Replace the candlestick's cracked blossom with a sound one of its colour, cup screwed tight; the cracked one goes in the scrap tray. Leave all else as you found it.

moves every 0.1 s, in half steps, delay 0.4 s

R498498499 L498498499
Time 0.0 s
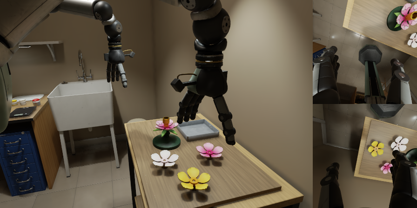C519 R529555363500600500447500585126t500425645i523574647m500574647r477574647e458458380 L454551479500600499553500415126t500576645i523426647m500426647r477426647e382462495

hold
R502504497501498498500
R509510494502498497500
R514516488502496492500e517520503
R525522482503494490500e522528506
R531528479505492489500e527534505
R537532473505490484500e532540505
R541536467503486480500e533548508
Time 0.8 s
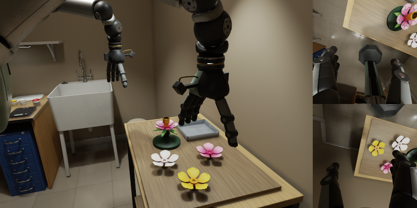C519 R531557362502600501446500584126t500425645i523574647m500574647r477574647e459459379 L454551479500600499553500415126t500576645i523426647m500426647r477426647e382462495

R546536463501484479500e534554506
R551538458498482476500e536562506
R554536453499480471500e535568507
R555534449495476469500e536574506
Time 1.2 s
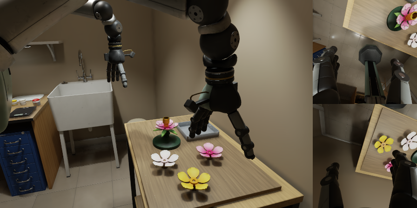C519 R539563357512599504440504580126t500425645i523574647m500574647r477574647e464466381 L454551479500600499553500415126t500576645i523426647m500426647r477426647e382462495

R554530446492472467500e536582503
R554524446489468465500e531588503
R553518448486464466500e526588499
R550510453482462464500e523592497
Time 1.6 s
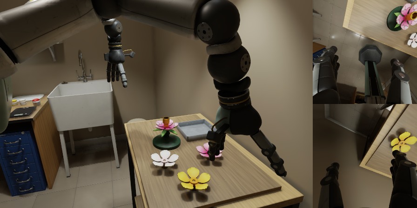C519 R551571348529596507431516571126t500425645i523574647m500574647r477574647e471478382 L454551479500600499553500415126t500576645i523426647m500426647r477426647e382462494

R545504462481460462500e515594498
R538502472478456463500e512598496
R532498482477452465500e509600489
R526494492477450465500e504602486
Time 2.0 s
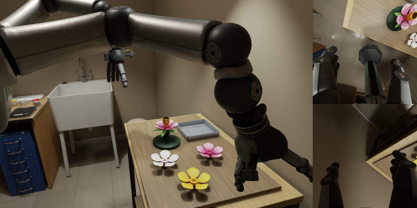C519 R564576337549587508423540549126t500425645i523574647m500574647r477574647e478496382 L454551479500600499553500415126t500576645i523426647m500426647r477426647e382462495

R520494503476450467500e497602486
R511496516478450468500e491594480
R505496526481450470500e490584482 L496500500
R497494531485452470500e489574479
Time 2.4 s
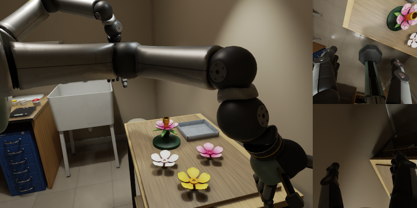C519 R572577332567573515425565514126t500425645i523574647m500574647r477574647e481516381 L454551479500600499553500415126t500576645i523426647m500426647r477426647e382462495

R491494534489456472500e485566482
R485494536492458474500e485558482
R480496537493460477500e485552482
R476496535495464478500
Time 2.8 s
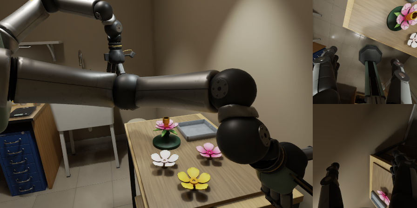C519 R575576337574560530444580477126t500425645i523574647m500574647r477574647e480536377 L454551479500600499553500415126t500576645i523426647m500426647r477426647e382462495

R475496534497468482500
R474496531498470485500
R475500525498474487500
R478500521500480488500e495516490
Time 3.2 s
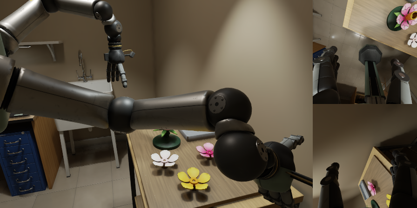C519 R572576345572550549469585458126t500425645i523574647m500574647r477574647e476551372 L454551479500600499553500415126t500576645i523426647m500426647r477426647e382461495

R480498518501484491500
R486498512500488496500
R490498505499492497500
hold
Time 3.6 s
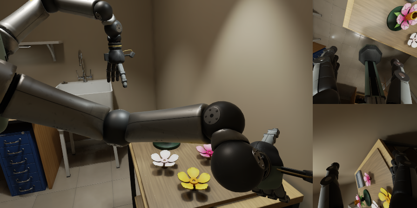C519 R568576351565544562488587452126t500425645i523574647m500574647r477574647e473559369 L454551479500600499553500415126t500576645i523426647m500426647r477426647e382462495

hold
R497498501
hold
hold
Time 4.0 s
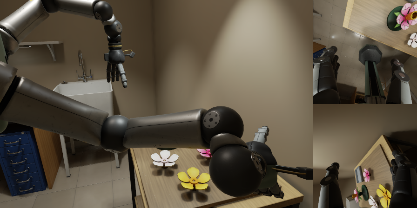C519 R565576354562541567494587451126t500425645i523574647m500574647r477574647e471562367 L454551479500600499553500415126t500576645i523426647m500426647r477426647e382462495

R499494497
R500488496497498498500
R504480493490494497500
R509474489484492495500e509496489
R512466488480492495500e509494489
R513458487475490494500e511496486
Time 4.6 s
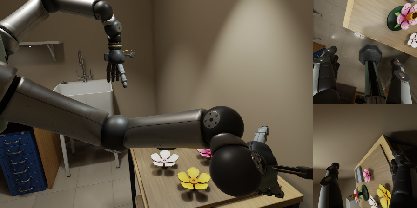C519 R565575354562541567495587451126t500425645i523574647m500574647r477574647e471562367 L454551479500600499553500415126t500576645i523426647m500426647r477426647e382462495

R514452488471488494500e511496481
R515448490467488492500e512496477
R516442493463488492500e513496475
R515442498458488493500e512496472
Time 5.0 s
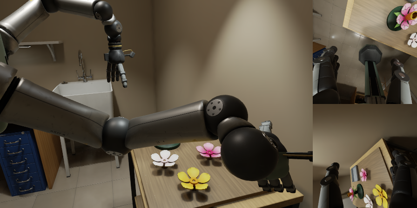C519 R568570352559548565501580440126t500425645i523574647m500574647r477574647e473562364 L454551479500600499553500415126t500576645i523426647m500426647r477426647e382462495

R514440504453488492500e512498470
R511442509450488493500e513498468
R508448517447488491500e511498467
R506452525442486491500e510498464
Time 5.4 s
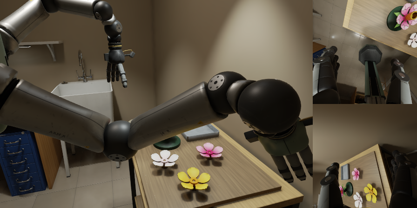C519 R572559349556561556511561422126t500425645i523574647m500574647r477574647e475562358 L454551479500600499553500415126t500576645i523426647m500426647r477426647e382462495

R500462531442488491500e508498463
R498474534441488490500e507500462
R495486539441488490500e507498462
R491498541441488490500e505498461
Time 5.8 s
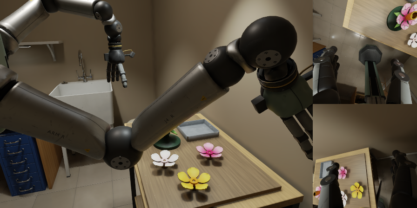C519 R575547352556576533522525406126t500425645i523574647m500574647r477574647e477562350 L454551479500600499553500415126t500576645i523426647m500426647r477426647e382462495

R488510539442486488500e502498462
R485522536442486488500e502498462
R480534532443484489500e502498462
R479544527448484489500e501498463
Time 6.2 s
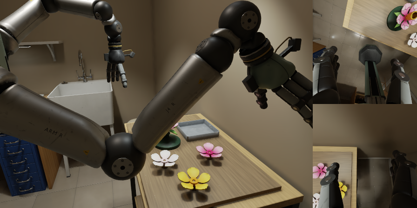C519 R575543359560580502530479407126t500425645i523574647m500574647r477574647e479562341 L454551479500600499553500415126t500576645i523426647m500426647r477426647e382462495

R479552520451484491500e500498465
R478554513455482494500e501496468
R478556505456482495500e500494469
R477558500461484495500e499494471
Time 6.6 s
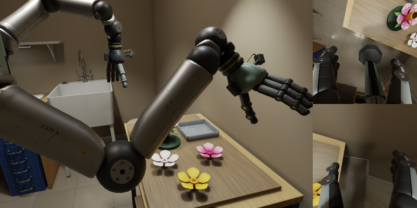C519 R572549366568569475535439429126t500425645i523574647m500574647r477574647e480562332 L454551479500600499553500415126t500576645i523426647m500426647r477426647e382462495

R475554494466486498500e498496476
R477548491469486500500e499496478
R480542490474486501500e500494481
R483536490479488499500e501496487
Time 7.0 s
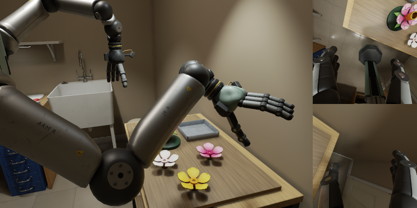C519 R568561369576553463538417459126t500425645i523574647m500574647r477574647e479561324 L454551479500600499553500415126t500576645i523426647m500426647r477426647e382461495

R485528491486492501500
R489520491490496501500
R491510495493498500500
hold
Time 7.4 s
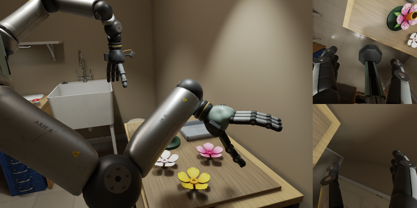C519 R564571367580545460540410480126t500425645i523574647m500574647r477574647e479561318 L454551479500600499553500415126t500576645i523426647m500426647r477426647e382462495

hold
R497498501
hold
R497496501500498500500
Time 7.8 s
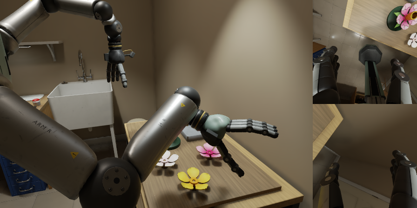C519 R562576365582541460540409490126t500425645i523574647m500574647r477574647e478560316 L454551479500600499553500415126t500576645i523426647m500426647r477426647e382462495

R499494506499496502500
R501492514498492503500
R502490527496486502500
R502488539495480504500
R503482549493476507500
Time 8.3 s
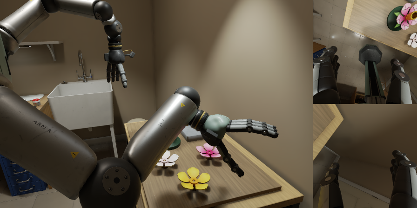C519 R562576366582541460541409490126t500425645i523574647m500574647r477574647e478560315 L454551479500600499553500415126t500576645i523426647m500426647r477426647e382462495

R503480560489470510500
R502480567487464511500
R497480571483458513500
R492480570480454514500
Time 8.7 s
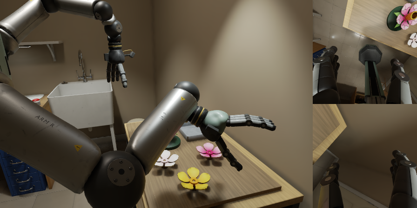C519 R564574372585542469544410498126t500425645i523574647m500574647r477574647e480558316 L454551479500600499553500415126t500576645i523426647m500426647r477426647e382462495

R487480567476452513500
R481482561472450516500e522436502
R477486554468450518500e524432503
R474490543465450519500e521430501
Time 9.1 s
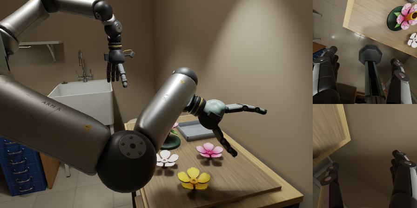C519 R564571388587547488548415522126t500425645i523574647m500574647r477574647e485550319 L454551479500600499553500415126t500576645i523426647m500426647r477426647e382462495

R471496529462448519500e516426493
R467500512461450521500e513426489
R465500495463454522500e508426491
R463502480461456525500e506424490
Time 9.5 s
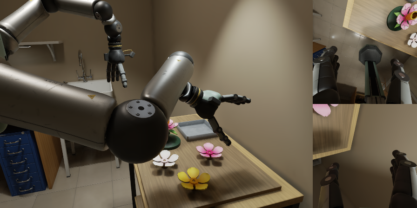C519 R561568400584554506544427553126t500425645i523574647m500574647r477574647e490536320 L454551479500600499553500415126t500576645i523426647m500426647r477426647e382461495

R463504465463458527500e501426487
R461502453464462528500e497430486
R458502442466466529500e493440484
R457496436470470531500e490438482
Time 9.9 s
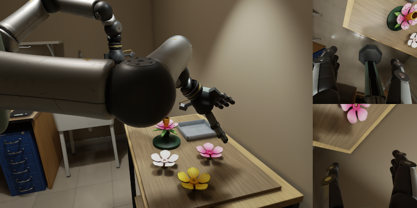C519 R553569403568571517524456587126t500425645i523574647m500574647r477574647e493520317 L454551479500600499553500415126t500576645i523426647m500426647r477426647e382462495

R456496431474472531500e488444481
R456492431479476531500e485448482
R454490432481480531500e484450483
R454486437485482528500e484458483
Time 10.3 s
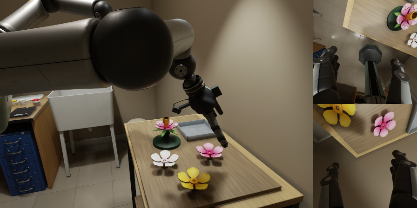C519 R545570391548587512503485599126t500425645i523574647m500574647r477574647e492505313 L454551479500600499553500415126t500576645i523426647m500426647r477426647e382462494

R457484443491486527500e486466484
R458484449493488526500e486472484
R462486455495490523500e487474490
R465486462495492520500e488476493
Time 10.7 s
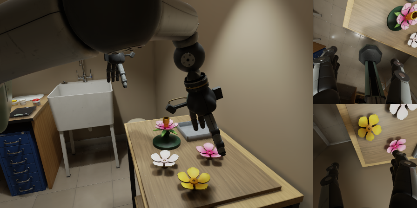C519 R535569376527596504487500599126t500425645i523574647m500574647r477574647e488493307 L454551479500600499553500415126t500576645i523426647m500426647r477426647e382462495

R470486472497494517500e491482495
R476488481499496513500e495488497
R483492485499498509500e497492498
R489496491e499494502
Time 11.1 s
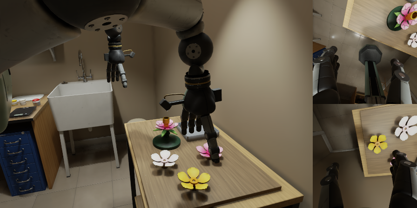C519 R528567366511599501479501598126t500425645i523574647m500574647r477574647e485487302 L454551479500600499553500415126t500576645i523426647m500426647r477426647e382462495

R495498497499500502500
hold
hold
hold
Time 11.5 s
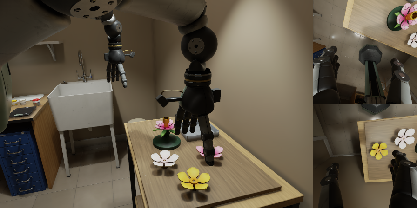C519 R523564361500600500475500597126t500425645i523574647m500574647r477574647e483484300 L454551479500600499553500415126t500576645i523426647m500426647r477426647e382462495

hold
R495496501
R493496500
R495496501
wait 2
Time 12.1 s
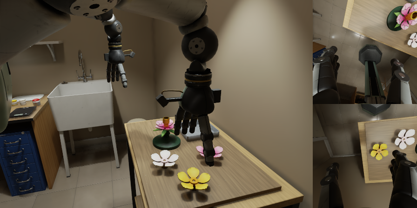C519 R523564361500600500475500597126t500425645i523574647m500574647r477574647e483483300 L454551479500600499553500415126t500576645i523426647m500426647r477426647e382462495

hold
B503502500
B512506500
B524513500
B535519500
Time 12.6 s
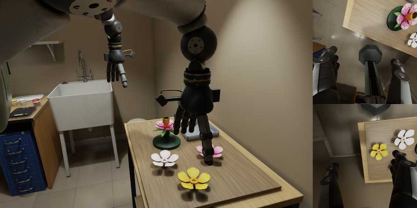C519 R522564361500600500475500597126t500425645i523574647m500574647r477574647e483483300 L454551479500600499553500415126t500576645i523426647m500426647r477426647e382461495

B542522500
B545524500
B544524500
B541522500
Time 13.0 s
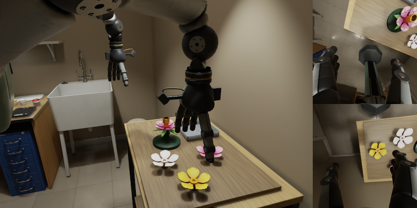C519 R524564364500600500475500597126t500425645i523574647m500574647r477574647e486483305 L456550482500600500553500415126t500576645i523426647m500426647r477426647e385462499

B534518500
B525513500
B513507500
hold
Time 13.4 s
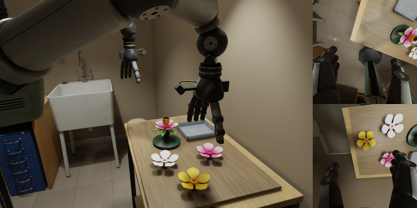C519 R536565385500600499475501597126t500425645i523574647m500574647r477574647e496483324 L468552504499600499553499415126t500576645i523426647m500426647r477426647e396462518

hold
hold
hold
hold
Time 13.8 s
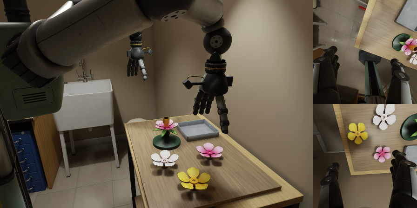C519 R542564396500600499475501597126t500425645i523574647m500574647r477574647e502483334 L474552515500600499553499415126t500576645i523426647m500426647r477426647e402461529

hold
R496498502
hold
hold
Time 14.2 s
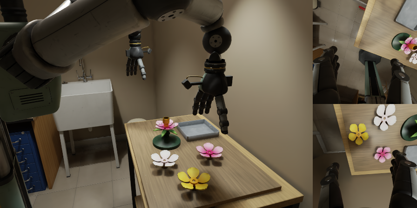C519 R542564394500600500475500597126t500425645i523574647m500574647r477574647e502483334 L473551513500600500553500415126t500576645i523426647m500426647r477426647e402461529

hold
Li500498499r500498499
Li500491496r500491496
Li500483491r500483491
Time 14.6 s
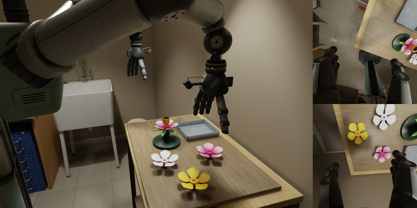C519 R542564395500600500475500597126t500425645i523574647m500574647r477574647e503483334 L474551514500600499553500415126t500576645i523426647m500426647r477426647e402461529

Li500481489r500481489
Li500481487r500481487
Li500486490r500486490
hold
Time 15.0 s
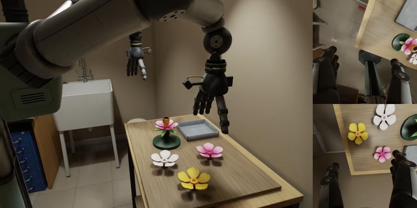C519 R542564395500600500475500597126t500425645i523574647m500574647r477574647e503483334 L474551513500600499553500415126t500576645i523424646m500426647r477424646e402462529

Li500496497r500496497
hold
R493502500 L500502496500504500500t500496500m500504500
R484510495 L507506485500508500500t500493500m500507500
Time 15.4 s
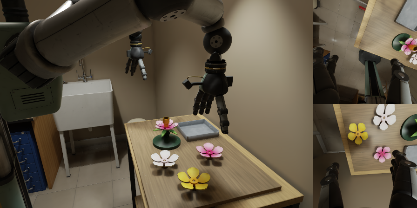C519 R542564395500600500475500597126t500425645i523574647m500574647r477574647e503483334 L474551513500600499553500415126t500576645i523401632m500426647r477401632e402461529

R471524490e494500487 L515512467500518500500t500490500m500510500
R455540482e490506475 L529518445500532500500t500490500m500510500
R447548479e491520469 L539526428500542500500t500491500m500510500
R447550479e494530468 L545530418501546498500t500492500m500510500
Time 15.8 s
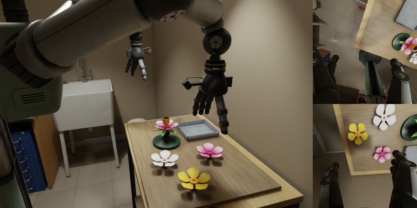C519 R541565395500600500475500597126t500425645i523574647m500574647r477574647e503483334 L474552513500600499551500414126t500573645i523397629m500429647r477397629e402462529

R454542484e496524476 L548532414501548498500t500494500m500511500
R464530490e496516484 L549532415498550499500t500494500m500511500
R474520493 L548534417498550499500t500494499m500511500
R482512496 L547534419499550497500t500493499m500511500
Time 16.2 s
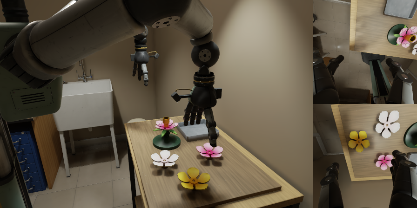C519 R532574391500600500475500597126t500425645i523574647m500574647r477574647e500486328 L481557500499600500528500404103t500562646i523397629m500441647r477397629e411462523

R489506498 L547534416501548498500t500492499m500511500
R492502498 L547534416500542500500t500491500m500512500
L540536423498532499500t500491500m500511500
L534534436499520497500t500491500m500505500
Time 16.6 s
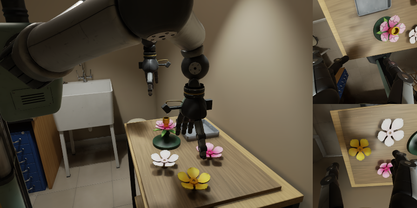C519 R526580389500600500475500597126t500425645i523574647m500574647r477574647e499490323 L491563484499600500495500400086t500556646i523397629m500452647r477397629e425465511

L526530453499510497500t500491500m500504500
L518524467t500491500
R496498502 L509516477t500490500
L507508485t500499500m500504499
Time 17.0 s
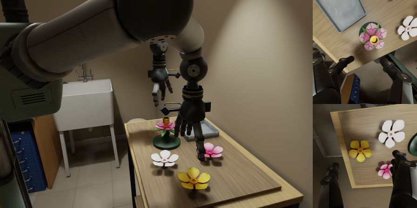C519 R525582388500600500475500597126t500425645i523574647m500574647r477574647e499491323 L503572464499600500463500407062t500546645i523397629m500467647r477397629e437470496

L503504490t500496499i500502502m500510498r500502502
L499502495500500500500t500498500i500501500m500500499r500501500
Lt500498500m500499500
Lt500496500i500498498m500495501r500498498
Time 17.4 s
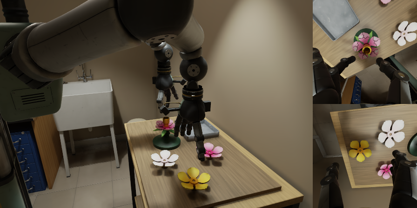C519 R525581389500600500475500597126t500425645i523574647m500574647r477574647e499491323 L507577457500600500460500408050t500537645i523397629m500469647r477397629e442475488

hold
Li500496496r500496496
Li500496496r500496496
hold
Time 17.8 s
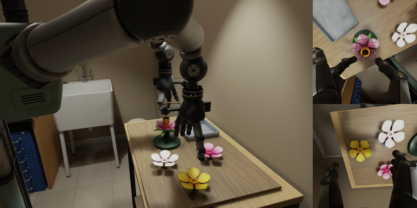C519 R525582389500600500475500597126t500425645i523574647m500574647r477574647e499491323 L508578456500600500460500408045t500535645i523401632m500472646r477401632e443476487

hold
hold
hold
L493498503
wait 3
L497508501500512500500i500497498m500501500r500497498
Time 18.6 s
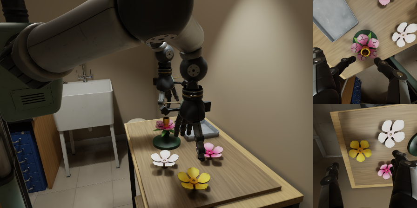C519 R525582389500600500475500597126t500425645i523574647m500574647r477574647e499491323 L508578456500600500460500408044t500532645i523400631m500470647r477400631e443476487

L498520499500526500500t500495499i500498498m500508498r500498498
L497538498500536500500t500499500i500498498m500501500r500498498
L497548498501540498500t500496499i500499499m500505499r500499499
L498542499501528498500t500500501i500499499m500498501r500499499
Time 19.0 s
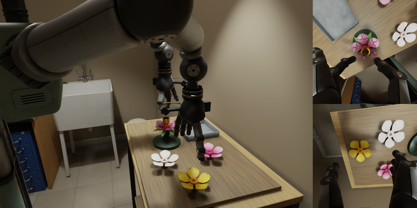C519 R525581389500600500475500597126t500425645i523574647m500574647r477574647e499491323 L507578457500600500460500408044t500532645i523400631m500470647r477400631e443476487

L497530501
L497520501
L496512500t500498500m500501500
L496506500t500495500m500505500
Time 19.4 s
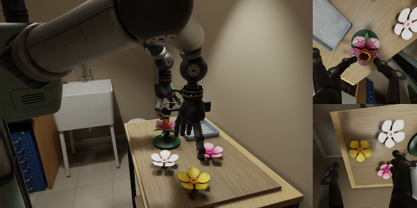C519 R525582389500600500475500597126t500425645i523574647m500574647r477574647e499491323 L507586456500600500437500422037t500529644i523398630m500474646r477398630e444479486

Lt500494500
L497500501t500494500m500505500
Lt500494500m500505500
Lt500494500m500505500
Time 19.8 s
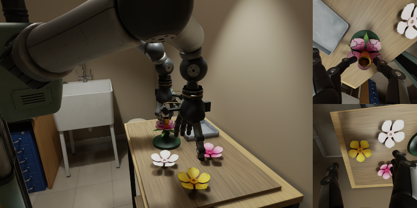C519 R525582389500600500475500597126t500425645i523574647m500574647r477574647e499491323 L508591456500600500436500423038t500529645i523397629m500473647r477397629e445481485

Lt500498500m500501500
Lt500493497i500503502m500510496r500503502
Lt500488495i500506505m500519492r500506505
Lt500484493i500506505m500525489r500506505
L496498502500490500500i500506505m500523490r500506505
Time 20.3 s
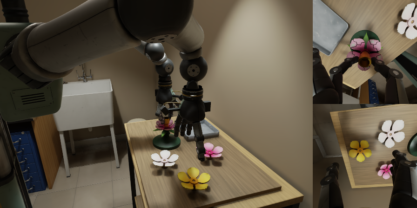C519 R525581389500600500475500597126t500425645i523574647m500574647r477574647e499491323 L508591456500600500436500423027t500523646i523397629m500478647r477397629e446482485

L496498502500474500500t500484494i500506505m500524491r500506505
L496496502498438499500i500507505r500507505
L496496502498400499500i500507504r500507504
L496498502500382500500i500507504r500507504
L496498502500380500500i500507504r500507504
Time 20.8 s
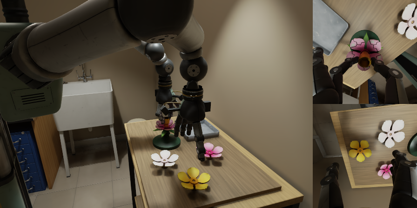C519 R525582389500600500475500597126t500425645i523574647m500574647r477574647e499491323 L508591456500600500438500422024t500521645i523404634m500480646r477404634e446482485

L495498501500382500500i500507504r500507504
L496498502500382500500i500507504m500523491r500507504
L495498504500378500500i500506503r500506503
L493498503500380500500
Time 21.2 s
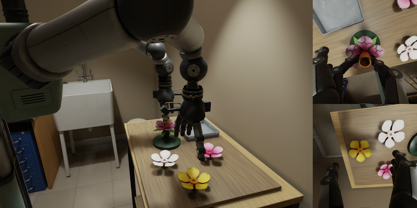C519 R525582389500600500475500597126t500425645i523574647m500574647r477574647e499491323 L508591456500600500498500400023t500522645i523412640m500481646r477412640e447487489

L493498503500382500500e504526505
L495498504501384498500e504512498
L495498504501388498500e502498492
L493498503500388500500
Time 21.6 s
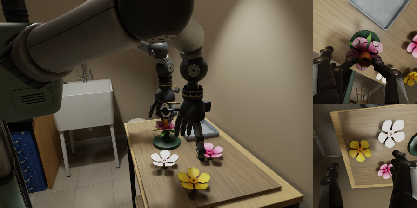C519 R525582388500600500475500597126t500425645i523574647m500574647r477574647e499491323 L508591456500600500576500435023t500522645i523420644m500481646r477420644e448495493

L493498503500386500500e502508497
L494500506500384500500e501498494
L492498505500384500500e502498492
L493498503500386500500e502500492
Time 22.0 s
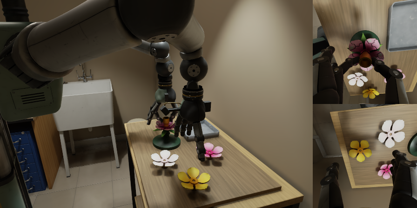C519 R525582388500600500475500597126t500425645i523574647m500574647r477574647e499491323 L508591456500600500599500517023t500522645i523421645m500481646r477421645e448497494

L493500503500386500500e502498492
L493498503501386498500e503504495
L492498505501386498500e502502497
L492500502500386500500e502506497
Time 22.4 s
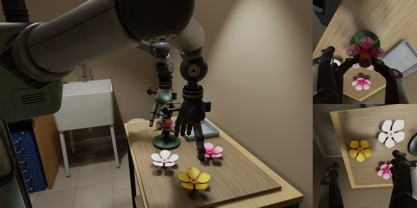C519 R525582388500600500475500597126t500425645i523574647m500574647r477574647e499491323 L508591456500600500552500585023t500522645i523421645m500481646r477421645e448498494

L492500502500384500500e503506495
L492500502500386500500e503500490
L492500502500388500500e503500490
L493498500500386500500e501502494
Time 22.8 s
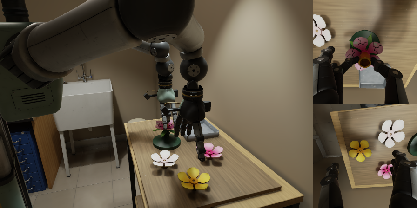C519 R525582389500600500475500597126t500425645i523574647m500574647r477574647e499491323 L508591456500600500471500596023t500521645i523421645m500480646r477421645e448498494

L495500501500396500500t500491497m500517494
L495500501500432500500t500498499m500504499e503506495
L495500501500468500500t500501500m500499500e502488489
L495500501500498500500
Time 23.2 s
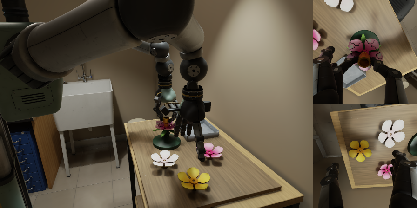C519 R525582388500600500475500597126t500425645i523574647m500574647r477574647e499491323 L508591456500600500409500541023t500520644i523421645m500479647r477421645e448498495

L496498500500528500500t500501500
L497498501500572500500t500501500m500500499
L498498499500604500500t500504500m500498500
L497498498500614500500t500504500m500497500
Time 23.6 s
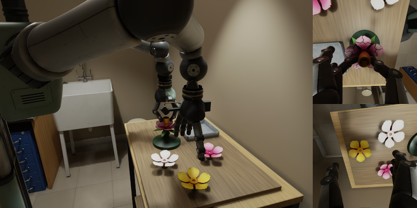C519 R525581389500600500475500597126t500425645i523574647m500574647r477574647e499491323 L508591456500600500401500488026t500521645i523421645m500478647r477421645e448498495

L496496500500616500500m500497500
L497498501500618500500t500503500i500491495m500499500r500491495
L497498501500618500500i500485491r500485491
L497498501500620500500t500502500i500483490r500483490e497466470
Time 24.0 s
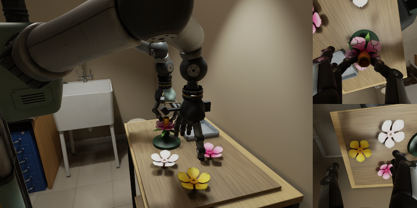C519 R525582389500600500475500597126t500425645i523574647m500574647r477574647e499491323 L508591456500600500406500534029t500522645i523421645m500476647r477421645e447494493

L497498501500618500500i500485490r500485490
L497496501500616500500i500490493r500490493
L498496499500614500500i500494495r500494495
L497498501500616500500e500490484
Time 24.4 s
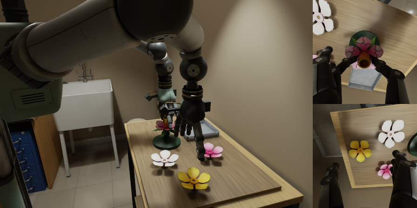C519 R525581389500600500475500597126t500425645i523574647m500574647r477574647e499491323 L507591456500600500466500594035t500526645i523415641m500474647r477415641e447488490

L497500501500614500500e502502497
L497498501500614500500i500498498r500498498e502506501
L497498501500614500500e503508499
L497498501500612500500e502504497
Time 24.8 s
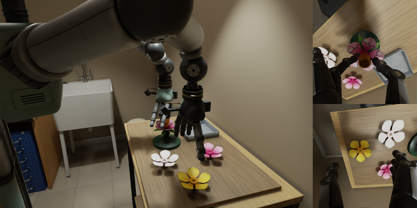C519 R525581388500600500475500597126t500425645i523574647m500574647r477574647e499491323 L508591456499600500550500586036t500527645i523399631m500474647r477399631e445481484

L497498501501614498500e501500494
L496498500501614498500e501500494
L496498500500614500500i500497497r500497497e502502497
L497498501500614500500e502504497
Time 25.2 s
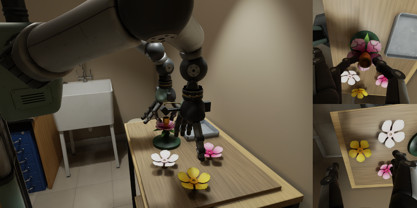C519 R525582389500600500475500597126t500425645i523574647m500574647r477574647e499491323 L508591456499600500598501519036t500527645i523399631m500474647r477399631e446481484

L496498502500614500500e503506499
L496498502500614500500e503506499
L497498501500614500500e502504497
L497498501500596500500t500497500i500498498m500503500r500498498e503506495
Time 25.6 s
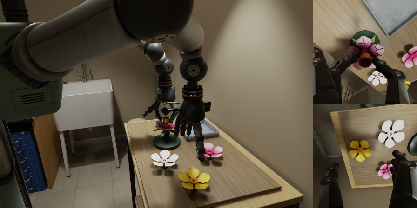C519 R525582388500600500475500597126t500425645i523574647m500574647r477574647e499491323 L507591456500600500585500447036t500527645i523399631m500474647r477399631e445480484

L497498501501562498500t500495500m500505500e504510500
L497498501501530498500m500505500
Lt500496500m500505500
Lt500501500m500505500
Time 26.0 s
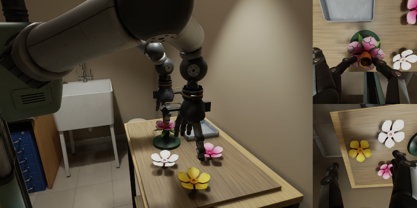C519 R525582389500600500475500597126t500425645i523574647m500574647r477574647e499491323 L508591456500600500506500400036t500527645i523399631m500474647r477399631e445480484

Lt500499500m500501500
Lt500494498i500498499m500509497r500498499
L496498500500496500500t500488496i500502501m500517493r500502501e505514503
L496498500500486500500t500486495i500505504m500520492r500505504e507524511
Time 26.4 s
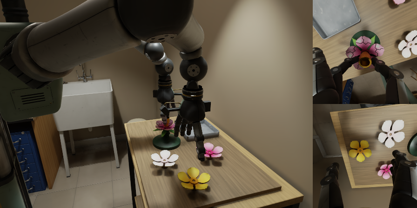C519 R525581389500600500475500597126t500425645i523574647m500574647r477574647e499491323 L508591456500600500476500403028t500524645i523400632m500478647r477400632e445481485

L496500500500462500500t500488496i500506505m500518493r500506505e510542522
L495498501500422500500i500506505r500506505
L495498501498392499500t500489497i500507505r500507505
L495498501500386500500i500507505m500517494r500507505
L496498502500384500500t500489497i500506504m500516494r500506504
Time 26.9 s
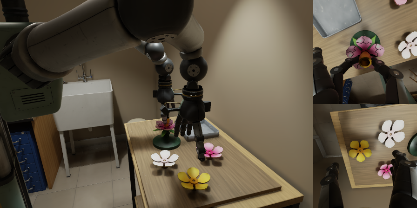C519 R525582389500600500475500597126t500425645i523574647m500574647r477574647e499491323 L508591456500600500480500402024t500522644i523402633m500480646r477402633e446483486

L496500502500384500500i500505503r500505503
L496500502500382500500
L496500502500384500500i500503501m500515495r500503501e503524502
L495500504500386500500i500503502r500503501e502512501
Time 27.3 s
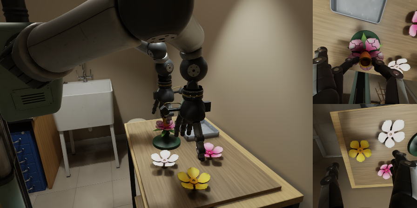C519 R525582389500600500475500597126t500425645i523574647m500574647r477574647e499491323 L508591456500600500539500408024t500522644i523408638m500481646r477408638e447491492

L495498504501386498500i500504502r500504502e502504497
L495500504501386498500i500504502r500505502e502498492
L493500503500386500500i500502501r500505502e502500492
L493498503500386500500i500502500r500504502e502506497
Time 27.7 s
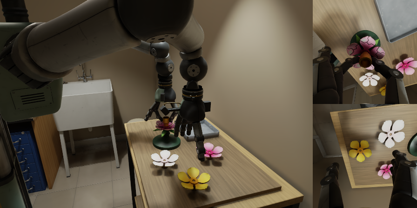C519 R525582388500600500475500597126t500425645i523574647m500574647r477574647e499491323 L508591456500600500598500481024t500523645i523415642m500481646r477415642e448497494

L495500504500386500500e502506497
L492500505500386500500e502504497
L492500505500388500500i500502501e502498492
L493500503500384500500e501498494
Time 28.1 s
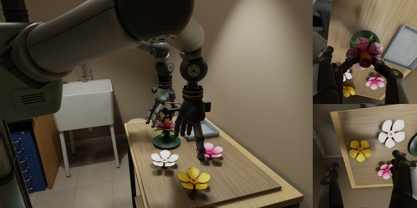C519 R525582388500600500475500597126t500425645i523574647m500574647r477574647e499491323 L508590456500600500579500561024t500523645i523419644m500481646r477420644e448497494

L492500502500386500500e502506497
L492500502500386500500e502506497
L492500502500386500500e503506495
L493500500500384500500e502506497
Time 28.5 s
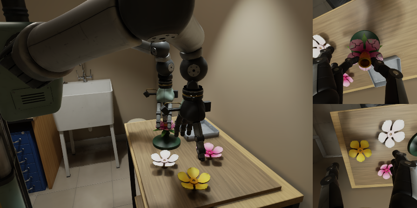C519 R525582388500600500475500597126t500425645i523574647m500574647r477574647e499491323 L508590456500600500506500600024t500521645i523421644m500480647r477422645e448497494

L493500500500386500500t500492497e502500492
L493500500500386500500e503502490
L493500500500406500500t500496499m500509498e503500490
L495500501500442500500t500500501m500501500e501496494
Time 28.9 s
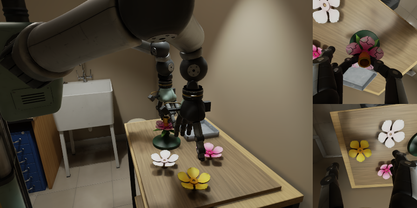C519 R525582389500600500475500597126t500425645i523574647m500574647r477574647e499491323 L508590456500600499429500570024t500521644i523422645m500479647r477422645e448498495

Lt500501500m500499500
L495500501500506500500e502492489
L496500500500542500500t500501500e501484487
L497498501500584500500t500502500m500500499
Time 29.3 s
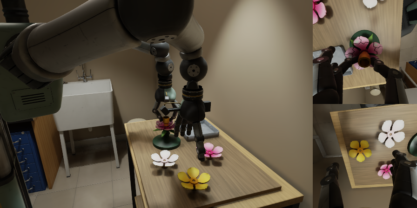C519 R525582389500600500475500597126t500425645i523574647m500574647r477574647e499491323 L508590456500600499400500498024t500521644i523422645m500479647r477422645e448498495

L497498498500610500500t500505500m500497500
L497498498500616500500m500496500
L497496501500616500500m500497500
L499496502500618500500t500502500i500488494m500499500r500488494
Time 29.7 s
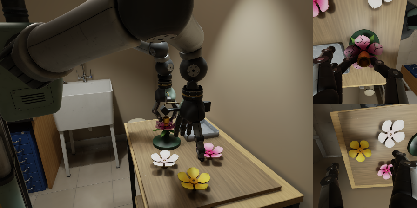C519 R525582389500600500475500597126t500425645i523574647m500574647r477574647e499491323 L508591456500600500400500501028t500522645i523422645m500476647r477422645e447495494

L497498501500620500500i500486492m500501500r500484490
L497498501500618500500t500501500i500483490r500483489e496468472
L497498501500618500500i500487491r500486490
L497498501500616500500t500501500i500489492
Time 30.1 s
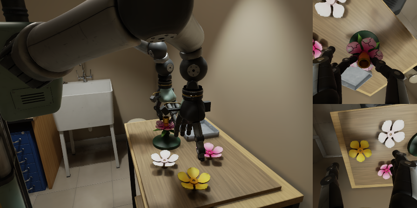C519 R525582388500600500475500597126t500425645i523574647m500574647r477574647e499491323 L507591456500600500433500574035t500526645i523422645m500473647r477422645e447490491

L497498501500614500500r500494495e499488483
L497498501500614500500e501498491
L497498501500614500500i500496497e503506499
L497498501500612500500e503506499
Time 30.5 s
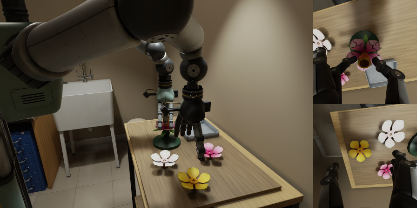C519 R525582389500600500475500597126t500425645i523574647m500574647r477574647e499491323 L507591456499600500516500599036t500527645i523404635m500474647r477404634e446482486

L497498501500614500500r500499499e500502496
L496498500500616500500i500499499e502504497
L496498500500614500500e503506499
L497498501500612500500e502504497
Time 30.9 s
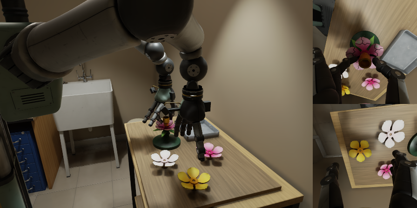C519 R525581389500600500475500597126t500425645i523574647m500574647r477574647e499491323 L508591456499600500585500553036t500527645i523399631m500474647r477398630e445481484

L497498501500614500500e502504497
L497498501500612500500e502504497
L497498501501614498500e502502497
L497498501501614498500e501500494
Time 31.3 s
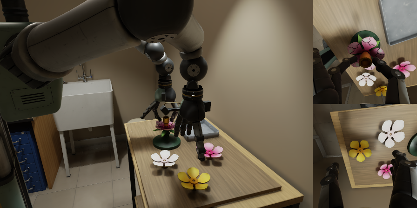C519 R525581389500600500475500597126t500425645i523574647m500574647r477574647e499491323 L507590456500600500596500470036t500527645i523397629m500474647r477397629e445480484

L497498501500614500500t500499500m500502500e502504497
L497498501500588500500t500496500m500505500e504510500
L496498502500550500500t500495500m500506500e504512505
L496498502500522500500t500495500m500506500
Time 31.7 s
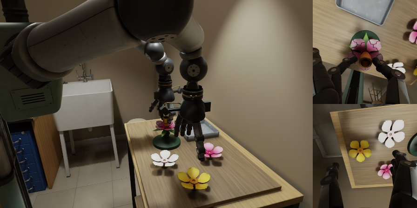C519 R525582389500600500475500597126t500425645i523574647m500574647r477574647e499491323 L508591456500600500541500409036t500527645i523397629m500474647r477397629e445480484

Lt500495500m500506499
Lt500499500m500503499
Lt500495498i500502502m500508497r500502502
Lt500491497i500506505m500514495r500506505
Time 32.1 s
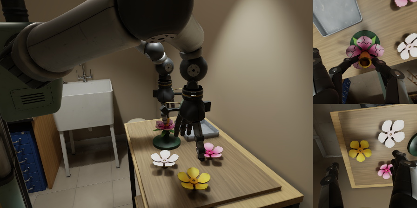C519 R525581389500600500475500597126t500425645i523574647m500574647r477574647e499491323 L508590456500600500479500402030t500525645i523397629m500478647r477397629e445481485

L496500500500494500500t500489496m500517493e506518506
L496498500500482500500i500506505m500516494r500506505e508528514
L496498500500448500500i500506505m500517494r500506505e509542524
L497498501500410500500i500506505r500507505
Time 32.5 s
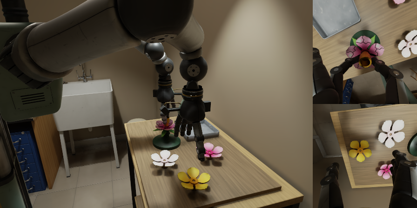C519 R525582389500600500475500597126t500425645i523574647m500574647r477574647e499491323 L508590456500600500476500403026t500523645i523398630m500480647r477398630e445481485

L496498502500388500500i500507505r500507505
L495498501500386500500t500489497r500507504
L496498502501384498500m500516495r500507504
L496498502501382498500i500502501r500506504
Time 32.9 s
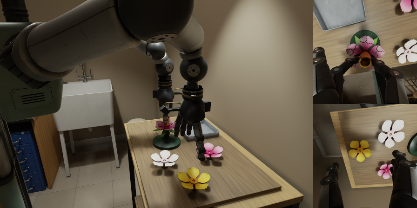C519 R525582389500600500475500597126t500425645i523574647m500574647r477574647e499491323 L508591456500600500504500400024t500523644i523405636m500481646r477405636e446486489

L496500502500382500500i500503502r500507503
L496500502500384500500e504516498
L495500504500386500500i500503502m500515494r500502501
L495500504500386500500i500501500r500503501e502506497
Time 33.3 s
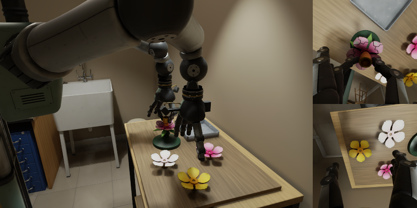C519 R525582388500600500475500597126t500425645i523574647m500574647r477574647e499491323 L508590456500600500578500437024t500523645i523411640m500481646r477414641e447493493

L495500504500384500500e501498494
L496498502501384498500e502492489
L496498502501386498500i500503502e501500494
L495498504500388500500i500505502e502504497
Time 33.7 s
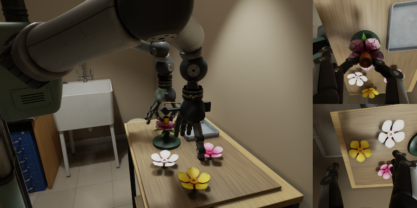C519 R525581388500600500475500597126t500425645i523574647m500574647r477574647e499491323 L508590456500600500600500508024t500524645i523414642m500482647r477420644e448498494

L495498504500386500500e502504497
L493500503500386500500e502506497
L493500503500386500500i500503501m500517494e501500494
L493498503501386498500e501498494
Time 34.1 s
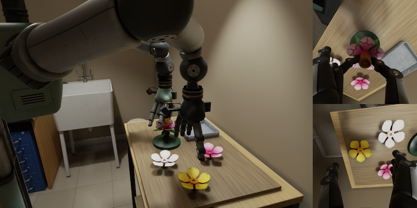C519 R525582388500600500475500597126t500425645i523574647m500574647r477574647e499491323 L508590456500600500550500586024t500523645i523416642m500481646r477423645e448497494

L495498501501386498500e501504498
L493500503500386500500e502504497
L495500504500386500500e502498492
L493498503500386500500e503500490
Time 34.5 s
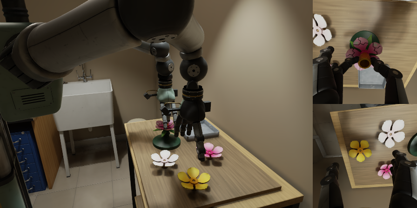C519 R525582389500600500475500597126t500425645i523574647m500574647r477574647e499491323 L508590456500600500468500595024t500521645i523421644m500479647r477423645e448497494

L493498503500388500500t500493497m500515495e502500492
L495500504500416500500t500497499m500507498
L493500503500454500500t500501500m500500501
L493498503500486500500m500499500
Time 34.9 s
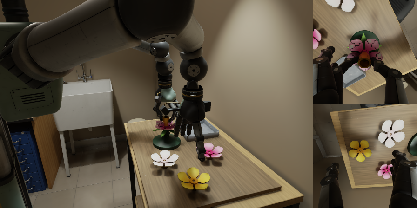C519 R525582388500600500475500597126t500425645i523574647m500574647r477574647e499491323 L508590456500600500408500539024t500521645i523422645m500479647r477423645e448497494

L495498501500514500500t500501500
L496500500500554500500t500501500m500500499e502482485
L498498499500594500500t500503500i500498499m500499499r500498499
L498496499500616500500t500505500m500497499
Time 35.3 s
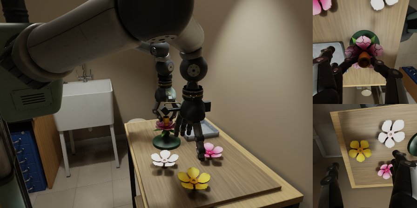C519 R525582388500600500475500597126t500425645i523574647m500574647r477574647e499491323 L508590456500600499401500489026t500521645i523422645m500478647r477423645e448498495

L496498500500620500500e498468480
L497498501500620500500i500494497m500498500r500494497
L497498501500620500500t500502500i500488493r500488494
L497498501500620500500i500486492r500486492
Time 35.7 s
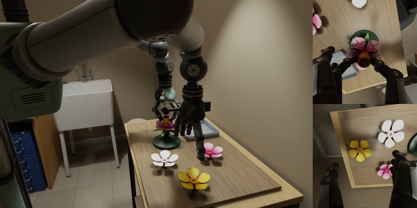C519 R525581389500600500475500597126t500425645i523574647m500574647r477574647e499491323 L508590456500600500403500525029t500522645i523422645m500476647r477422645e447495493

L497498501500620500500i500488492m500501500r500485490e496468472
L497498501500618500500i500490493r500489492
L497496501500616500500i500492494r500492494
L497496501500612500500r500494496e499490486
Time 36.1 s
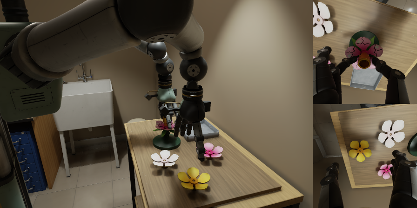C519 R525582389500600500475500597126t500425645i523574647m500574647r477574647e499491323 L507590456499600500470500595036t500527645i523413640m500473646r477413641e447488490

L497498501500612500500i500496497e501500494
L497500501500612500500e502504497
L497498501500616500500e502504497
L497498501500614500500r500498498e502504497
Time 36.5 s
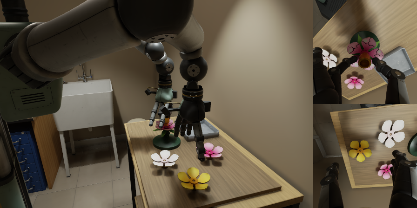C519 R525581388500600500475500597126t500425645i523574647m500574647r477574647e499491323 L508590456499600500555500584036t500527645i523401632m500474646r477400631e445481484

L497498501500614500500r500498498e501504498
L496498500500614500500e503506499
L496498500500612500500e502504497
L497498501500612500500e501502494
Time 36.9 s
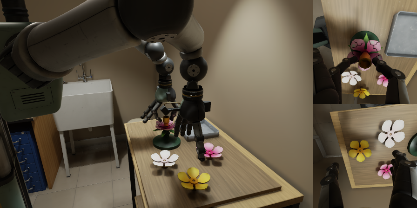C519 R525582389500600500475500597126t500425645i523574647m500574647r477574647e499491323 L508590456500600500597500525036t500527645i523397629m500474646r477399631e445480484

L497498501500614500500r500497497e501502494
L497498501500614500500e502504497
L497498501500614500500e503506499
L496498502500604500500t500499500m500502500r500498498e503508502
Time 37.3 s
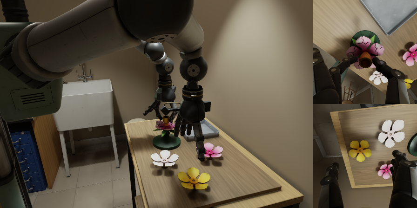C519 R525582389500600500475500597126t500425645i523574647m500574647r477574647e499491323 L507590456500600500576500436036t500527645i523398629m500474646r477399631e445480484

L496498502501572498500t500496500m500505500e504512505
L496500500501538498500e504514505
L496498500500516500500t500496500m500505500
Lt500496500m500505500
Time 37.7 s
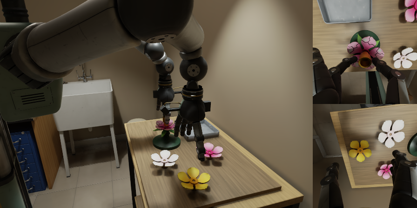C519 R525581389500600500475500597126t500425645i523574647m500574647r477574647e499491323 L508590456500600500502500400035t500527645i523398629m500474646r477399631e445480484

L497498501t500499500m500499500
Lt500497499m500506498r500498498
L497500501500498500500t500493498i500503503m500512496r500501501
L497500501500488500500t500490497i500507506m500517494r500505504e506516506
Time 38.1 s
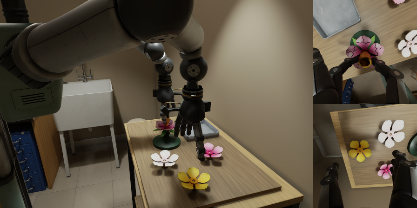C519 R525581389500600500475500597126t500425645i523574647m500574647r477574647e499491323 L508590456500600500475500403028t500524645i523398629m500479647r477400631e445481485

L496498500500470500500i500508506r500507505e508526514
L497498501500434500500t500489497i500507506r500507505
L497498501500398500500t500490497i500506505r500507505
L495498501501384498500i500507504r500507504
L496498502501380498500i500505504r500507504
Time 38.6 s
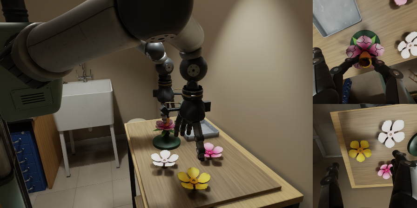C519 R525581389500600500475500597126t500425645i523574647m500574647r477574647e499491323 L508590456500600500482500402025t500522645i523402633m500480646r477403634e446482486

L496498502500382500500
L496498502500384500500r500506503e504526505
L495500504500384500500
L495500504500382500500r500505503
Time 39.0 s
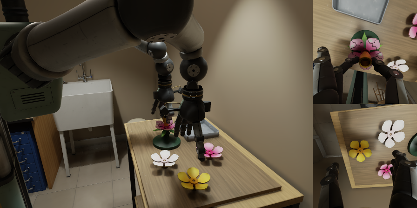C519 R525582388500600500475500597126t500425645i523574647m500574647r477574647e499491323 L508590456500600500543500410024t500522645i523409638m500480646r477411640e447489490

L495498504501382498500r500504502e504520500
L495500504501386498500e501504498
L495500504500386500500e501498494
L493498503500386500500e501502494
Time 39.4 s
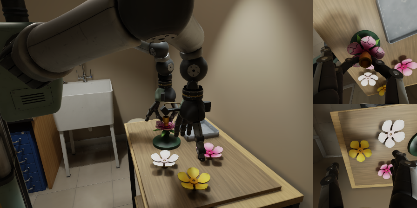C519 R525582388500600500475500597126t500425645i523574647m500574647r477574647e499491323 L508590456500600500599500486024t500523645i523413642m500481646r477418643e448495493

L492498505500386500500e503506495
L492500505500388500500e502504497
L492500505500386500500e502504497
L492498505500386500500e502498492
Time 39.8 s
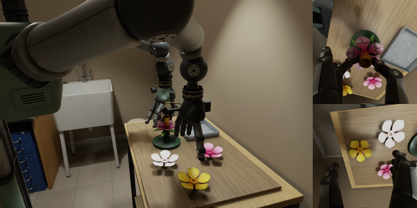C519 R525582388500600500475500597126t500425645i523574647m500574647r477574647e499491323 L508590456500600500582500558024t500523645i523413642m500481646r477422645e448497494

L492500502500386500500e501498494
L492500502500386500500e502504497
L492498502500386500500e502504497
L492500502500386500500e502506497
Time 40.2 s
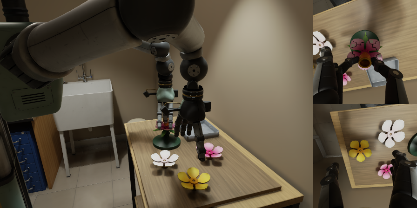C519 R525582389500600500475500597126t500425645i523574647m500574647r477574647e499491323 L508590456500600500500500600024t500522645i523413642m500480646r477422645e448497494

L493500500500386500500e502502492
L493500500500386500500e502500492
L493500500500400500500t500495498i500499499m500511497e502500492
L493500500500434500500t500499500i500499500m500502500e502498492
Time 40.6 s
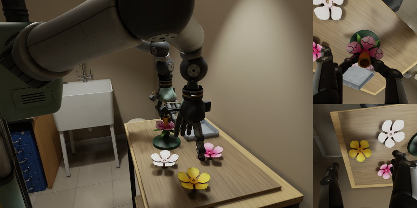C519 R525582389500600500475500597126t500425645i523574647m500574647r477574647e499491323 L508590456500600500432500573024t500521644i523413642m500479646r477422645e448497494

L495498501500472500500t500501500m500499500e501490491
L496500500500502500500i500499499
L496500500500532500500t500501500
L497498498500572500500t500502500i500501501m500500499
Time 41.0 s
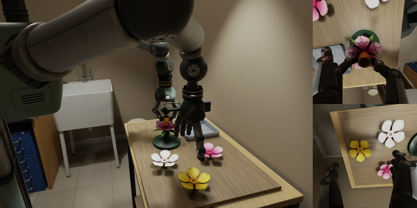C519 R525582389500600500475500597126t500425645i523574647m500574647r477574647e499491323 L508590456500600500400500495025t500521644i523414642m500478646r477422645e448497494

L497498501500602500500t500504500i500502502m500498500
L497498501500614500500i500501501m500497500
L497496501500620500500i500499500
L497496501500620500500t500502500i500494496m500499500r500493497
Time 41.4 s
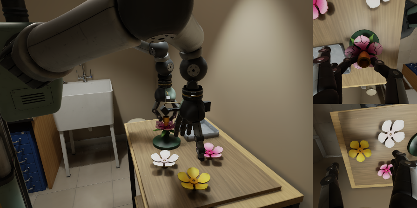C519 R525582389500600500475500597126t500425645i523574647m500574647r477574647e499491323 L508590456500600500400500505028t500522645i523414642m500476647r477422645e447495494

L497498501500620500500t500502500i500493495r500486492e498468473
L497498501500620500500i500488491r500482488
L497498501500618500500i500490493r500484489
L496498500500618500500r500489492
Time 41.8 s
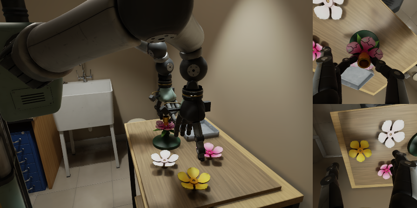C519 R525582389500600500475500597126t500425645i523574647m500574647r477574647e499491323 L508590456500600500439500579034t500525645i523414642m500474647r477422645e447490491

L497498501500614500500r500493495
L497498501500614500500i500495496e501496487
L497498501500612500500i500494495e502504497
L497498501500614500500r500499499e502504497
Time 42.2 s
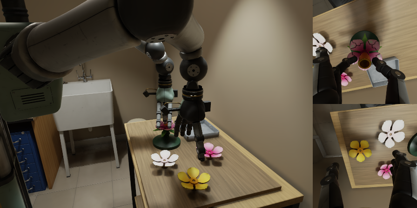C519 R525582388500600500475500597126t500425645i523574647m500574647r477574647e499491323 L507590456500600500523500597036t500527645i523405636m500474647r477402633e446483486

L497498501500614500500r500499499e503504495
L497498501500614500500e502504497
L497498501500612500500e503506499
L497498501501614498500e503506499
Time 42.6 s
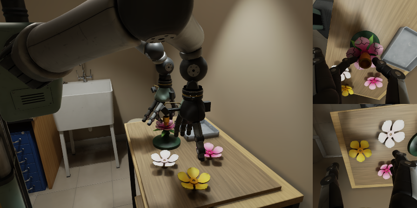C519 R525582389500600500475500597126t500425645i523574647m500574647r477574647e499491323 L508590456500600500588500547036t500527645i523399631m500474647r477398630e445480484

L497498501501614498500e502504497
L496498500500614500500e501502494
L496498500500612500500e502500492
L496498502500614500500e504504498
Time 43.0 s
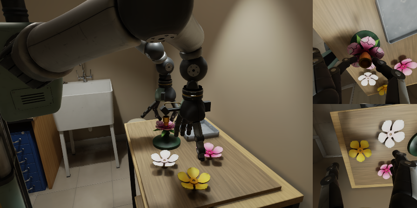C519 R525581389500600500475500597126t500425645i523574647m500574647r477574647e499491323 L508590456500600500593500464036t500527645i523398629m500474647r477397629e445480484

L496498502500616500500e503506499
L497500501500614500500e502506497
L497498501501612498500
L497498501501598498500t500497500m500503500e500490481
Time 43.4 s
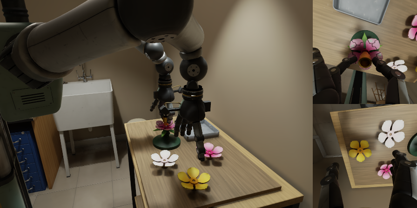C519 R525581389500600500475500597126t500425645i523574647m500574647r477574647e499491323 L508590456500600500545500411036t500527645i523398629m500474647r477397629e445479484

L496496500500560500500t500496500m500505500e502500492
L496498500500530500500t500496500m500505500e504508500
L497498501500510500500t500496500m500505500
Lt500496500m500505500
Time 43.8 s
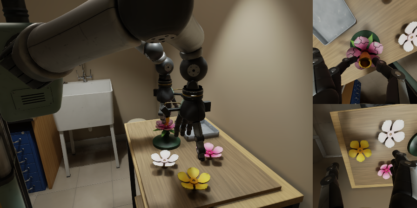C519 R525582389500600500475500597126t500425645i523574647m500574647r477574647e499491323 L508590456500600500461500408036t500527645i523398629m500474647r477397629e445478483

Lt500501500m500501500
Lt500497499i500501500m500506498r500501501
L497500501500496500500t500493498i500504503m500512496r500505504e505514503
L497500501500486500500t500489497i500507506m500517494r500506505e507522511
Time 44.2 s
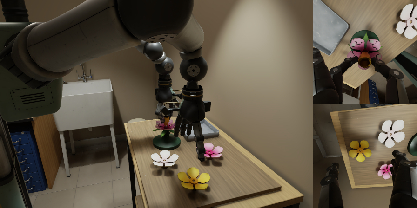C519 R525582389500600500475500597126t500425645i523574647m500574647r477574647e499491323 L508590456500600500436500423027t500523645i523398629m500478647r477397629e445478482

L497498501500462500500t500490497i500506505m500516494r500506505
L496498500500424500500t500489496i500505504m500516494r500506505e509538524
L495498501500396500500i500505503r500506505
L495498501500386500500t500490497i500504503r500507505e509548527
L495500501501386498500r500506504
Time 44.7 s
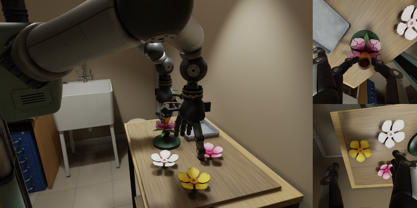C519 R525582388500600500475500597126t500425645i523574647m500574647r477574647e499491323 L508590456500600500438500422025t500522645i523403634m500480646r477400631e445480484

L496500502500386500500i500504502
L495498501500386500500i500501501r500504502e505526503
L495498501500386500500i500501500m500515495r500504502
L496500502500386500500i500502501r500504502e503520502
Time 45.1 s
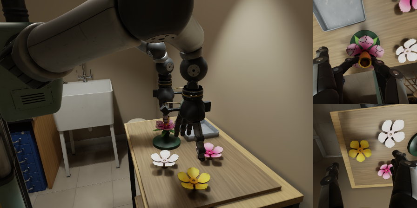C519 R525582389500600500475500597126t500425645i523574647m500574647r477574647e499491323 L508590456500600500493500400024t500522644i523410639m500480646r477407637e447488490

L495500504500386500500r500505502e503514499
L495498504501384498500i500504502r500505502e503506495
L495500504501384498500i500504502r500505502e503504495
L495500504500384500500e502498492
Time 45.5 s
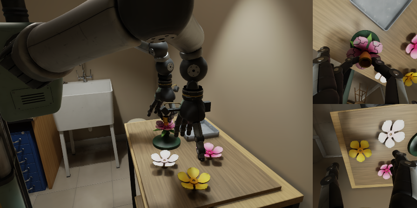C519 R525582388500600500475500597126t500425645i523574647m500574647r477574647e499491323 L508590456500600500578500437024t500522645i523412640m500481646r477414641e447494493

L495500504500384500500i500504502m500514495r500503501e501500494
L495500504500384500500e503508495
L493500503500384500500e502506497
L493498503500384500500e500498496
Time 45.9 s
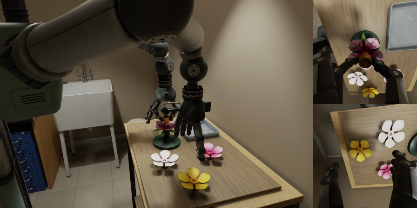C519 R525581388500600500475500597126t500425645i523574647m500574647r477574647e499491323 L508590456500600500598500517024t500523645i523416643m500481646r477420644e447495493

L493498503500384500500t500489496i500502501e501504498
L493500503500384500500e501504498
L493500503500384500500e501498494
L493498503500384500500e501498494
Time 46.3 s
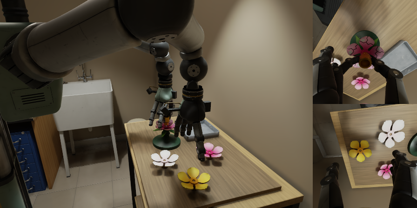C519 R525582388500600500475500597126t500425645i523574647m500574647r477574647e499491323 L508590456500600500551500586024t500522645i523419644m500481646r477423645e448495493

L495498501500384500500e500500496
L495498501500384500500e502506497
L495498501501386498500e502506497
L495498501501384498500e501498494
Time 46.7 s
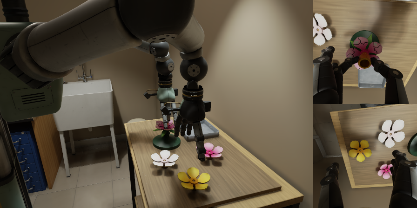C519 R525582389500600500475500597126t500425645i523574647m500574647r477574647e499491323 L508590456500600500468500595024t500521644i523421645m500480646r477423645e447495493

L495496501500384500500
L495496501500402500500
L495496501500438500500
L496496500500472500500
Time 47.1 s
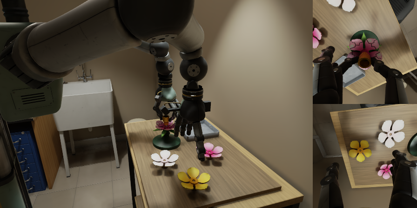C519 R525582389500600500475500597126t500425645i523574647m500574647r477574647e499491323 L508590456500600500407500537024t500521644i523421645m500479646r477423645e447495494

Lt500491497m500517494
L494496499500498500500
hold
hold
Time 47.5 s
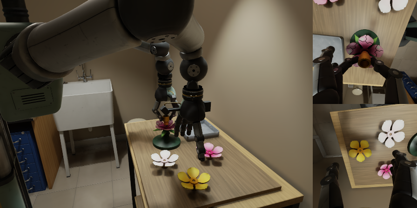C519 R525582389500600500475500597126t500425645i523574647m500574647r477574647e499491323 L508589456500600500405500469024t500521644i523421645m500479646r477423645e448498495

hold
L496498500
L498498499
L498496499
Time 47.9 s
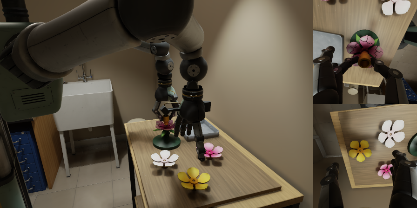C519 R525582389500600500475500597126t500425645i523574647m500574647r477574647e499491323 L508589456500600500406500465024t500521644i523421645m500479646r477423645e448498495

L498496499
L498492499e501490491
L497490501e500480488
L497486501e499480490
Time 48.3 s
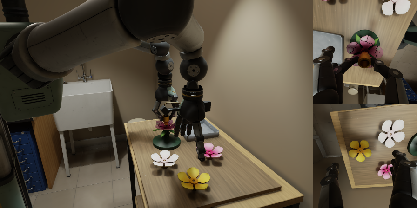C519 R525582389500600500475500597126t500425645i523574647m500574647r477574647e499491323 L508589456500600500406500465024t500521644i523421645m500479646r477423645e448498494

L497486501e499488495
L497490501e500490493
L497494501e500498496
Le500500496
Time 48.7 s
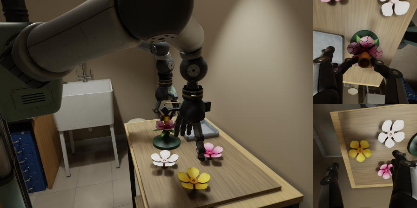C519 R525581389500600500475500597126t500425645i523574647m500574647r477574647e499491323 L508588456500600500406500465024t500521644i523421645m500480646r477423645e448496493

hold
hold
L496486500
R496498502t500501500i500499500m500499500r500499500 L495474504
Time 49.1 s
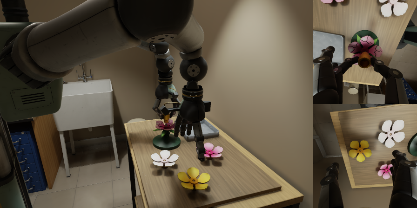C519 R525582389500600500475500597126t500425645i523574647m500574647r477574647e499491323 L508586456500600500406500465024t500521644i523421645m500480646r477423645e447494493

R494498513t500505500i500495500m500495500r500495500 L490468513
R490500529 L482472526
R482502557t500504500i500496500m500496500r500496500 L467484550
R476504586t500503500i500496500m500496500r500496500 L453496577
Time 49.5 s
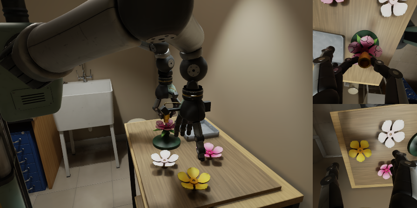C519 R525582389500600500475500597126t500425645i523574647m500574647r477574647e499491323 L508586456500600500406500465024t500521644i523421645m500480646r477423645e447493493

R471506609t500503500i500496500m500496500r500496500e537476597 L442504596
R468508618t500503500e533478611 L437504604
R466508622t500503499e527486617 L434502605
R466508622t500502501e520496620 L433502602e435494580
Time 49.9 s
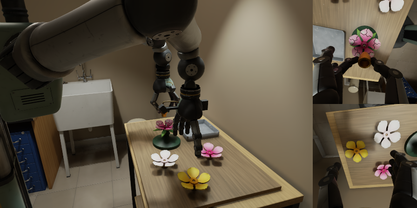C519 R524582393500600500475500597122t500429645i523569647m500569647r477569647e502489328 L506581459500600500406500465024t500521644i523421645m500480646r477423645e444490500

R468506618t500499500e514500616 L439500596e435494568
R468506614t500499500e506504614 L442502591e438498560
R471506602t500505500i500498500m500498500r500498500e499508602 L449502579e447502549
R477506584t500501500i500500499m500500499r500500499e496508584 L458500566e454502537
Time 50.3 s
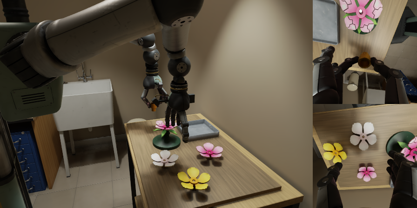C519 R517584420500600499475501597114t500433645i523564647m500564647r477564647e509485352 L492582483500600500406500465024t500521644i523421645m500480646r477423645e432489520

R484504561t500503500i500499500m500499500r500499500 L469500547e469502523
R488502542t500499500i500501500m500501500r500501500 L477498533
R492500525t500499499 L486498519
R493500515 L490498513
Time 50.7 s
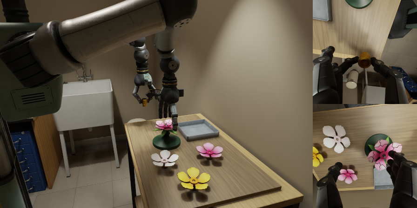C519 R511586442500600499475501597114t500433646i523564647m500564647r477564647e510485376 L481583501500600500406500465024t500521644i523421645m500480646r477423645e417488534

R496498507 L494498506
R498498503 L496498502
hold
hold
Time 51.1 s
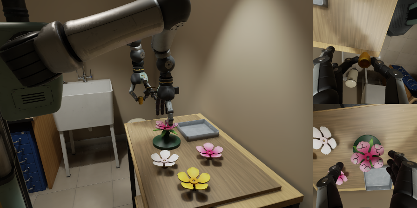C519 R508587455500600499475501597111t500435646i523564647m500564647r477564647e509486386 L475583511500600500406500465024t500521644i523421645m500480646r477423645e411488539

hold
hold
hold
hold
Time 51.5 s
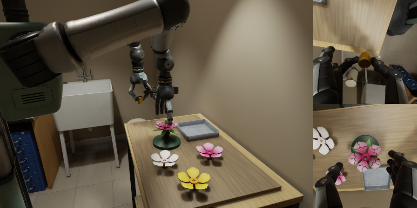C519 R507587457500600500475500597112t500434645i523564647m500564647r477564647e509486388 L475583512500600500406500465024t500521644i523421645m500480646r477423645e410488539

hold
R500500496 L499498495
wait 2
R498498499
hold
R498500499t500501500i500499500m500499500r500499500
R499510497501498498500t500503501
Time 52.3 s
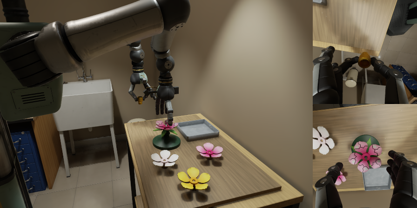C519 R508587456500600500475500597112t500434645i523564647m500564647r477564647e509486387 L475583512500600500406500465024t500521644i523421645m500480646r477423645e410488539

R501522498t500507502i500497501m500497501r500497501
R501530498t500501500i500501500m500501500r500501500
R498530499t500503500i500498500m500498500r500498500
R498524499t500507501i500496501m500496501r500496501
R498516499501498498500t500498499i500500499m500500499r500500499
R498508496t500500499i500498499m500498499r500498499
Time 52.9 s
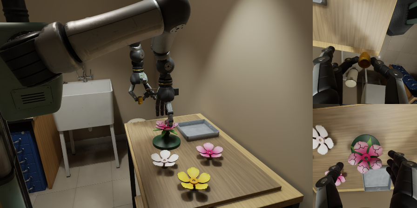C519 R508590456500600500474500597109t500437645i523563647m500563647r477563647e509488388 L475583512500600500406500465024t500521644i523421645m500480646r477423645e410488539

R498502496500500500500t500502499i500496499m500496499r500496499
Rt500508500i500492500m500492500r500492500
Rt500508500i500495500m500495500r500495500
Rt500497500i500499500m500495500r500499500
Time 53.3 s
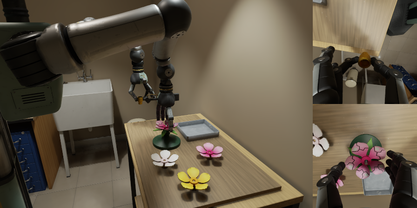C519 R508595456501600500474500597102t500441646i523561647m500561647r477561647e510491389 L475583512500600500406500465024t500521644i523421645m500480646r477423645e410488539

Rt500497500m500499500
Rt500502501i500497501m500498501r500497501
Rt500508501i500494501m500497501r500494501
Rt500512501i500493501m500495501r500493501
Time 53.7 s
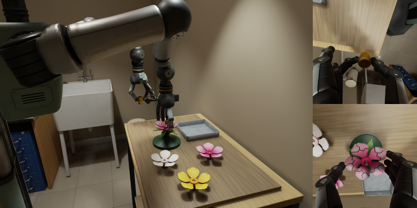C519 R508596456500600500474500597095t500442645i523557646m500555647r477557646e510492389 L475583512500600500406500465024t500521644i523421645m500480646r477423645e410488539

Rm500496500
R498496499t500511501i500492501m500496500r500492501
R498486499i500491500r500491500
R498472499t500511500m500497499
R500460500500498500500t500512500i500491500
R507456504501494498500e492472502
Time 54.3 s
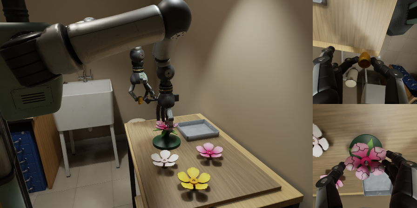C519 R508596456500600500474500597089t500443645i523556647m500550647r477556647e510492389 L475583512500600500406500465024t500521644i523421645m500480646r477423645e410488539

R530470516501484498500e490480517
R555486529502474497500e488490530
R581498544503462495500
R597502552501452494500
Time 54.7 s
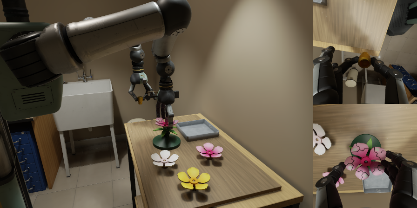C519 R508591456500600500473500596087t500442645i523556646m500547647r477556646e509489388 L475583512500600500406500465024t500521644i523421645m500480646r477423645e410488539

R597516552501450494500
R590528548504454493500e487546564
R570538538504464493500e491560553
R554542526503472495500e491566549
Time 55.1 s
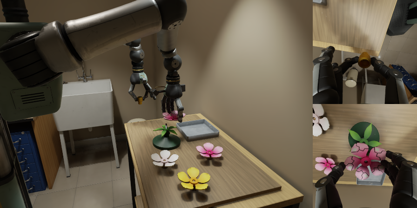C519 R517587461502600501460500592087t500443645i523556646m500547646r477556646e507486393 L475583512500600500406500465024t500521644i523421645m500480646r477423645e410488539

R538538518502480497500
R526530511502486497500
R516518508502490497500e490534524
R508510502499494497500e493530519
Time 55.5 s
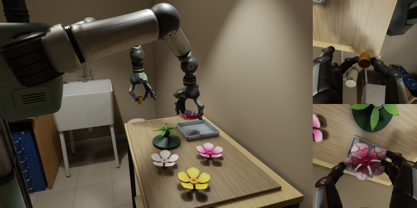C519 R539592474505600505429500570087t500443645i523556646m500547646r477556646e504494406 L475583512500600500406500465024t500521644i523421645m500480646r477423645e410488539

R503506499
hold
R499500497501500498500
hold
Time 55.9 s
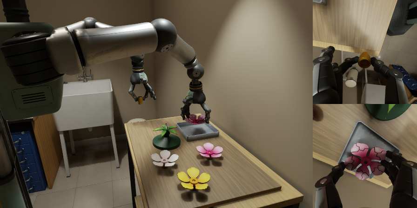C519 R546599478506600506421501561087t500443645i523556646m500547646r477556646e502503412 L475583512500600500406500465024t500521644i523421645m500480646r477423645e410488539

hold
hold
hold
hold
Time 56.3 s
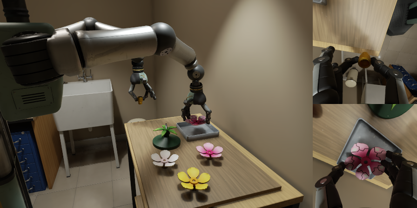C519 R547601478507600506420502560087t500443645i523556646m500547646r477556646e502504413 L475583512500600500406500465024t500521644i523421645m500480646r477423645e410488539

hold
R496498495
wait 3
R498508499
R497520501501498503500
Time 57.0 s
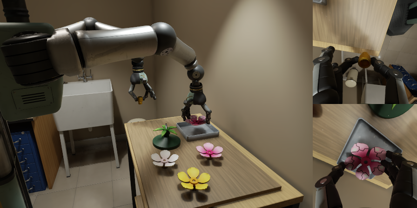C519 R547601478507600506420502560087t500443645i523556646m500547646r477556646e502504412 L475583512500600500406500465024t500521644i523421645m500480646r477423645e410488539

R497534501
R501542503
R500540500e486552527
R498532499e486544522
R499522495e490528517
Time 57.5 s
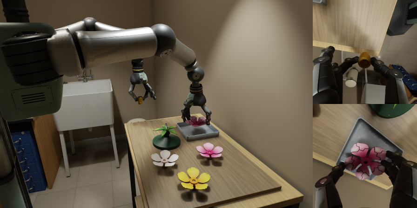C519 R547603478506600506420501560087t500443645i523556646m500547646r477556646e502506413 L475583512500600500406500465024t500521644i523421645m500480646r477423645e410488539

R498512496498500499500t500509501i500493501m500499501r500494501e486520515
R497504498t500503500i500498500m500500501r500498500
Rt500499500i500501500m500501500r500501500
hold
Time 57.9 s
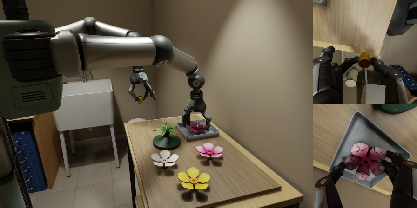C519 R547611480506600507420500560087t500443645i523556646m500547646r477556646e500514417 L475583512500600500406500465024t500521644i523421645m500480646r477423645e410488539

Rt500499500i500501500m500501499r500501500
Rt500499500i500501500m500502500r500501500
Rt500497500i500503500m500504500r500503500
Rt500494500i500506500m500510500r500506500
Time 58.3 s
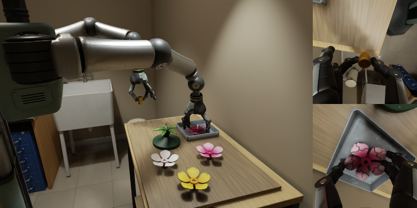C519 R547613480506600506420501560088t500442645i523556646m500548647r477556646e499516418 L475583512500600500406500465024t500521644i523421645m500480646r477423645e410488539

Rt500496500i500505500m500511500r500505500
Rt500499500i500502500m500509500r500502500
Ri500499500r500499500
hold
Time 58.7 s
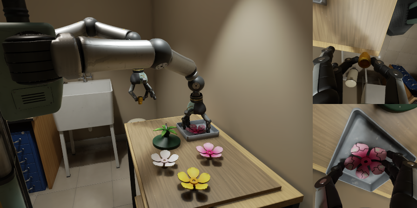C519 R547613480506600506420501560092t500440645i523558646m500550647r477558646e499516418 L475583512500600500406500465024t500521644i523421645m500480646r477423645e410488539

hold
hold
R498486496
R498472496
R498456496
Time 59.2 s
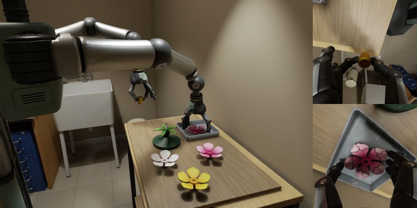C519 R547613480506600506420501560106t500437645i523562646m500561647r477561646e499516418 L475583512500600500406500465024t500521644i523421645m500480646r477423645e410488539

R495448492t500499500i500501500m500502500r500501500
R496454479500504500500t500496500i500503500m500504500r500504500
R499470460501508503500
R500484430500514504500
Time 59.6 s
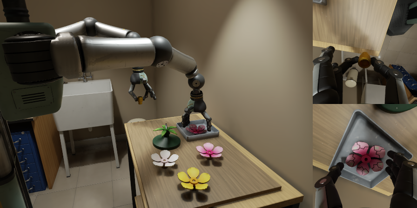C519 R547610480506600506420501560106t500437645i523562646m500561647r477561646e500514417 L475583512500600500406500465024t500521644i523421645m500480646r477423645e410488539

R501494402497520505500
R504496383497524505500
R503498376497526505500e532488398
R502498377497526505500e523488401
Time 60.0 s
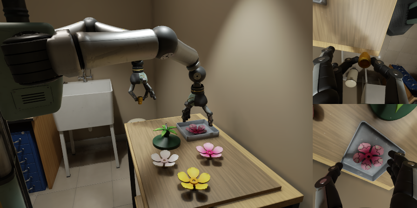C519 R547601474505600506422501563113t500434645i523564646m500564647r477565646e503507411 L475583512500600500406500465024t500521644i523421645m500480646r477423645e410488539

R501496383497526505500
R500496400497522505500
R502496419498518503500
R501498440498512503500
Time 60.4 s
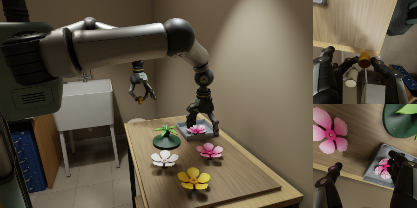C519 R549601449503600503435500576114t500433645i523564646m500565647r477565646e512503389 L475583512500600500406500465024t500521644i523421645m500480646r477423645e410488539

R499498455499510502500
R499498471499506502500
R497498482499504502500
R497498489
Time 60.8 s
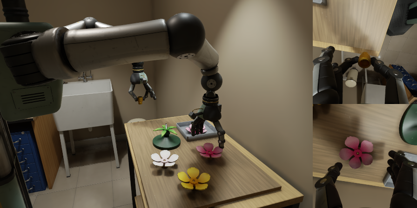C519 R550601429500600501447499585114t500433645i523564646m500565647r477565646e514502369 L475583512500600500406500465024t500521644i523421645m500480646r477423645e410488539

hold
hold
hold
hold
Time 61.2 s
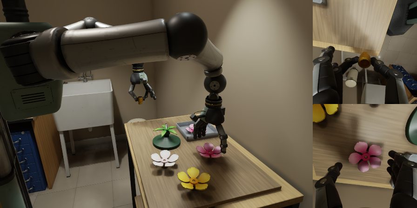C519 R550601423499600501451499587114t500433645i523564646m500565647r477565646e514503363 L475583512500600500406500465024t500521644i523421645m500480646r477423645e410488539

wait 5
R497498501
hold
hold
hold
R499510502499500497500t500503500i500499500r500499500
R500522504t500507501i500497501m500498500r500497501
R500530504498498499500t500502500i500498500m500499500r500498500
R501532503t500502501
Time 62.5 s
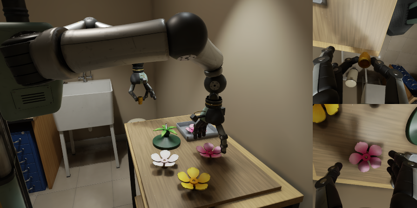C519 R550601423499600501451499587114t500433645i523564646m500565647r477565646e514503363 L475583512500600500406500465024t500521644i523421645m500480646r477423645e410488539

R500526500t500505502i500497501m500498501r500497501
R498516499t500499500i500499500m500499500r500499500
R496508500t500502500i500495500m500496500r500496500
Rt500504499i500493500m500493500r500493500
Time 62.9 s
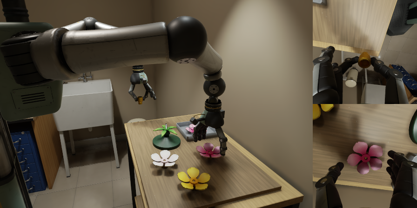C519 R550604424500600500451500587109t500437645i523563647m500564647r477564647e515505365 L475583512500600500406500465024t500521644i523421645m500480646r477423645e410488539

Rt500509500i500490500m500491500r500490500
R498498499t500509500i500495500m500491500r500496500
Rt500496500i500501500m500496500r500501500
Rm500496500
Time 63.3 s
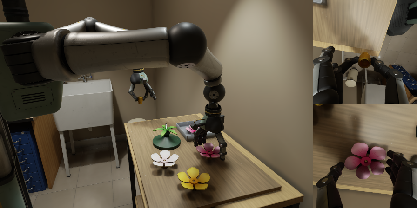C519 R551610424500600500450500587106t500438646i523561647m500562647r477561647e515507366 L475583512500600500406500465024t500521644i523421645m500480646r477423645e410488539

Rt500502500i500497500m500500499r500497500
Rt500509501i500493501m500498500r500494501
Rt500514501i500491501m500496501r500492501
Rm500496501r500492501
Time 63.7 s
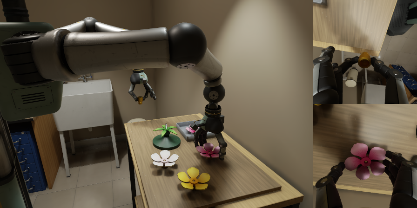C519 R551610424500600500450500587095t500440645i523556646m500552647r477557647e515507366 L475583512500600500406500465024t500521644i523421645m500480646r477423645e410488539

R498496499t500512500i500491500m500496500r500491500
R497486501
R495472501
R482460510501502498500t500512501m500499500e498476503
R467452524500506500500
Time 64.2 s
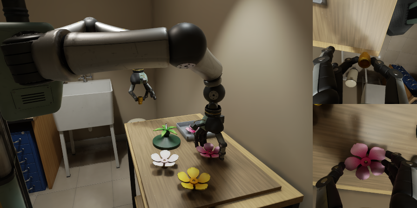C519 R551610424500600500450500587089t500442646i523555647m500549647r477556647e515507366 L475583512500600500406500465024t500521644i523421645m500480646r477423645e410488539

R447442540500510500500
R429436555500512500500e495462527
R414438565500514500500e492452540
R409446569500514500500e490454550
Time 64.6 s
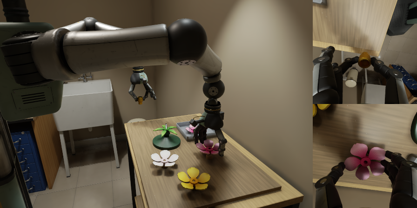C519 R550606425500600500451500587088t500442645i523554646m500547647r477555646e514504365 L475583512500600500406500465024t500521644i523421645m500480646r477423645e410488539

R410464567499514502500e489464557
R413480566499516502500e490482562
R423492556499514502500e493498554
R434498547499510502500e494504548
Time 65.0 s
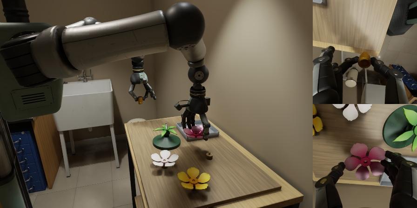C519 R535593436501600500459500591088t500441645i523554646m500547647r477555646e513496369 L475583512500600500406500465024t500521644i523421645m500480646r477423645e410488539

R451500534500508500500e494504541
R464498525502506501500e493494526
R476498516502504501500e492488521
R486496508e492486516
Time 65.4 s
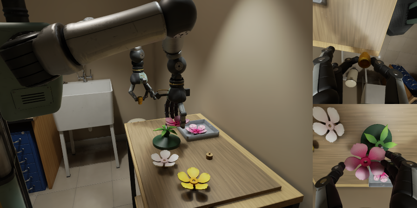C519 R517588450500600499469501595088t500441645i523554646m500547647r477555646e511491380 L475583512500600500406500465024t500521644i523421645m500480646r477423645e410488539

R491498504
hold
R498498499500502500500
R498498499
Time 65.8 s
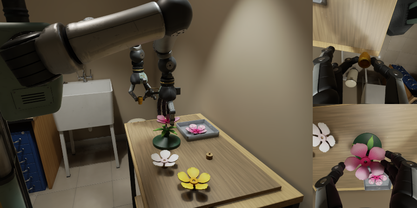C519 R509588456500600499473501596088t500441645i523554646m500547647r477555646e510489387 L475583512500600500406500465024t500521644i523421645m500480646r477423645e410488539

hold
hold
hold
hold
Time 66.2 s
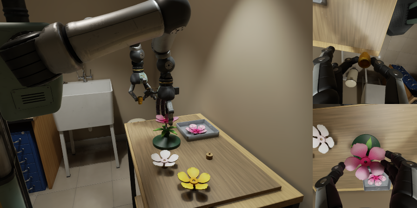C519 R508588456500600499474501597088t500441645i523554646m500547647r477555646e509488388 L475583512500600500406500465024t500521644i523421645m500480646r477423645e410488539

hold
R499498497
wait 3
R498500496502500501500
R498504496503500502500
R499508497503500502500
R498510499
R498510499
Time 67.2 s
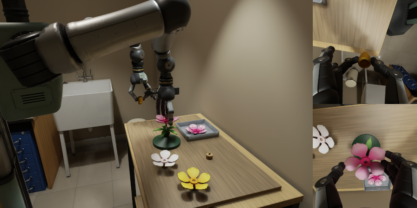C519 R508588456500600499474501597088t500441645i523554646m500547647r477555646e509488388 L475583512500600500406500465024t500521644i523421645m500480646r477423645e410488539

R497510498
R497512498
R498512496
R499510497
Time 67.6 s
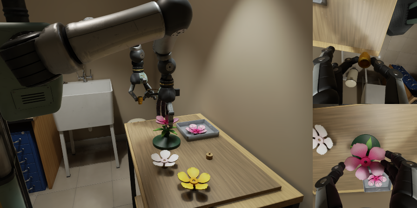C519 R508590456498600501474499597088t500441645i523554646m500547647r477555646e510490386 L475583512500600500406500465024t500521644i523421645m500480646r477423645e410488539

R499508497
R499510497
R499510497
R499510497
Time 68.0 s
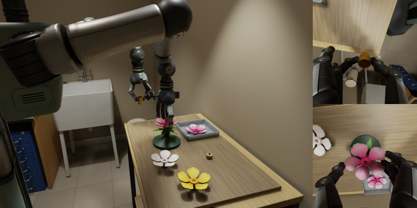C519 R508592456498600501474499597088t500442645i523555646m500547647r477555646e510492387 L475583512500600500406500465024t500521644i523421645m500480646r477423645e410488539

R499510497
R499508497
hold
R499498497
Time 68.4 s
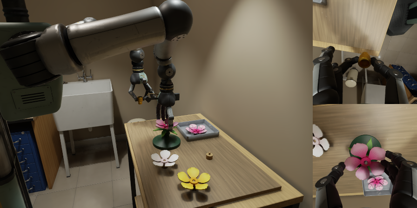C519 R508595456498600501474499597088t500442645i523555646m500547647r477556646e511493387 L475583512500600500406500465024t500521644i523421645m500480646r477423645e410488539

hold
hold
hold
hold
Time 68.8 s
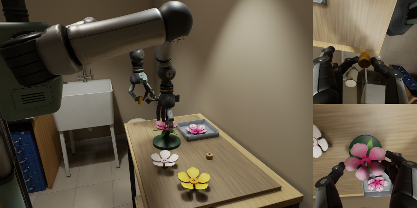C519 R508596456498600501474499597088t500442645i523555646m500548647r477556646e511494387 L475583512500600500406500465024t500521644i523421645m500480646r477423645e410488539

hold
R499498497t500506501i500495501r500496501
Rt500499500i500500501m500500501r500500501
Ri500501500m500501500r500501500
Rt500499500m500501500
R498498499t500499500i500500499m500501500r500501500
R498496499t500498500i500501500m500502500r500501500
R498486499t500495500i500505500m500506500r500504500
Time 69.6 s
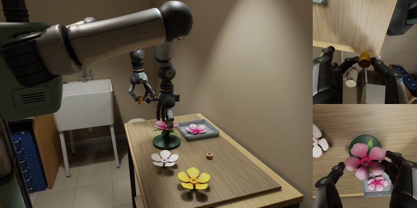C519 R508596456498600501474499597089t500441645i523556647m500548647r477557647e511494387 L475583512500600500406500465024t500521644i523421645m500480646r477423645e410488539

R498472496t500499500i500502501r500501500 L499498497
R498458492t500497500i500503500m500509499r500503500 L503498488
R501452482t500495500i500504500m500510499r500506500 L511498474
R508462456t500492500i500508500m500512499r500509500 L526500450
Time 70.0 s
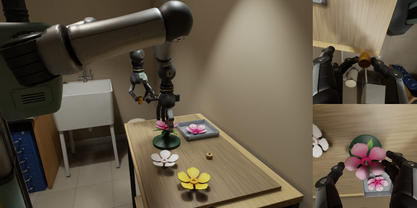C519 R508595456498600501474499597092t500440645i523558646m500550647r477558646e511494387 L475583512500600500406500465024t500521644i523421645m500480646r477423645e410488539

R514478427t500490500i500510500m500512500r500511500 L538500430
R520484402t500492500i500509500m500510500r500509500e505488412 L552500410e570504442
R523484385t500494500i500506500m500508500r500505500e499488394 L559502395e579504428
R522484380m500504500e492496390 L559502391e578508421
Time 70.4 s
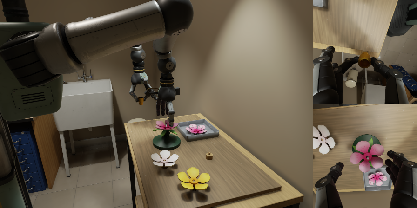C519 R509587454499600501474499597108t500435645i523563646m500560647r477564647e510489384 L477583508500600500406500465024t500521644i523421645m500480646r477423645e412488538

R522484380498500499500t500498500e486502388 L558502393e574512416
R522482382e479506391 L556502401e566514414
R522482387e472510396 L551504409e558514416
R520484390498500499500e469514401 L544502419e546512420
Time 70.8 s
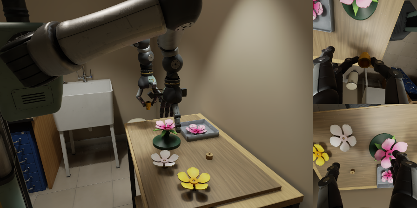C519 R514583432499600501474498597126t500426645i523574646m500573646r477574646e511487365 L488584489500600500406500465024t500521644i523421645m500480646r477423645e426489527

R517486395e465518411 L535500435e535510430
R514486412e468518429 L525500452e523508446
R512488430 L515500467
R510490450 L510498480
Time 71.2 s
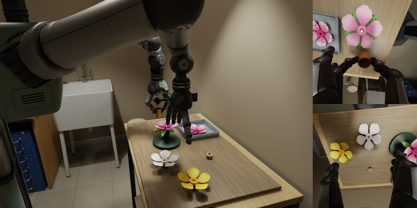C519 R519580407499600501474499597126t500424645i523574646m500574647r477574646e506488339 L501585468499600500406500465024t500521644i523421645m500480646r477423645e440492508

R506492464498500499500 L505498489
R503494476 L501498494
R500496484
R498496492 L498498499
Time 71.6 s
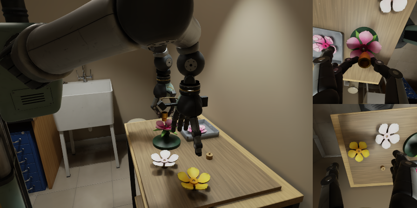C519 R523578388500600501474499597126t500424645i523574646m500574647r477574646e499492322 L506586457500600500406500465024t500521644i523421645m500480646r477423645e446493496

R498496496
hold
R497498501
hold
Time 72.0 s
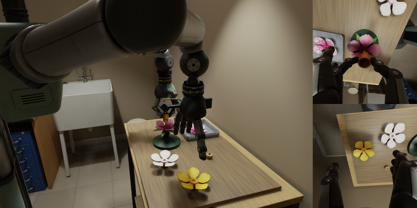C519 R524577383500600501474499597126t500424645i523574646m500574647r477574646e496494317 L507586456500600500406500465024t500521644i523421645m500480646r477423645e447494494

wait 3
R495498504 L495496501
hold
hold
L495498501
hold
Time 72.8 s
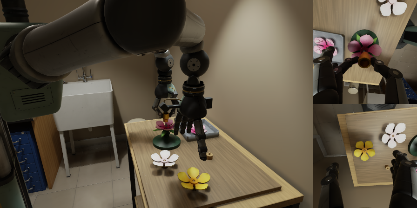C519 R525577383500600500474500597126t500424645i523574646m500574647r477574646e496495317 L508586456500600500406500465024t500521644i523421645m500480646r477423645e447494494

L497498501
L500502500
L501506498
L499508497
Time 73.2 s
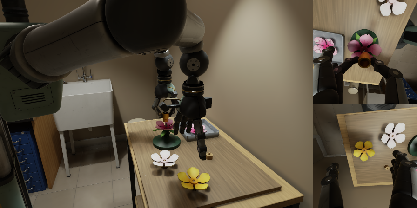C519 R524577384500600500474500597126t500424645i523574646m500574647r477574646e496494317 L507586456500600500406500465024t500521644i523421645m500480646r477423645e447494494

L497508501
L496508502
L496508502
L497508501
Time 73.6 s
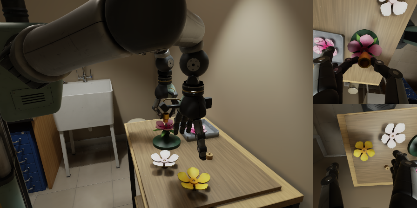C519 R524577383500600500474500597126t500424645i523574646m500574647r477574646e496495317 L508587456500600500406500465024t500521644i523421645m500480646r477423645e447494494

L497510501
hold
L496496500
hold
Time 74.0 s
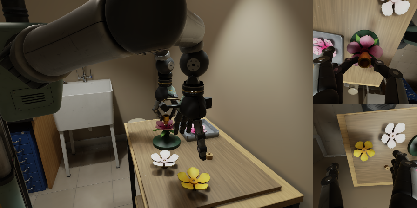C519 R524577383500600500474500597126t500424645i523574646m500574647r477574646e496495317 L508589456500600500406500465024t500521644i523421645m500480646r477423645e447496494

hold
hold
hold
hold
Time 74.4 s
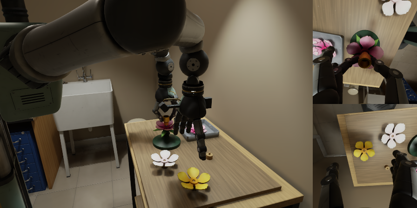C519 R524577383500600500474500597126t500424645i523574646m500574647r477574646e496494317 L508590456500600500406500465024t500521644i523421645m500480646r477423645e448496493

L496498502500510500500
L496500502500526500500
L496500502500562500500
L497498501500600500500
L497498501500616500500e498468480
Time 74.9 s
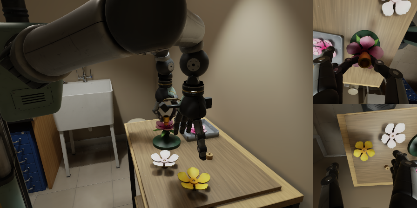C519 R524577383500600500474500597126t500424645i523574646m500574647r477574646e496495317 L508590456500600500406500466024t500521644i523421645m500480646r477423645e448496493

L497498501500618500500
L497498501500622500500
L497498501500620500500e498468473
L497498501500618500500
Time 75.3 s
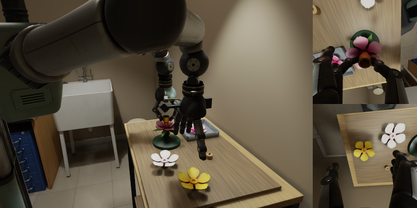C519 R524577383500600500474500597126t500424645i523574646m500574647r477574646e496494317 L508590456500600500400500510024t500521644i523421645m500480646r477423645e447494492

L497498501500618500500
L497498501502618501500
L497498501502616501500e500488477
L497498501500614500500e502498489
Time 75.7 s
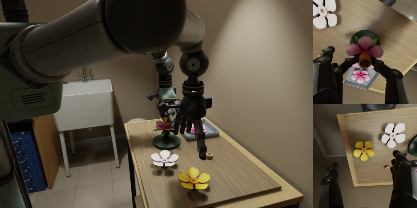C519 R524577384500600500474500597126t500424645i523574646m500574647r477574646e496494317 L508590456500600500455500589024t500521644i523421645m500480646r477423645e446486489

L497498501500614500500e502504497
L497498501500612500500e502504497
L497498501500614500500e502504497
L497498501500614500500e502504497
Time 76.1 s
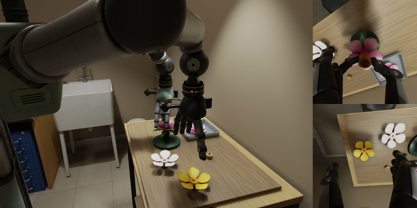C519 R524577383500600500474500597126t500424645i523574646m500574647r477574646e496494317 L508590456499600500540500592024t500522644i523421645m500480646r477423645e445480484

L497498501501614498500e502504497
L497498501501614498500e501500494
L497498501500616500500e501500494
L497498501502614501500e502504497
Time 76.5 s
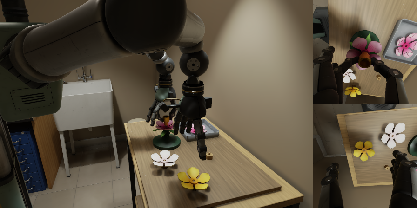C519 R524577384500600500474500597126t500424645i523574646m500574647r477574646e496494317 L508590456500600500595500531024t500521644i523421645m500480646r477423645e445480484

L497498501500614500500e503506499
L497498501500614500500e503506499
L497498501500614500500e502504497
L497498501500614500500e502504497
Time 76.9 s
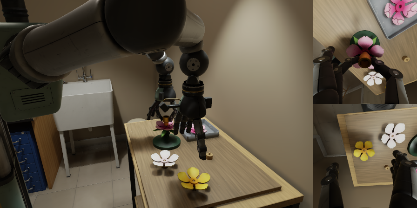C519 R524577384500600500474500597126t500424645i523574646m500574647r477574646e496494317 L508590456500600500586500448024t500521644i523421645m500480646r477423645e445480483

L497498501500614500500e500500496
L497498501500602500500t500493498m500510497e502502497
L497498501500570500500t500498500m500502500e503510502
L497498501500534500500t500501500m500499500
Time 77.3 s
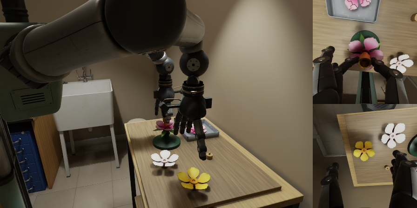C519 R524577383500600500474500597126t500424645i523574646m500574647r477574646e496494317 L508590456500600500518500402024t500521644i523421645m500480646r477423645e445480484

L497498501500502500500e505520510
L497500501500472500500t500501500m500499500e506530520
L496500502500428500500t500501500
L496498502501396498500t500504500i500497499m500497500r500497499
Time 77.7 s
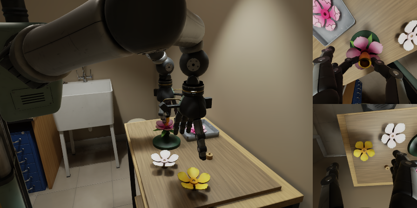C519 R524577383500600500474500597126t500424645i523574646m500574647r477574646e496494317 L508590456500600500459500409025t500522645i523421645m500480646r477423645e445480484

L496498500501382498500
L496500500500380500500i500498499
L496500500500384500500i500491494r500489494
L496500500500384500500i500489493m500499500r500486492e504524505
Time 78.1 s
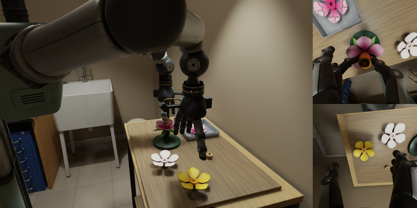C519 R524577384500600500474500597126t500424645i523574646m500574647r477574646e496494317 L508590456500600500490500401029t500524645i523421645m500478647r477423645e446485488

L496498500498384499500i500487492r500486492
L497498501501382498500i500487491m500499500r500488492
L496500502500382500500i500490492r500491493e504524500
L497498501500384500500r500494495
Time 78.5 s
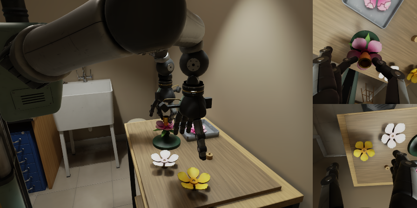C519 R524577383500600500474500597126t500424645i523574646m500574647r477574646e496494317 L508590456500600500562500422034t500527645i523417643m500475647r477418643e447492491

L497498501501386498500r500496496e502506497
L496498500501386498500i500496496e502498492
L496498500500386500500e501492491
L496498500498386499500e502498492
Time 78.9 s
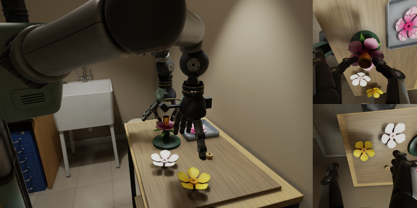C519 R524577383500600500474500597126t500424645i523574646m500574647r477574646e496495317 L508590456500600500600500498035t500527645i523401633m500474647r477402633e448497493

L497498501500386500500e501506498
L496498502500384500500e502506497
L497498501501386498500e502506497
L497498501501386498500e500500496
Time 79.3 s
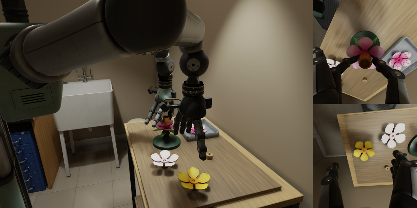C519 R524577383500600500474500597126t500424645i523574646m500574647r477574646e496495317 L508590456500600500560500580035t500527645i523400632m500474647r477398629e448497493

L496498500498386499500e502502497
L496498500498386499500e503504495
L497498501500386500500e500500496
L497498501500386500500e501502494
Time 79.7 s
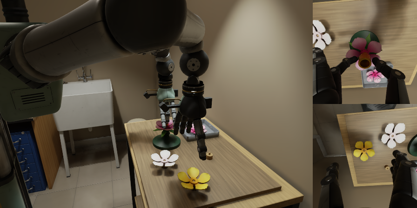C519 R524577384500600500474500597126t500424645i523574646m500574647r477574646e496494317 L508590456500600500478500598035t500527645i523400632m500474647r477398629e448497493

L497498501501386498500e501506498
L496500502501384498500
L495498501500398500500t500497500i500497497m500503500e502522504
L497498501498436499500t500495500m500505500e502502497
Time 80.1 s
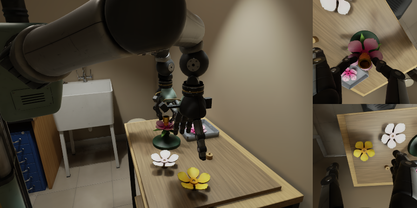C519 R524577383500600500474500597126t500424645i523574646m500574647r477574646e496495317 L508590456499600500412500548035t500527645i523400632m500474647r477398629e448497493

L497498501501470498500m500505500
L496498500500490500500t500495500m500505500
Lt500501500m500502500
Lt500497499i500497497m500507498r500501501
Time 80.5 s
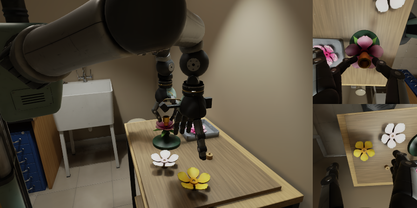C519 R524577384500600500474500597126t500424645i523574646m500574647r477574646e496495317 L508590456500600500404500473033t500526645i523401632m500475647r477398629e448500494

Lt500493498i500500499m500513496r500503503
L496498500500506500500t500489497i500503503m500517494r500506505
L496498500500514500500i500505504r500506505
L496498500500538500500t500489497i500505504m500517494r500506505e500484488
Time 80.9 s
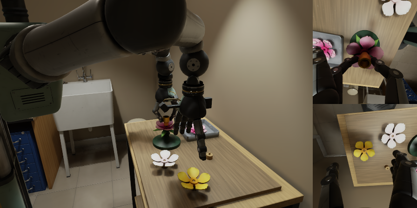C519 R524577383500600500474500597126t500424645i523574646m500574647r477574646e496494317 L508590456500600500406500465028t500523645i523401632m500478647r477398629e448499494

L496498500500578500500i500505503r500506505
L497498501500610500500i500504503r500507505
L497498501500618500500i500503502r500507504
L498498499500620500500i500504503r500507504e498468480
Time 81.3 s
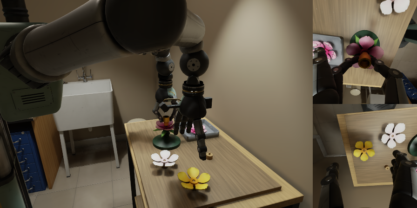C519 R524577383500600500474500597126t500424645i523574646m500574647r477574646e496494317 L508590456500600500404500473025t500522645i523406636m500479646r477403634e448499494

L498498499500622500500i500502501r500507504
L498498499500620500500r500507504
L497498501500620500500t500489496r500507504e496470476
L498498499500620500500
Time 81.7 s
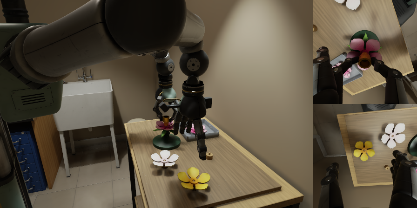C519 R524577383500600500474500597126t500424645i523574646m500574647r477574646e496495317 L508590456500600500413500549024t500522645i523410639m500480646r477411640e447493492

L498496499500618500500
L497496501500618500500
L497498501500614500500e500494488
L497498501500614500500e501504498
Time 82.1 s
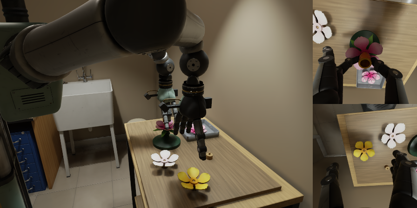C519 R524577384500600500474500597126t500424645i523574646m500574647r477574646e496494317 L508590456500600500474500596024t500522645i523416643m500480646r477418643e446486488

L497496501500614500500e501502498
L498496499500614500500e501500494
L498498499500614500500e502504497
L498496499500616500500e501504498
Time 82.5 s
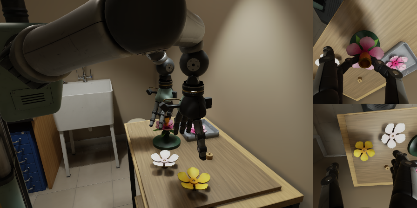C519 R524577383500600500474500597126t500424645i523574646m500574647r477574646e496495317 L508590456500600500565500576024t500522645i523416643m500480646r477421645e446481484

L497496501500614500500e502504497
L497496501500614500500e502502497
L498496499500614500500e502502497
L498498499501614498500e502502497
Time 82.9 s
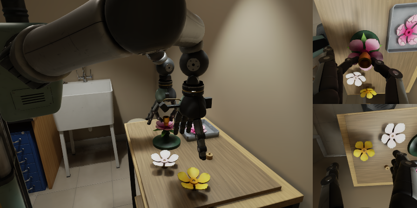C519 R524577384500600500474500597126t500424645i523574646m500574647r477574646e496495317 L508591456500600500600500500024t500522645i523416643m500480647r477421645e445481484

L498496499501614498500e500500496
L497496501500612500500e501504498
L497496501500616500500e503506499
L497496501500614500500t500491497m500516494r500501500e502502497
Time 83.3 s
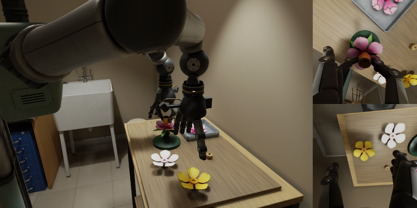C519 R524577384500600500474500597126t500424645i523574646m500574647r477574646e496494317 L508591456500600500566500425024t500521645i523416643m500479647r477421645e445481484

L498496499500586500500t500496499i500498499m500507498e502502497
L498496499500550500500t500501500i500499500m500499500r500499500e503510502
L497498501500516500500r500499500
L496498502500490500500t500501500e506524513
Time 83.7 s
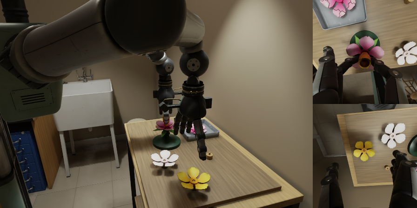C519 R524577383500600500474500597126t500424645i523574646m500574647r477574646e496495317 L508591456500600500487500401024t500521645i523416643m500479647r477421645e445481484

L496498502500450500500t500501500i500501500m500499500
L495500501500408500500t500502500i500497498m500498500r500496498
L495500501500386500500t500505500i500498499m500496500
L495500501500380500500t500504500i500496498
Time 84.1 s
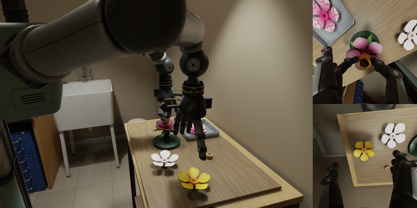C519 R524577383500600500474500597126t500424645i523574646m500574647r477574646e496495317 L508590456500600500457500410027t500523645i523416643m500478647r477420645e446481484

L497498501500382500500i500491494r500490493
L497498501501384498500i500489492r500486490e506528506
L496498500501384498500i500492494r500485489
L496500500500382500500
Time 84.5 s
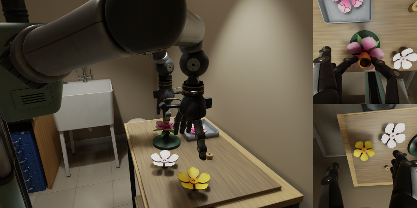C519 R524577384500600500474500597126t500424645i523574646m500574647r477574646e496495317 L508590456500600500524500403033t500526645i523414642m500475647r477417643e447488489

L495500501500382500500i500496497r500494496e504530505
L496498502500384500500r500496497e502514501
L497498501501384498500r500497498e502508497
L497498501501388498500i500496496e501500494
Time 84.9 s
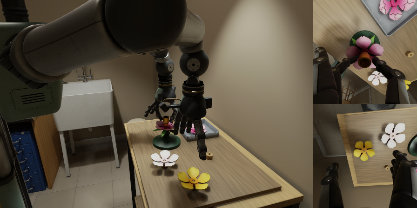C519 R524577383500600500474500597126t500424645i523574646m500574647r477574646e496494317 L508590456500600500590500457036t500527645i523406636m500473647r477404634e448494492

L496498500500386500500i500496496r500498498e501500494
L497498501500386500500e501502494
L497498501500386500500i500493494e501500494
L497498501501386498500r500498498e500500496
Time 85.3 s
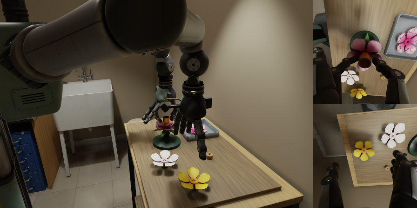C519 R524577384500600500474500597126t500424645i523574646m500574647r477574646e496494317 L508590456500600500591500541036t500527645i523402634m500473647r477399631e448498493

L497498501501386498500i500496496e500504500
L496498500498386499500e501502498
L496498502498386499500e501502498
L496498502500386500500i500499499e501506498
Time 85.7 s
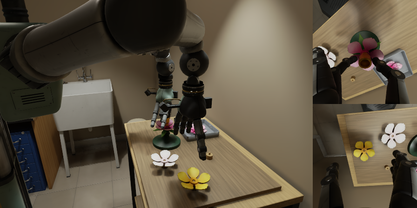C519 R524577383500600500474500597126t500424645i523574646m500574647r477574646e496495317 L508590456499600500529500596036t500527645i523400632m500473647r477399631e448498493

L497498501500386500500e501500494
L496498500501386498500e502504497
L496498500501386498500e501504498
L496498500498382499500
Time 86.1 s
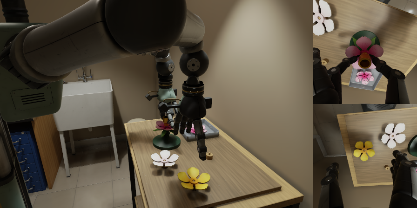C519 R524577383500600500474500597126t500424645i523574646m500574647r477574646e496495317 L508590456500600500457500590036t500527645i523398630m500473647r477399631e448498493

L496500502500386500500t500498500m500502500r500498498e503518499
L496500502500418500500t500495500m500506500
L497498501501456498500e502498492
L497498498500482500500t500495500m500506500
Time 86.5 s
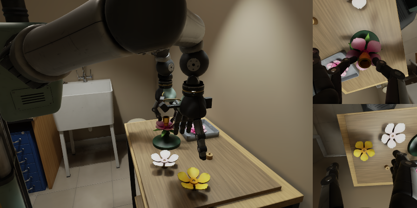C519 R524577383500600500474500597126t500424645i523574646m500574647r477574646e496494317 L508590456500600500401500516036t500527645i523397629m500473647r477399631e448498494

Lt500495500m500506500
Lt500499500m500504499
Lt500495498i500502502m500510496r500499499
Lt500491497i500505505m500516494r500502502
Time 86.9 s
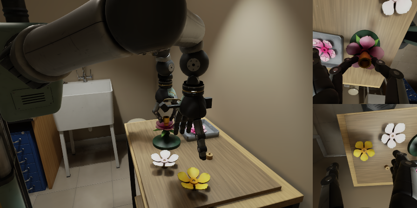C519 R524577384500600500474500597126t500424645i523574646m500574647r477574646e496495317 L508590456500600500406500465028t500524645i523397629m500478647r477400632e448500494

L496498500500508500500t500489496i500506505m500518493r500505504
L496498500501522498500i500506505r500507505
L496498500500560500500i500506505m500518493r500507505e498480492
L497496501500598500500i500506505r500507505
L497496501500614500500i500507505r500507504
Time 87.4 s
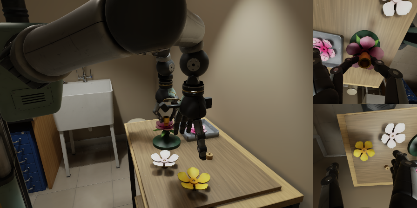C519 R524577384500600500474500597126t500424645i523574646m500574647r477574646e496495317 L508590456500600500407500464026t500522645i523398630m500479647r477401632e448500494

L497498501500618500500e499470483
L497496501500622500500r500504502
L497496501500620500500i500503502r500506503
L498496499500620500500i500504502r500506503e497468475
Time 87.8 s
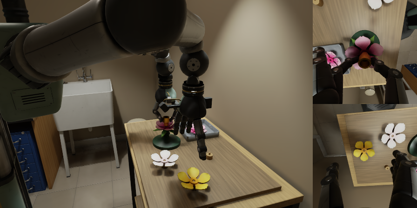C519 R524577384500600500474500597126t500424645i523574646m500574647r477574646e496495317 L508591456500600500400500506024t500522645i523406636m500480647r477409638e448496493

L498496499500620500500
L498496499500620500500t500489496m500517494r500504502
L498496499500620500500i500504502
L497496501500618500500
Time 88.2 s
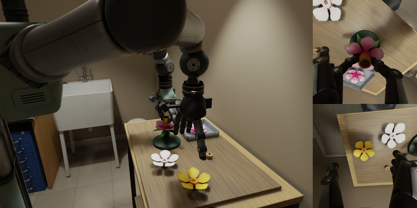C519 R524577383500600500474500597126t500424645i523574646m500574647r477574646e496494317 L508591456500600500433500574024t500522645i523411640m500480647r477415641e447489490

L498496499500614500500i500504502e499492486
L498496499500614500500e502504497
L497496501500614500500i500503501r500501500e503508499
L498496499500614500500e503506499
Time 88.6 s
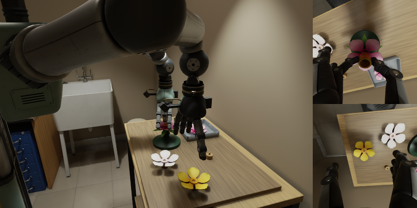C519 R524577384500600500474500597126t500424645i523574646m500574647r477574646e496494317 L508591456500600500527500596024t500522645i523416642m500480646r477421645e446482485

L498496499500614500500e502504497
L498496499500612500500i500502501e501500494
L498496499501612498500e502504497
L498496499501614498500e503506499
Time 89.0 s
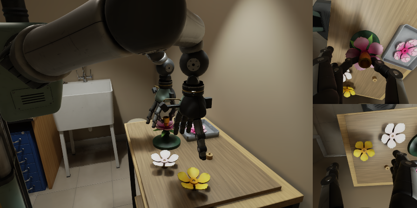C519 R524577384500600500474500597126t500424645i523574646m500574647r477574646e496495317 L508591456500600500590500543024t500522645i523420644m500480647r477422645e446481484

L498496499500614500500e502504497
L498496499500614500500e502502497
L498496499500614500500e501502498
L498496499500614500500e501502498
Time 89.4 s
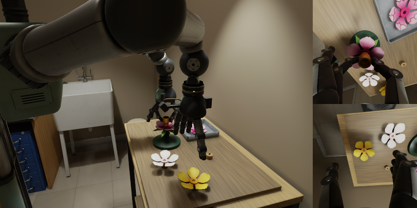C519 R524577384500600500474500597126t500424645i523574646m500574647r477574646e496494317 L508591456500600500592500460024t500522644i523422645m500480647r477423645e446481484

L498496499500614500500e500500496
L498496499500602500500t500493498m500512496e500502496
L497496501500568500500t500498499m500503499e502508501
L497496501500532500500t500501500m500499500e503512507
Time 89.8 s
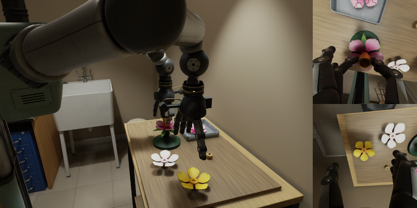C519 R524577384500600500474500597126t500424645i523574646m500574647r477574646e496494317 L508591456500600500531500405024t500522644i523423645m500480647r477423645e446481484

L497496501500502500500e506522513
L497496501500472500500t500501500e506526518
L495500501500428500500t500501500m500499500
L495500501500394500500t500504500m500497500
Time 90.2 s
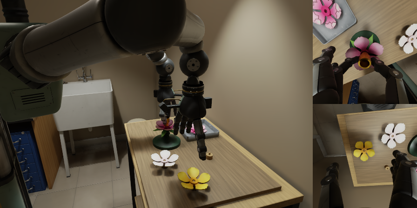C519 R524577383500600500474500597126t500424645i523574646m500574647r477574646e496495317 L508591456500600500461500408025t500522645i523423645m500479647r477423645e445481484

L495500501500382500500t500504500m500496500
L497498501501382498500i500498499r500498499
L496498500501384498500i500487493r500488494
L496498500500384500500i500483490r500483491e505526503
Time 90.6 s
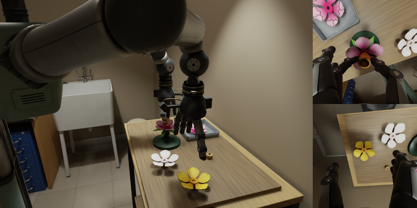C519 R524577383500600500474500597126t500424645i523574646m500574647r477574646e496494317 L508591456500600500482500402028t500523645i523423645m500477647r477423645e446485487

L495500501500384500500i500484490r500484490
L497498501501382498500i500487491m500500499r500487491
L497500501501382498500i500491493r500491492e503522502
L497500501500384500500i500494495e502510497
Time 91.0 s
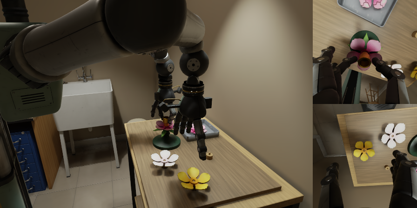C519 R524577383500600500474500597126t500424645i523574646m500574647r477574646e496494317 L508591456500600500555500417035t500527645i523422645m500474647r477422645e447493492

L497498501498388499500i500496497r500497498e502504497
L496498500500386500500r500496496e501506498
L496496502500384500500r500496496e501500494
L497498501501384498500r500498498e501500494
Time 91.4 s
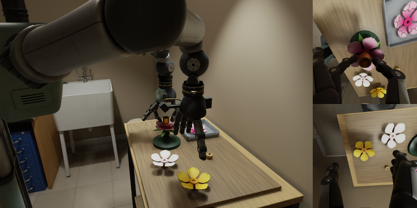C519 R524577384500600500474500597126t500424645i523574646m500574647r477574646e496494317 L508591456500600501600500500036t500527645i523401633m500474647r477400632e448498493

L497498501501388498500e501504498
L496498500500386500500e501500494
L496498502500384500500e500502496
L497498501500386500500e501506498
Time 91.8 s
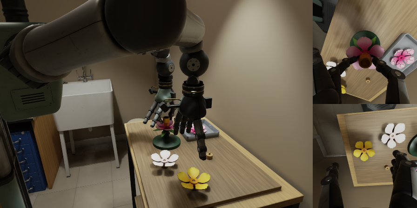C519 R524577383500600500474500597126t500424645i523574646m500574647r477574646e496495317 L508591456499600500565500576036t500527645i523397629m500474646r477398630e448498493

L497498501499386497500e501500498
L496498500501384498500e500504500
L495498501500386500500e501506498
L497498501498386499500e502502497
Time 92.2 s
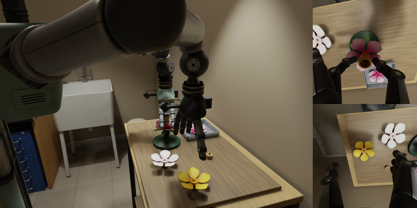C519 R524577383500600500474500597126t500424645i523574646m500574647r477574646e496495317 L508591456499600500487500599036t500527645i523397629m500474646r477397629e448498493

L497500501501384498500e501506498
L496500500500384500500
L496498500500400500500t500497500m500503500e502518501
L496498502500436500500t500496500m500504500e500498496
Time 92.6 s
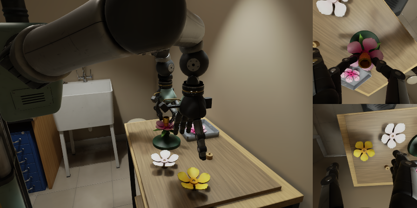C519 R524577383500600500474500597126t500424645i523574646m500574647r477574646e496494317 L508591456500600500417500556036t500527645i523397629m500474646r477397629e448498494

L497498501501470498500t500496500m500504500
Lt500496500m500504500
L496496500500498500500t500496500m500504500
Lt500496500m500504500
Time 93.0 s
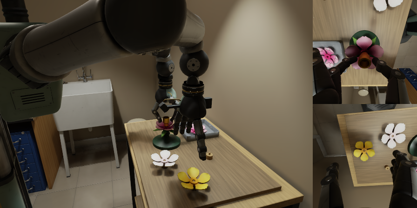C519 R524577383500600500474500597126t500424645i523574646m500574647r477574646e496494317 L508591456500600500403500476035t500527645i523397629m500474646r477397629e448501494

Lt500498500m500505499r500501501
L497500501500504500500t500494498i500503502m500511496r500505504
L497498501500514500500t500490496i500506505m500517494r500506505
L497498501500540500500i500506505m500515494r500506505e500486493
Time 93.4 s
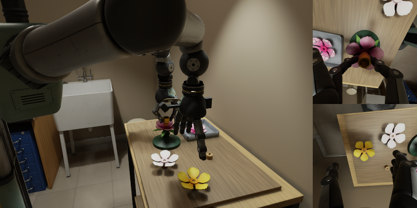C519 R524577383500600500474500597126t500424645i523574646m500574647r477574646e496495317 L508591456500600500407500463027t500522645i523397629m500478647r477397629e448500494

L497498501498580499500t500489497i500506505m500516495r500506505
L497498501498608499500t500490497i500506505r500506505
L497498501500616500500i500507505r500507505e498466480
L497498501500618500500i500507505r500507504
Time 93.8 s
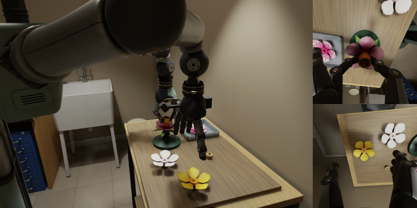C519 R524577383500600500474500597126t500424645i523574646m500574647r477574646e496495317 L508591456500600500404500471024t500521645i523401632m500480646r477402633e448500494

L497496501500620500500i500504503r500506504
L497498501500620500500i500504502r500507504
L498498499500620500500i500501501r500507504e498470473
L498496499500620500500t500489496i500501500r500504502
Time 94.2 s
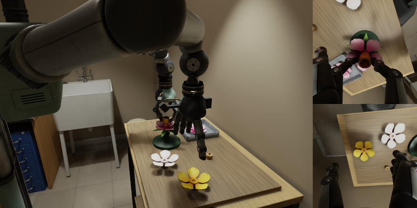C519 R524577384500600500474500597126t500424645i523574646m500574647r477574646e496494317 L508591456500600500412500547024t500522645i523409638m500480646r477409638e447493492

L498496499500620500500i500502501r500503501
L498498499500618500500i500502501r500503501
L498498499500616500500i500504502r500503501e499490483
L498496499500616500500r500503501e501498491
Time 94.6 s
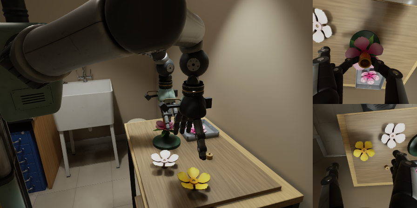C519 R524577384500600500474500597126t500424645i523574646m500574647r477574646e496494317 L508591456500600500471500596024t500522645i523413641m500480646r477416643e447486488

L498496499500614500500e502506501
L498498499500612500500i500503502e502504497
L498498499500612500500e500502496
L498496499501614498500e502502497
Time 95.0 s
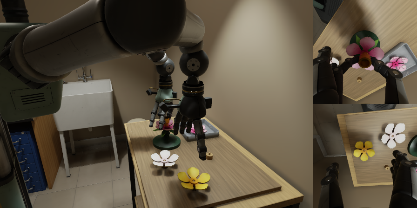C519 R524577383500600500474500597126t500424645i523574646m500574647r477574646e496495317 L508591456499600500565500576024t500522645i523416642m500480646r477421644e446481484

L498496499501614498500i500500499e501502498
L498496499500614500500e503506499
L498496499500616500500e503506499
L497498501500616500500i500503501m500516494e501502498
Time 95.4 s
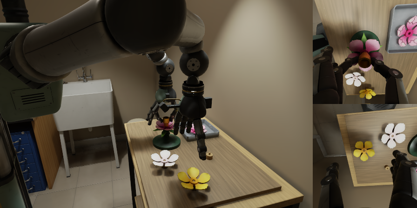C519 R524577384500600500474500597126t500424645i523574646m500574647r477574646e496495317 L508591456499600500599501513024t500521645i523418644m500480646r477422645e446481483

L497496501500614500500e500500496
L497496501500612500500e500500496
L497496501500612500500e502502497
L497496501500614500500t500491497m500515495e501502498
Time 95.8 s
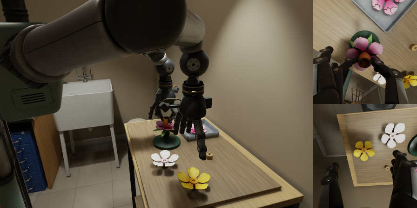C519 R524577384500600500474500597126t500424645i523574646m500574647r477574646e496494317 L508591456500600500567500425024t500521644i523419643m500479647r477422645e446481484

L497498501500588500500t500496499m500507498e502506501
L497496501500550500500t500501500i500499500m500499500e502510504
L497496501500516500500e504516509
L497498501500490500500m500499500e506524513
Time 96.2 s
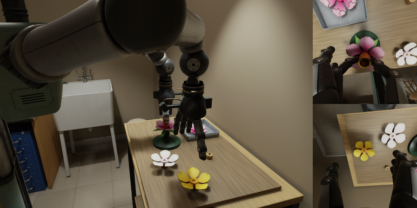C519 R524577383500600500474500597126t500424645i523574646m500574647r477574646e496494317 L508591456500600500488500401024t500521645i523422645m500480647r477422645e446481483

L497500501500450500500t500501500i500501500e506530518
L496500502500408500500t500502500i500501500m500498500
L495500501500386500500t500504500m500496500
L495498501500380500500m500496500
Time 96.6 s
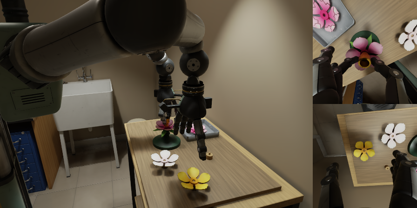C519 R524577383500600500474500597126t500424645i523574646m500574647r477574646e496495317 L508591456500600500459500409027t500523645i523421645m500478647r477422645e446482485

L496498500501384498500i500492496r500492496
L496498500501384498500i500486492m500499500r500486493e505528508
L496500500500384500500t500501500i500486492r500486492
L497500501500382500500i500487492r500487491
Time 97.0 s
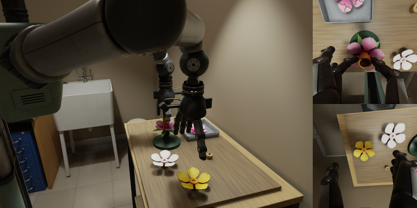C519 R524577384500600500474500597126t500424645i523574646m500574647r477574646e496495317 L508591456500600500525500403032t500525645i523422645m500475647r477422645e447488489

L496500502500384500500i500490493r500488491
L495498501501386498500i500491493e503512499
L496498500501384498500e501504498
L497498501501386498500r500497498e501494491
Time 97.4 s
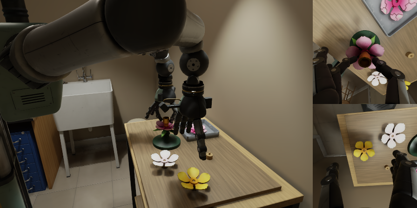C519 R524577383500600500474500597126t500424645i523574646m500574647r477574646e496495317 L508591456500600500591500458036t500527645i523409638m500473647r477409638e448495492

L497498501498386499500e501498494
L497496501498386499500i500499499r500499499e502504497
L497498501500384500500e501500494
L496500502500386500500
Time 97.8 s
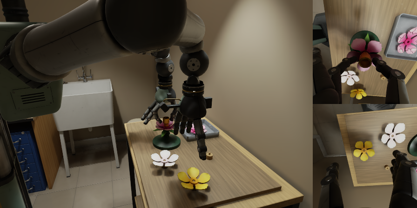C519 R524577384500600500474500597126t500424645i523574646m500574647r477574646e496494317 L508591456500600501595500531036t500527645i523399631m500473647r477399631e448498493

L497498501501386498500e502506497
L495498501500386500500e500496496
L496498500500388500500e500498496
L496498500500384500500e501506498
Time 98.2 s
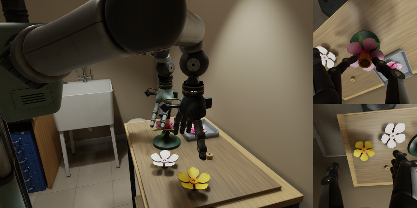C519 R524577384500600500474500597126t500424645i523574646m500574647r477574646e496495317 L508591456500600500539500592036t500527645i523398629m500473647r477398630e448498493

L497498501501384498500e501504498
L497498501501386498500e500504500
L497500501499386497500e501498494
L497498501498384499500
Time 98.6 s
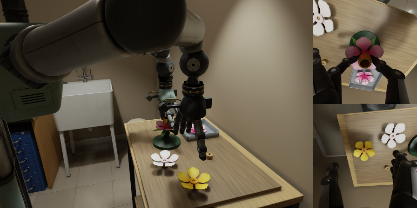C519 R524577383500600500474500597126t500424645i523574646m500574647r477574646e496495317 L508591456499600500447500585036t500527645i523398629m500473647r477398629e448498493

L495498501500388500500t500498500m500502500
L495498501500416500500t500495500m500506500e503514499
L497498501500454500500t500495500e501494494
L497498501500482500500t500495500m500506500
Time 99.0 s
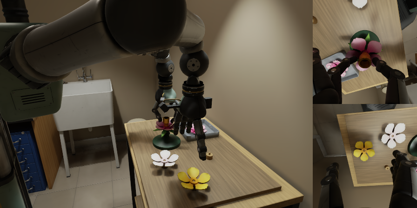C519 R524577383500600500474500597126t500424645i523574646m500574647r477574646e496495317 L508591456500600500401500515036t500527645i523398629m500473647r477398629e448498494

Lt500495500m500503500
Lt500498499m500505498
Lt500494498i500504503m500512496r500504503
Lt500490496i500506505m500519493r500506505
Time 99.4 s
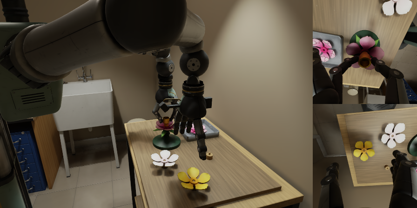C519 R524577384500600500474500597126t500424645i523574646m500574647r477574646e496494317 L508591456500600500407500464028t500524645i523398629m500478647r477398629e448500494

L496498500500508500500t500483493i500506505m500528488r500506505
L496498500501522498500t500478490i500506505m500534483r500506505
L496498500500560500500i500506505r500506505e499482490
L497496501500598500500t500478491i500507505m500534483r500507505
L498496499500616500500i500507504r500507504
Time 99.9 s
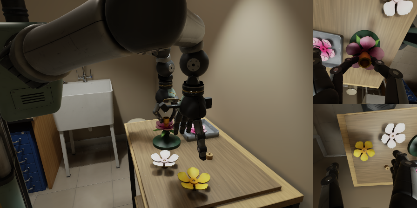C519 R524577384500600500474500597126t500424645i523574646m500574647r477574646e496494317 L508591456500600500407500463025t500522645i523401631m500479647r477401632e448500494

L498496499500620500500i500507504r500507504e498466480
L498496499499620502500i500507504r500507504
L498496499500620500500i500507504r500507504
L498496499500620500500i500507504r500507504e496466476
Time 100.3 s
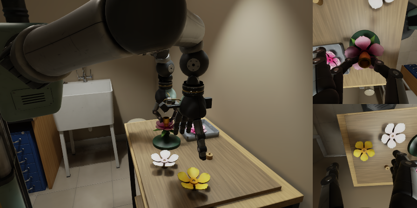C519 R524577383500600500474500597126t500424645i523574646m500574647r477574646e496495317 L508591456500600500400500505023t500521644i523407637m500480646r477408637e448496493

L498496499500620500500
L498496499500620500500
L498496499500618500500
L497496501500596500500e499488483
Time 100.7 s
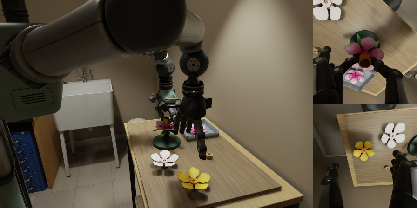C519 R524577384500600500474500597126t500424645i523574646m500574647r477574646e496495317 L508591456500600500441500581023t500521644i523416642m500481646r477416642e447490490

L497496501500576500500e502504497
L497496501500564500500e505518508
L497496501500562500500e506522509
L496496500501560498500e506524513
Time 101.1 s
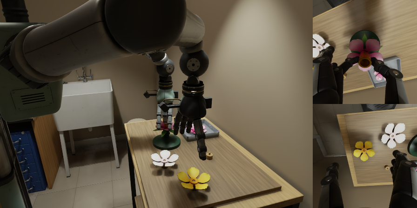C519 R524577384500600500474500597126t500424645i523574646m500574647r477574646e496494317 L508591456500600500526500597023t500521644i523421645m500481646r477421645e446483485

L496496500501560498500e505522510
L497496501500560500500
L497496501500560500500e505510496
L497496501500562500500
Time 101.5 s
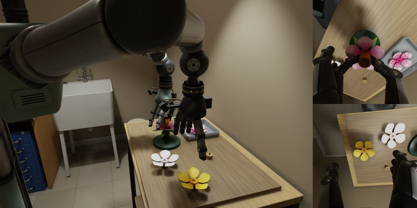C519 R524577384500600500474500597126t500424645i523574646m500574647r477574646e496495317 L508591456499600500571501570023t500521644i523421645m500481646r477421645e446484486

L497496501500562500500e503508499
L497496501501562498500
L497496501500560500500e501500494
L497496501500560500500e501500494
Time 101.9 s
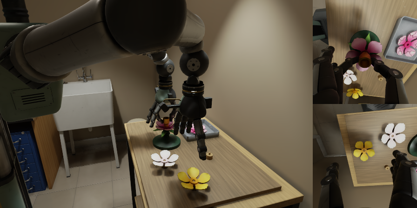C519 R524577383500600500474500597126t500424645i523574646m500574647r477574646e496495317 L508591456500600500595500532023t500521644i523421645m500481646r477421645e447487488

L497496501500562500500e502504497
L497496501501562498500e504508498
L497496501501560498500
L497496501500562500500e502504497
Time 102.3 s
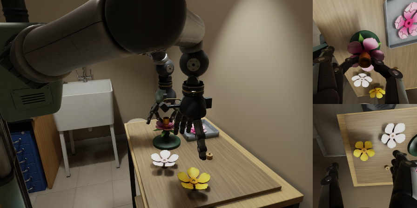C519 R524577384500600500474500597126t500424645i523574646m500574647r477574646e496494317 L508591456500600500600500492023t500521644i523421645m500480646r477421645e447487488

L497496501500560500500
L497498501500546500500
L497498501500532500500
L496498500500500500500
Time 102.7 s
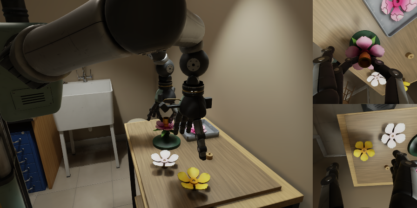C519 R524577384500600500474500597126t500424645i523574646m500574647r477574646e496494317 L508592456500600500583500444023t500521644i523421645m500480647r477421645e447487488

hold
hold
hold
hold
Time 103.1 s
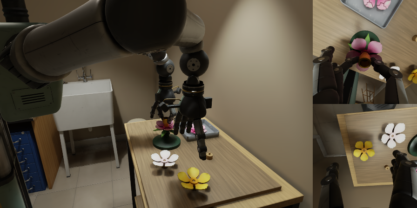C519 R524577384500600500474500597126t500424645i523574646m500574647r477574646e496494317 L508591456500600500559500419023t500521644i523421645m500480646r477421645e447486487

Lt500479491i500501500m500532484
Lt500490496m500517494
L497498501500498500500t500501500i500499500m500501500
Li500499500m500499500
L496496500
L497486501t500501500
L496474502m500499500
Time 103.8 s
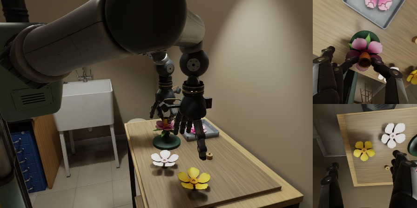C519 R524577384500600500474500597126t500424645i523574646m500574647r477574646e496495317 L508591456500600500563501423023t500521644i523422645m500480647r477421645e447486488

L494454506t500505500i500497499m500495500r500497499
L488442512t500510500i500488493m500491499r500487493
L476446532t500513500i500487492m500489499r500487492
L461458556t500513500i500484488m500489500r500490493
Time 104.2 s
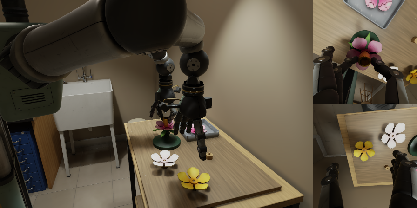C519 R524577383500600500474500597126t500424645i523574646m500574647r477574646e496495317 L508590456499600501564501423028t500523645i523420645m500478647r477421645e447486487

L447460580t500512500i500487490m500489500r500489491
L438458591t500512500m500489500r500488490
L438460591t500512500i500495496m500488500
L442462584t500513500m500488500
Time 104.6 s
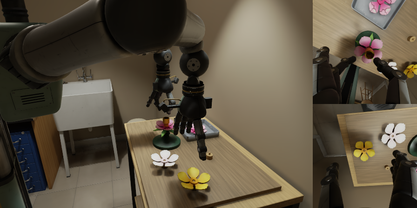C519 R524577383500600501474499597126t500424645i523574646m500574647r477574646e496494317 L505579460500600501564501423046t500532645i523410639m500469646r477410639e443479491

L450468570500502500500t500513500i500498499m500488500
L460474555t500513500m500488500
L470480542t500513500m500488500r500495495
L476484532t500513500m500488500
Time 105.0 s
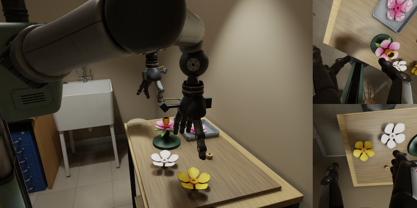C519 R524577384500600500474500597126t500424645i523574646m500574647r477574646e496494317 L494572477500600500564500423069t500544645i523399631m500458647r477404635e431470508

L482490522t500514500m500489500
L489494514t500512500i500498498m500489500
L493496507t500507501m500491500
L495496504t500506500
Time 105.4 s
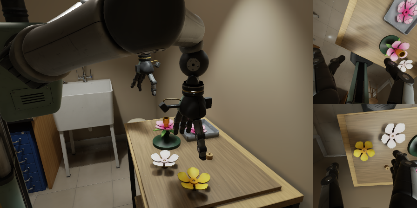C519 R524577383500600500474500597126t500424645i523574646m500574647r477574646e496495317 L485566490501600500563500422101t500560645i523399630m500441647r477403634e420466518

hold
Lt500502499
hold
hold
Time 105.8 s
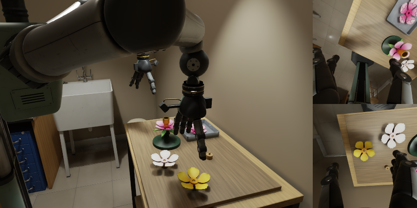C519 R524577383500600500474500597126t500424645i523574646m500574647r477574646e496495317 L483565493500600500563500422126t500572645i523399631m500428647r477402634e417465520

hold
hold
hold
hold
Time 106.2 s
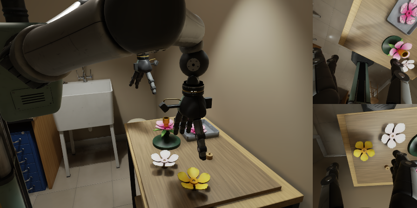C519 R524577383500600500474500597126t500424645i523574646m500574647r477574646e496495317 L483564493500600500563500422126t500575645i523399631m500426647r477402634e417465520

hold
hold
hold
hold
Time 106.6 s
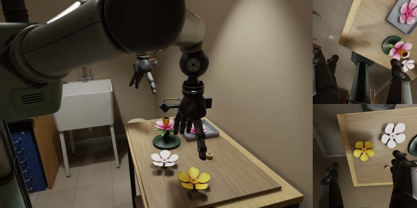C519 R524577383500600500474500597126t500424645i523574646m500574647r477574646e496495317 L483564493500600500563500422126t500576645i523399631m500426647r477402634e417465520

done
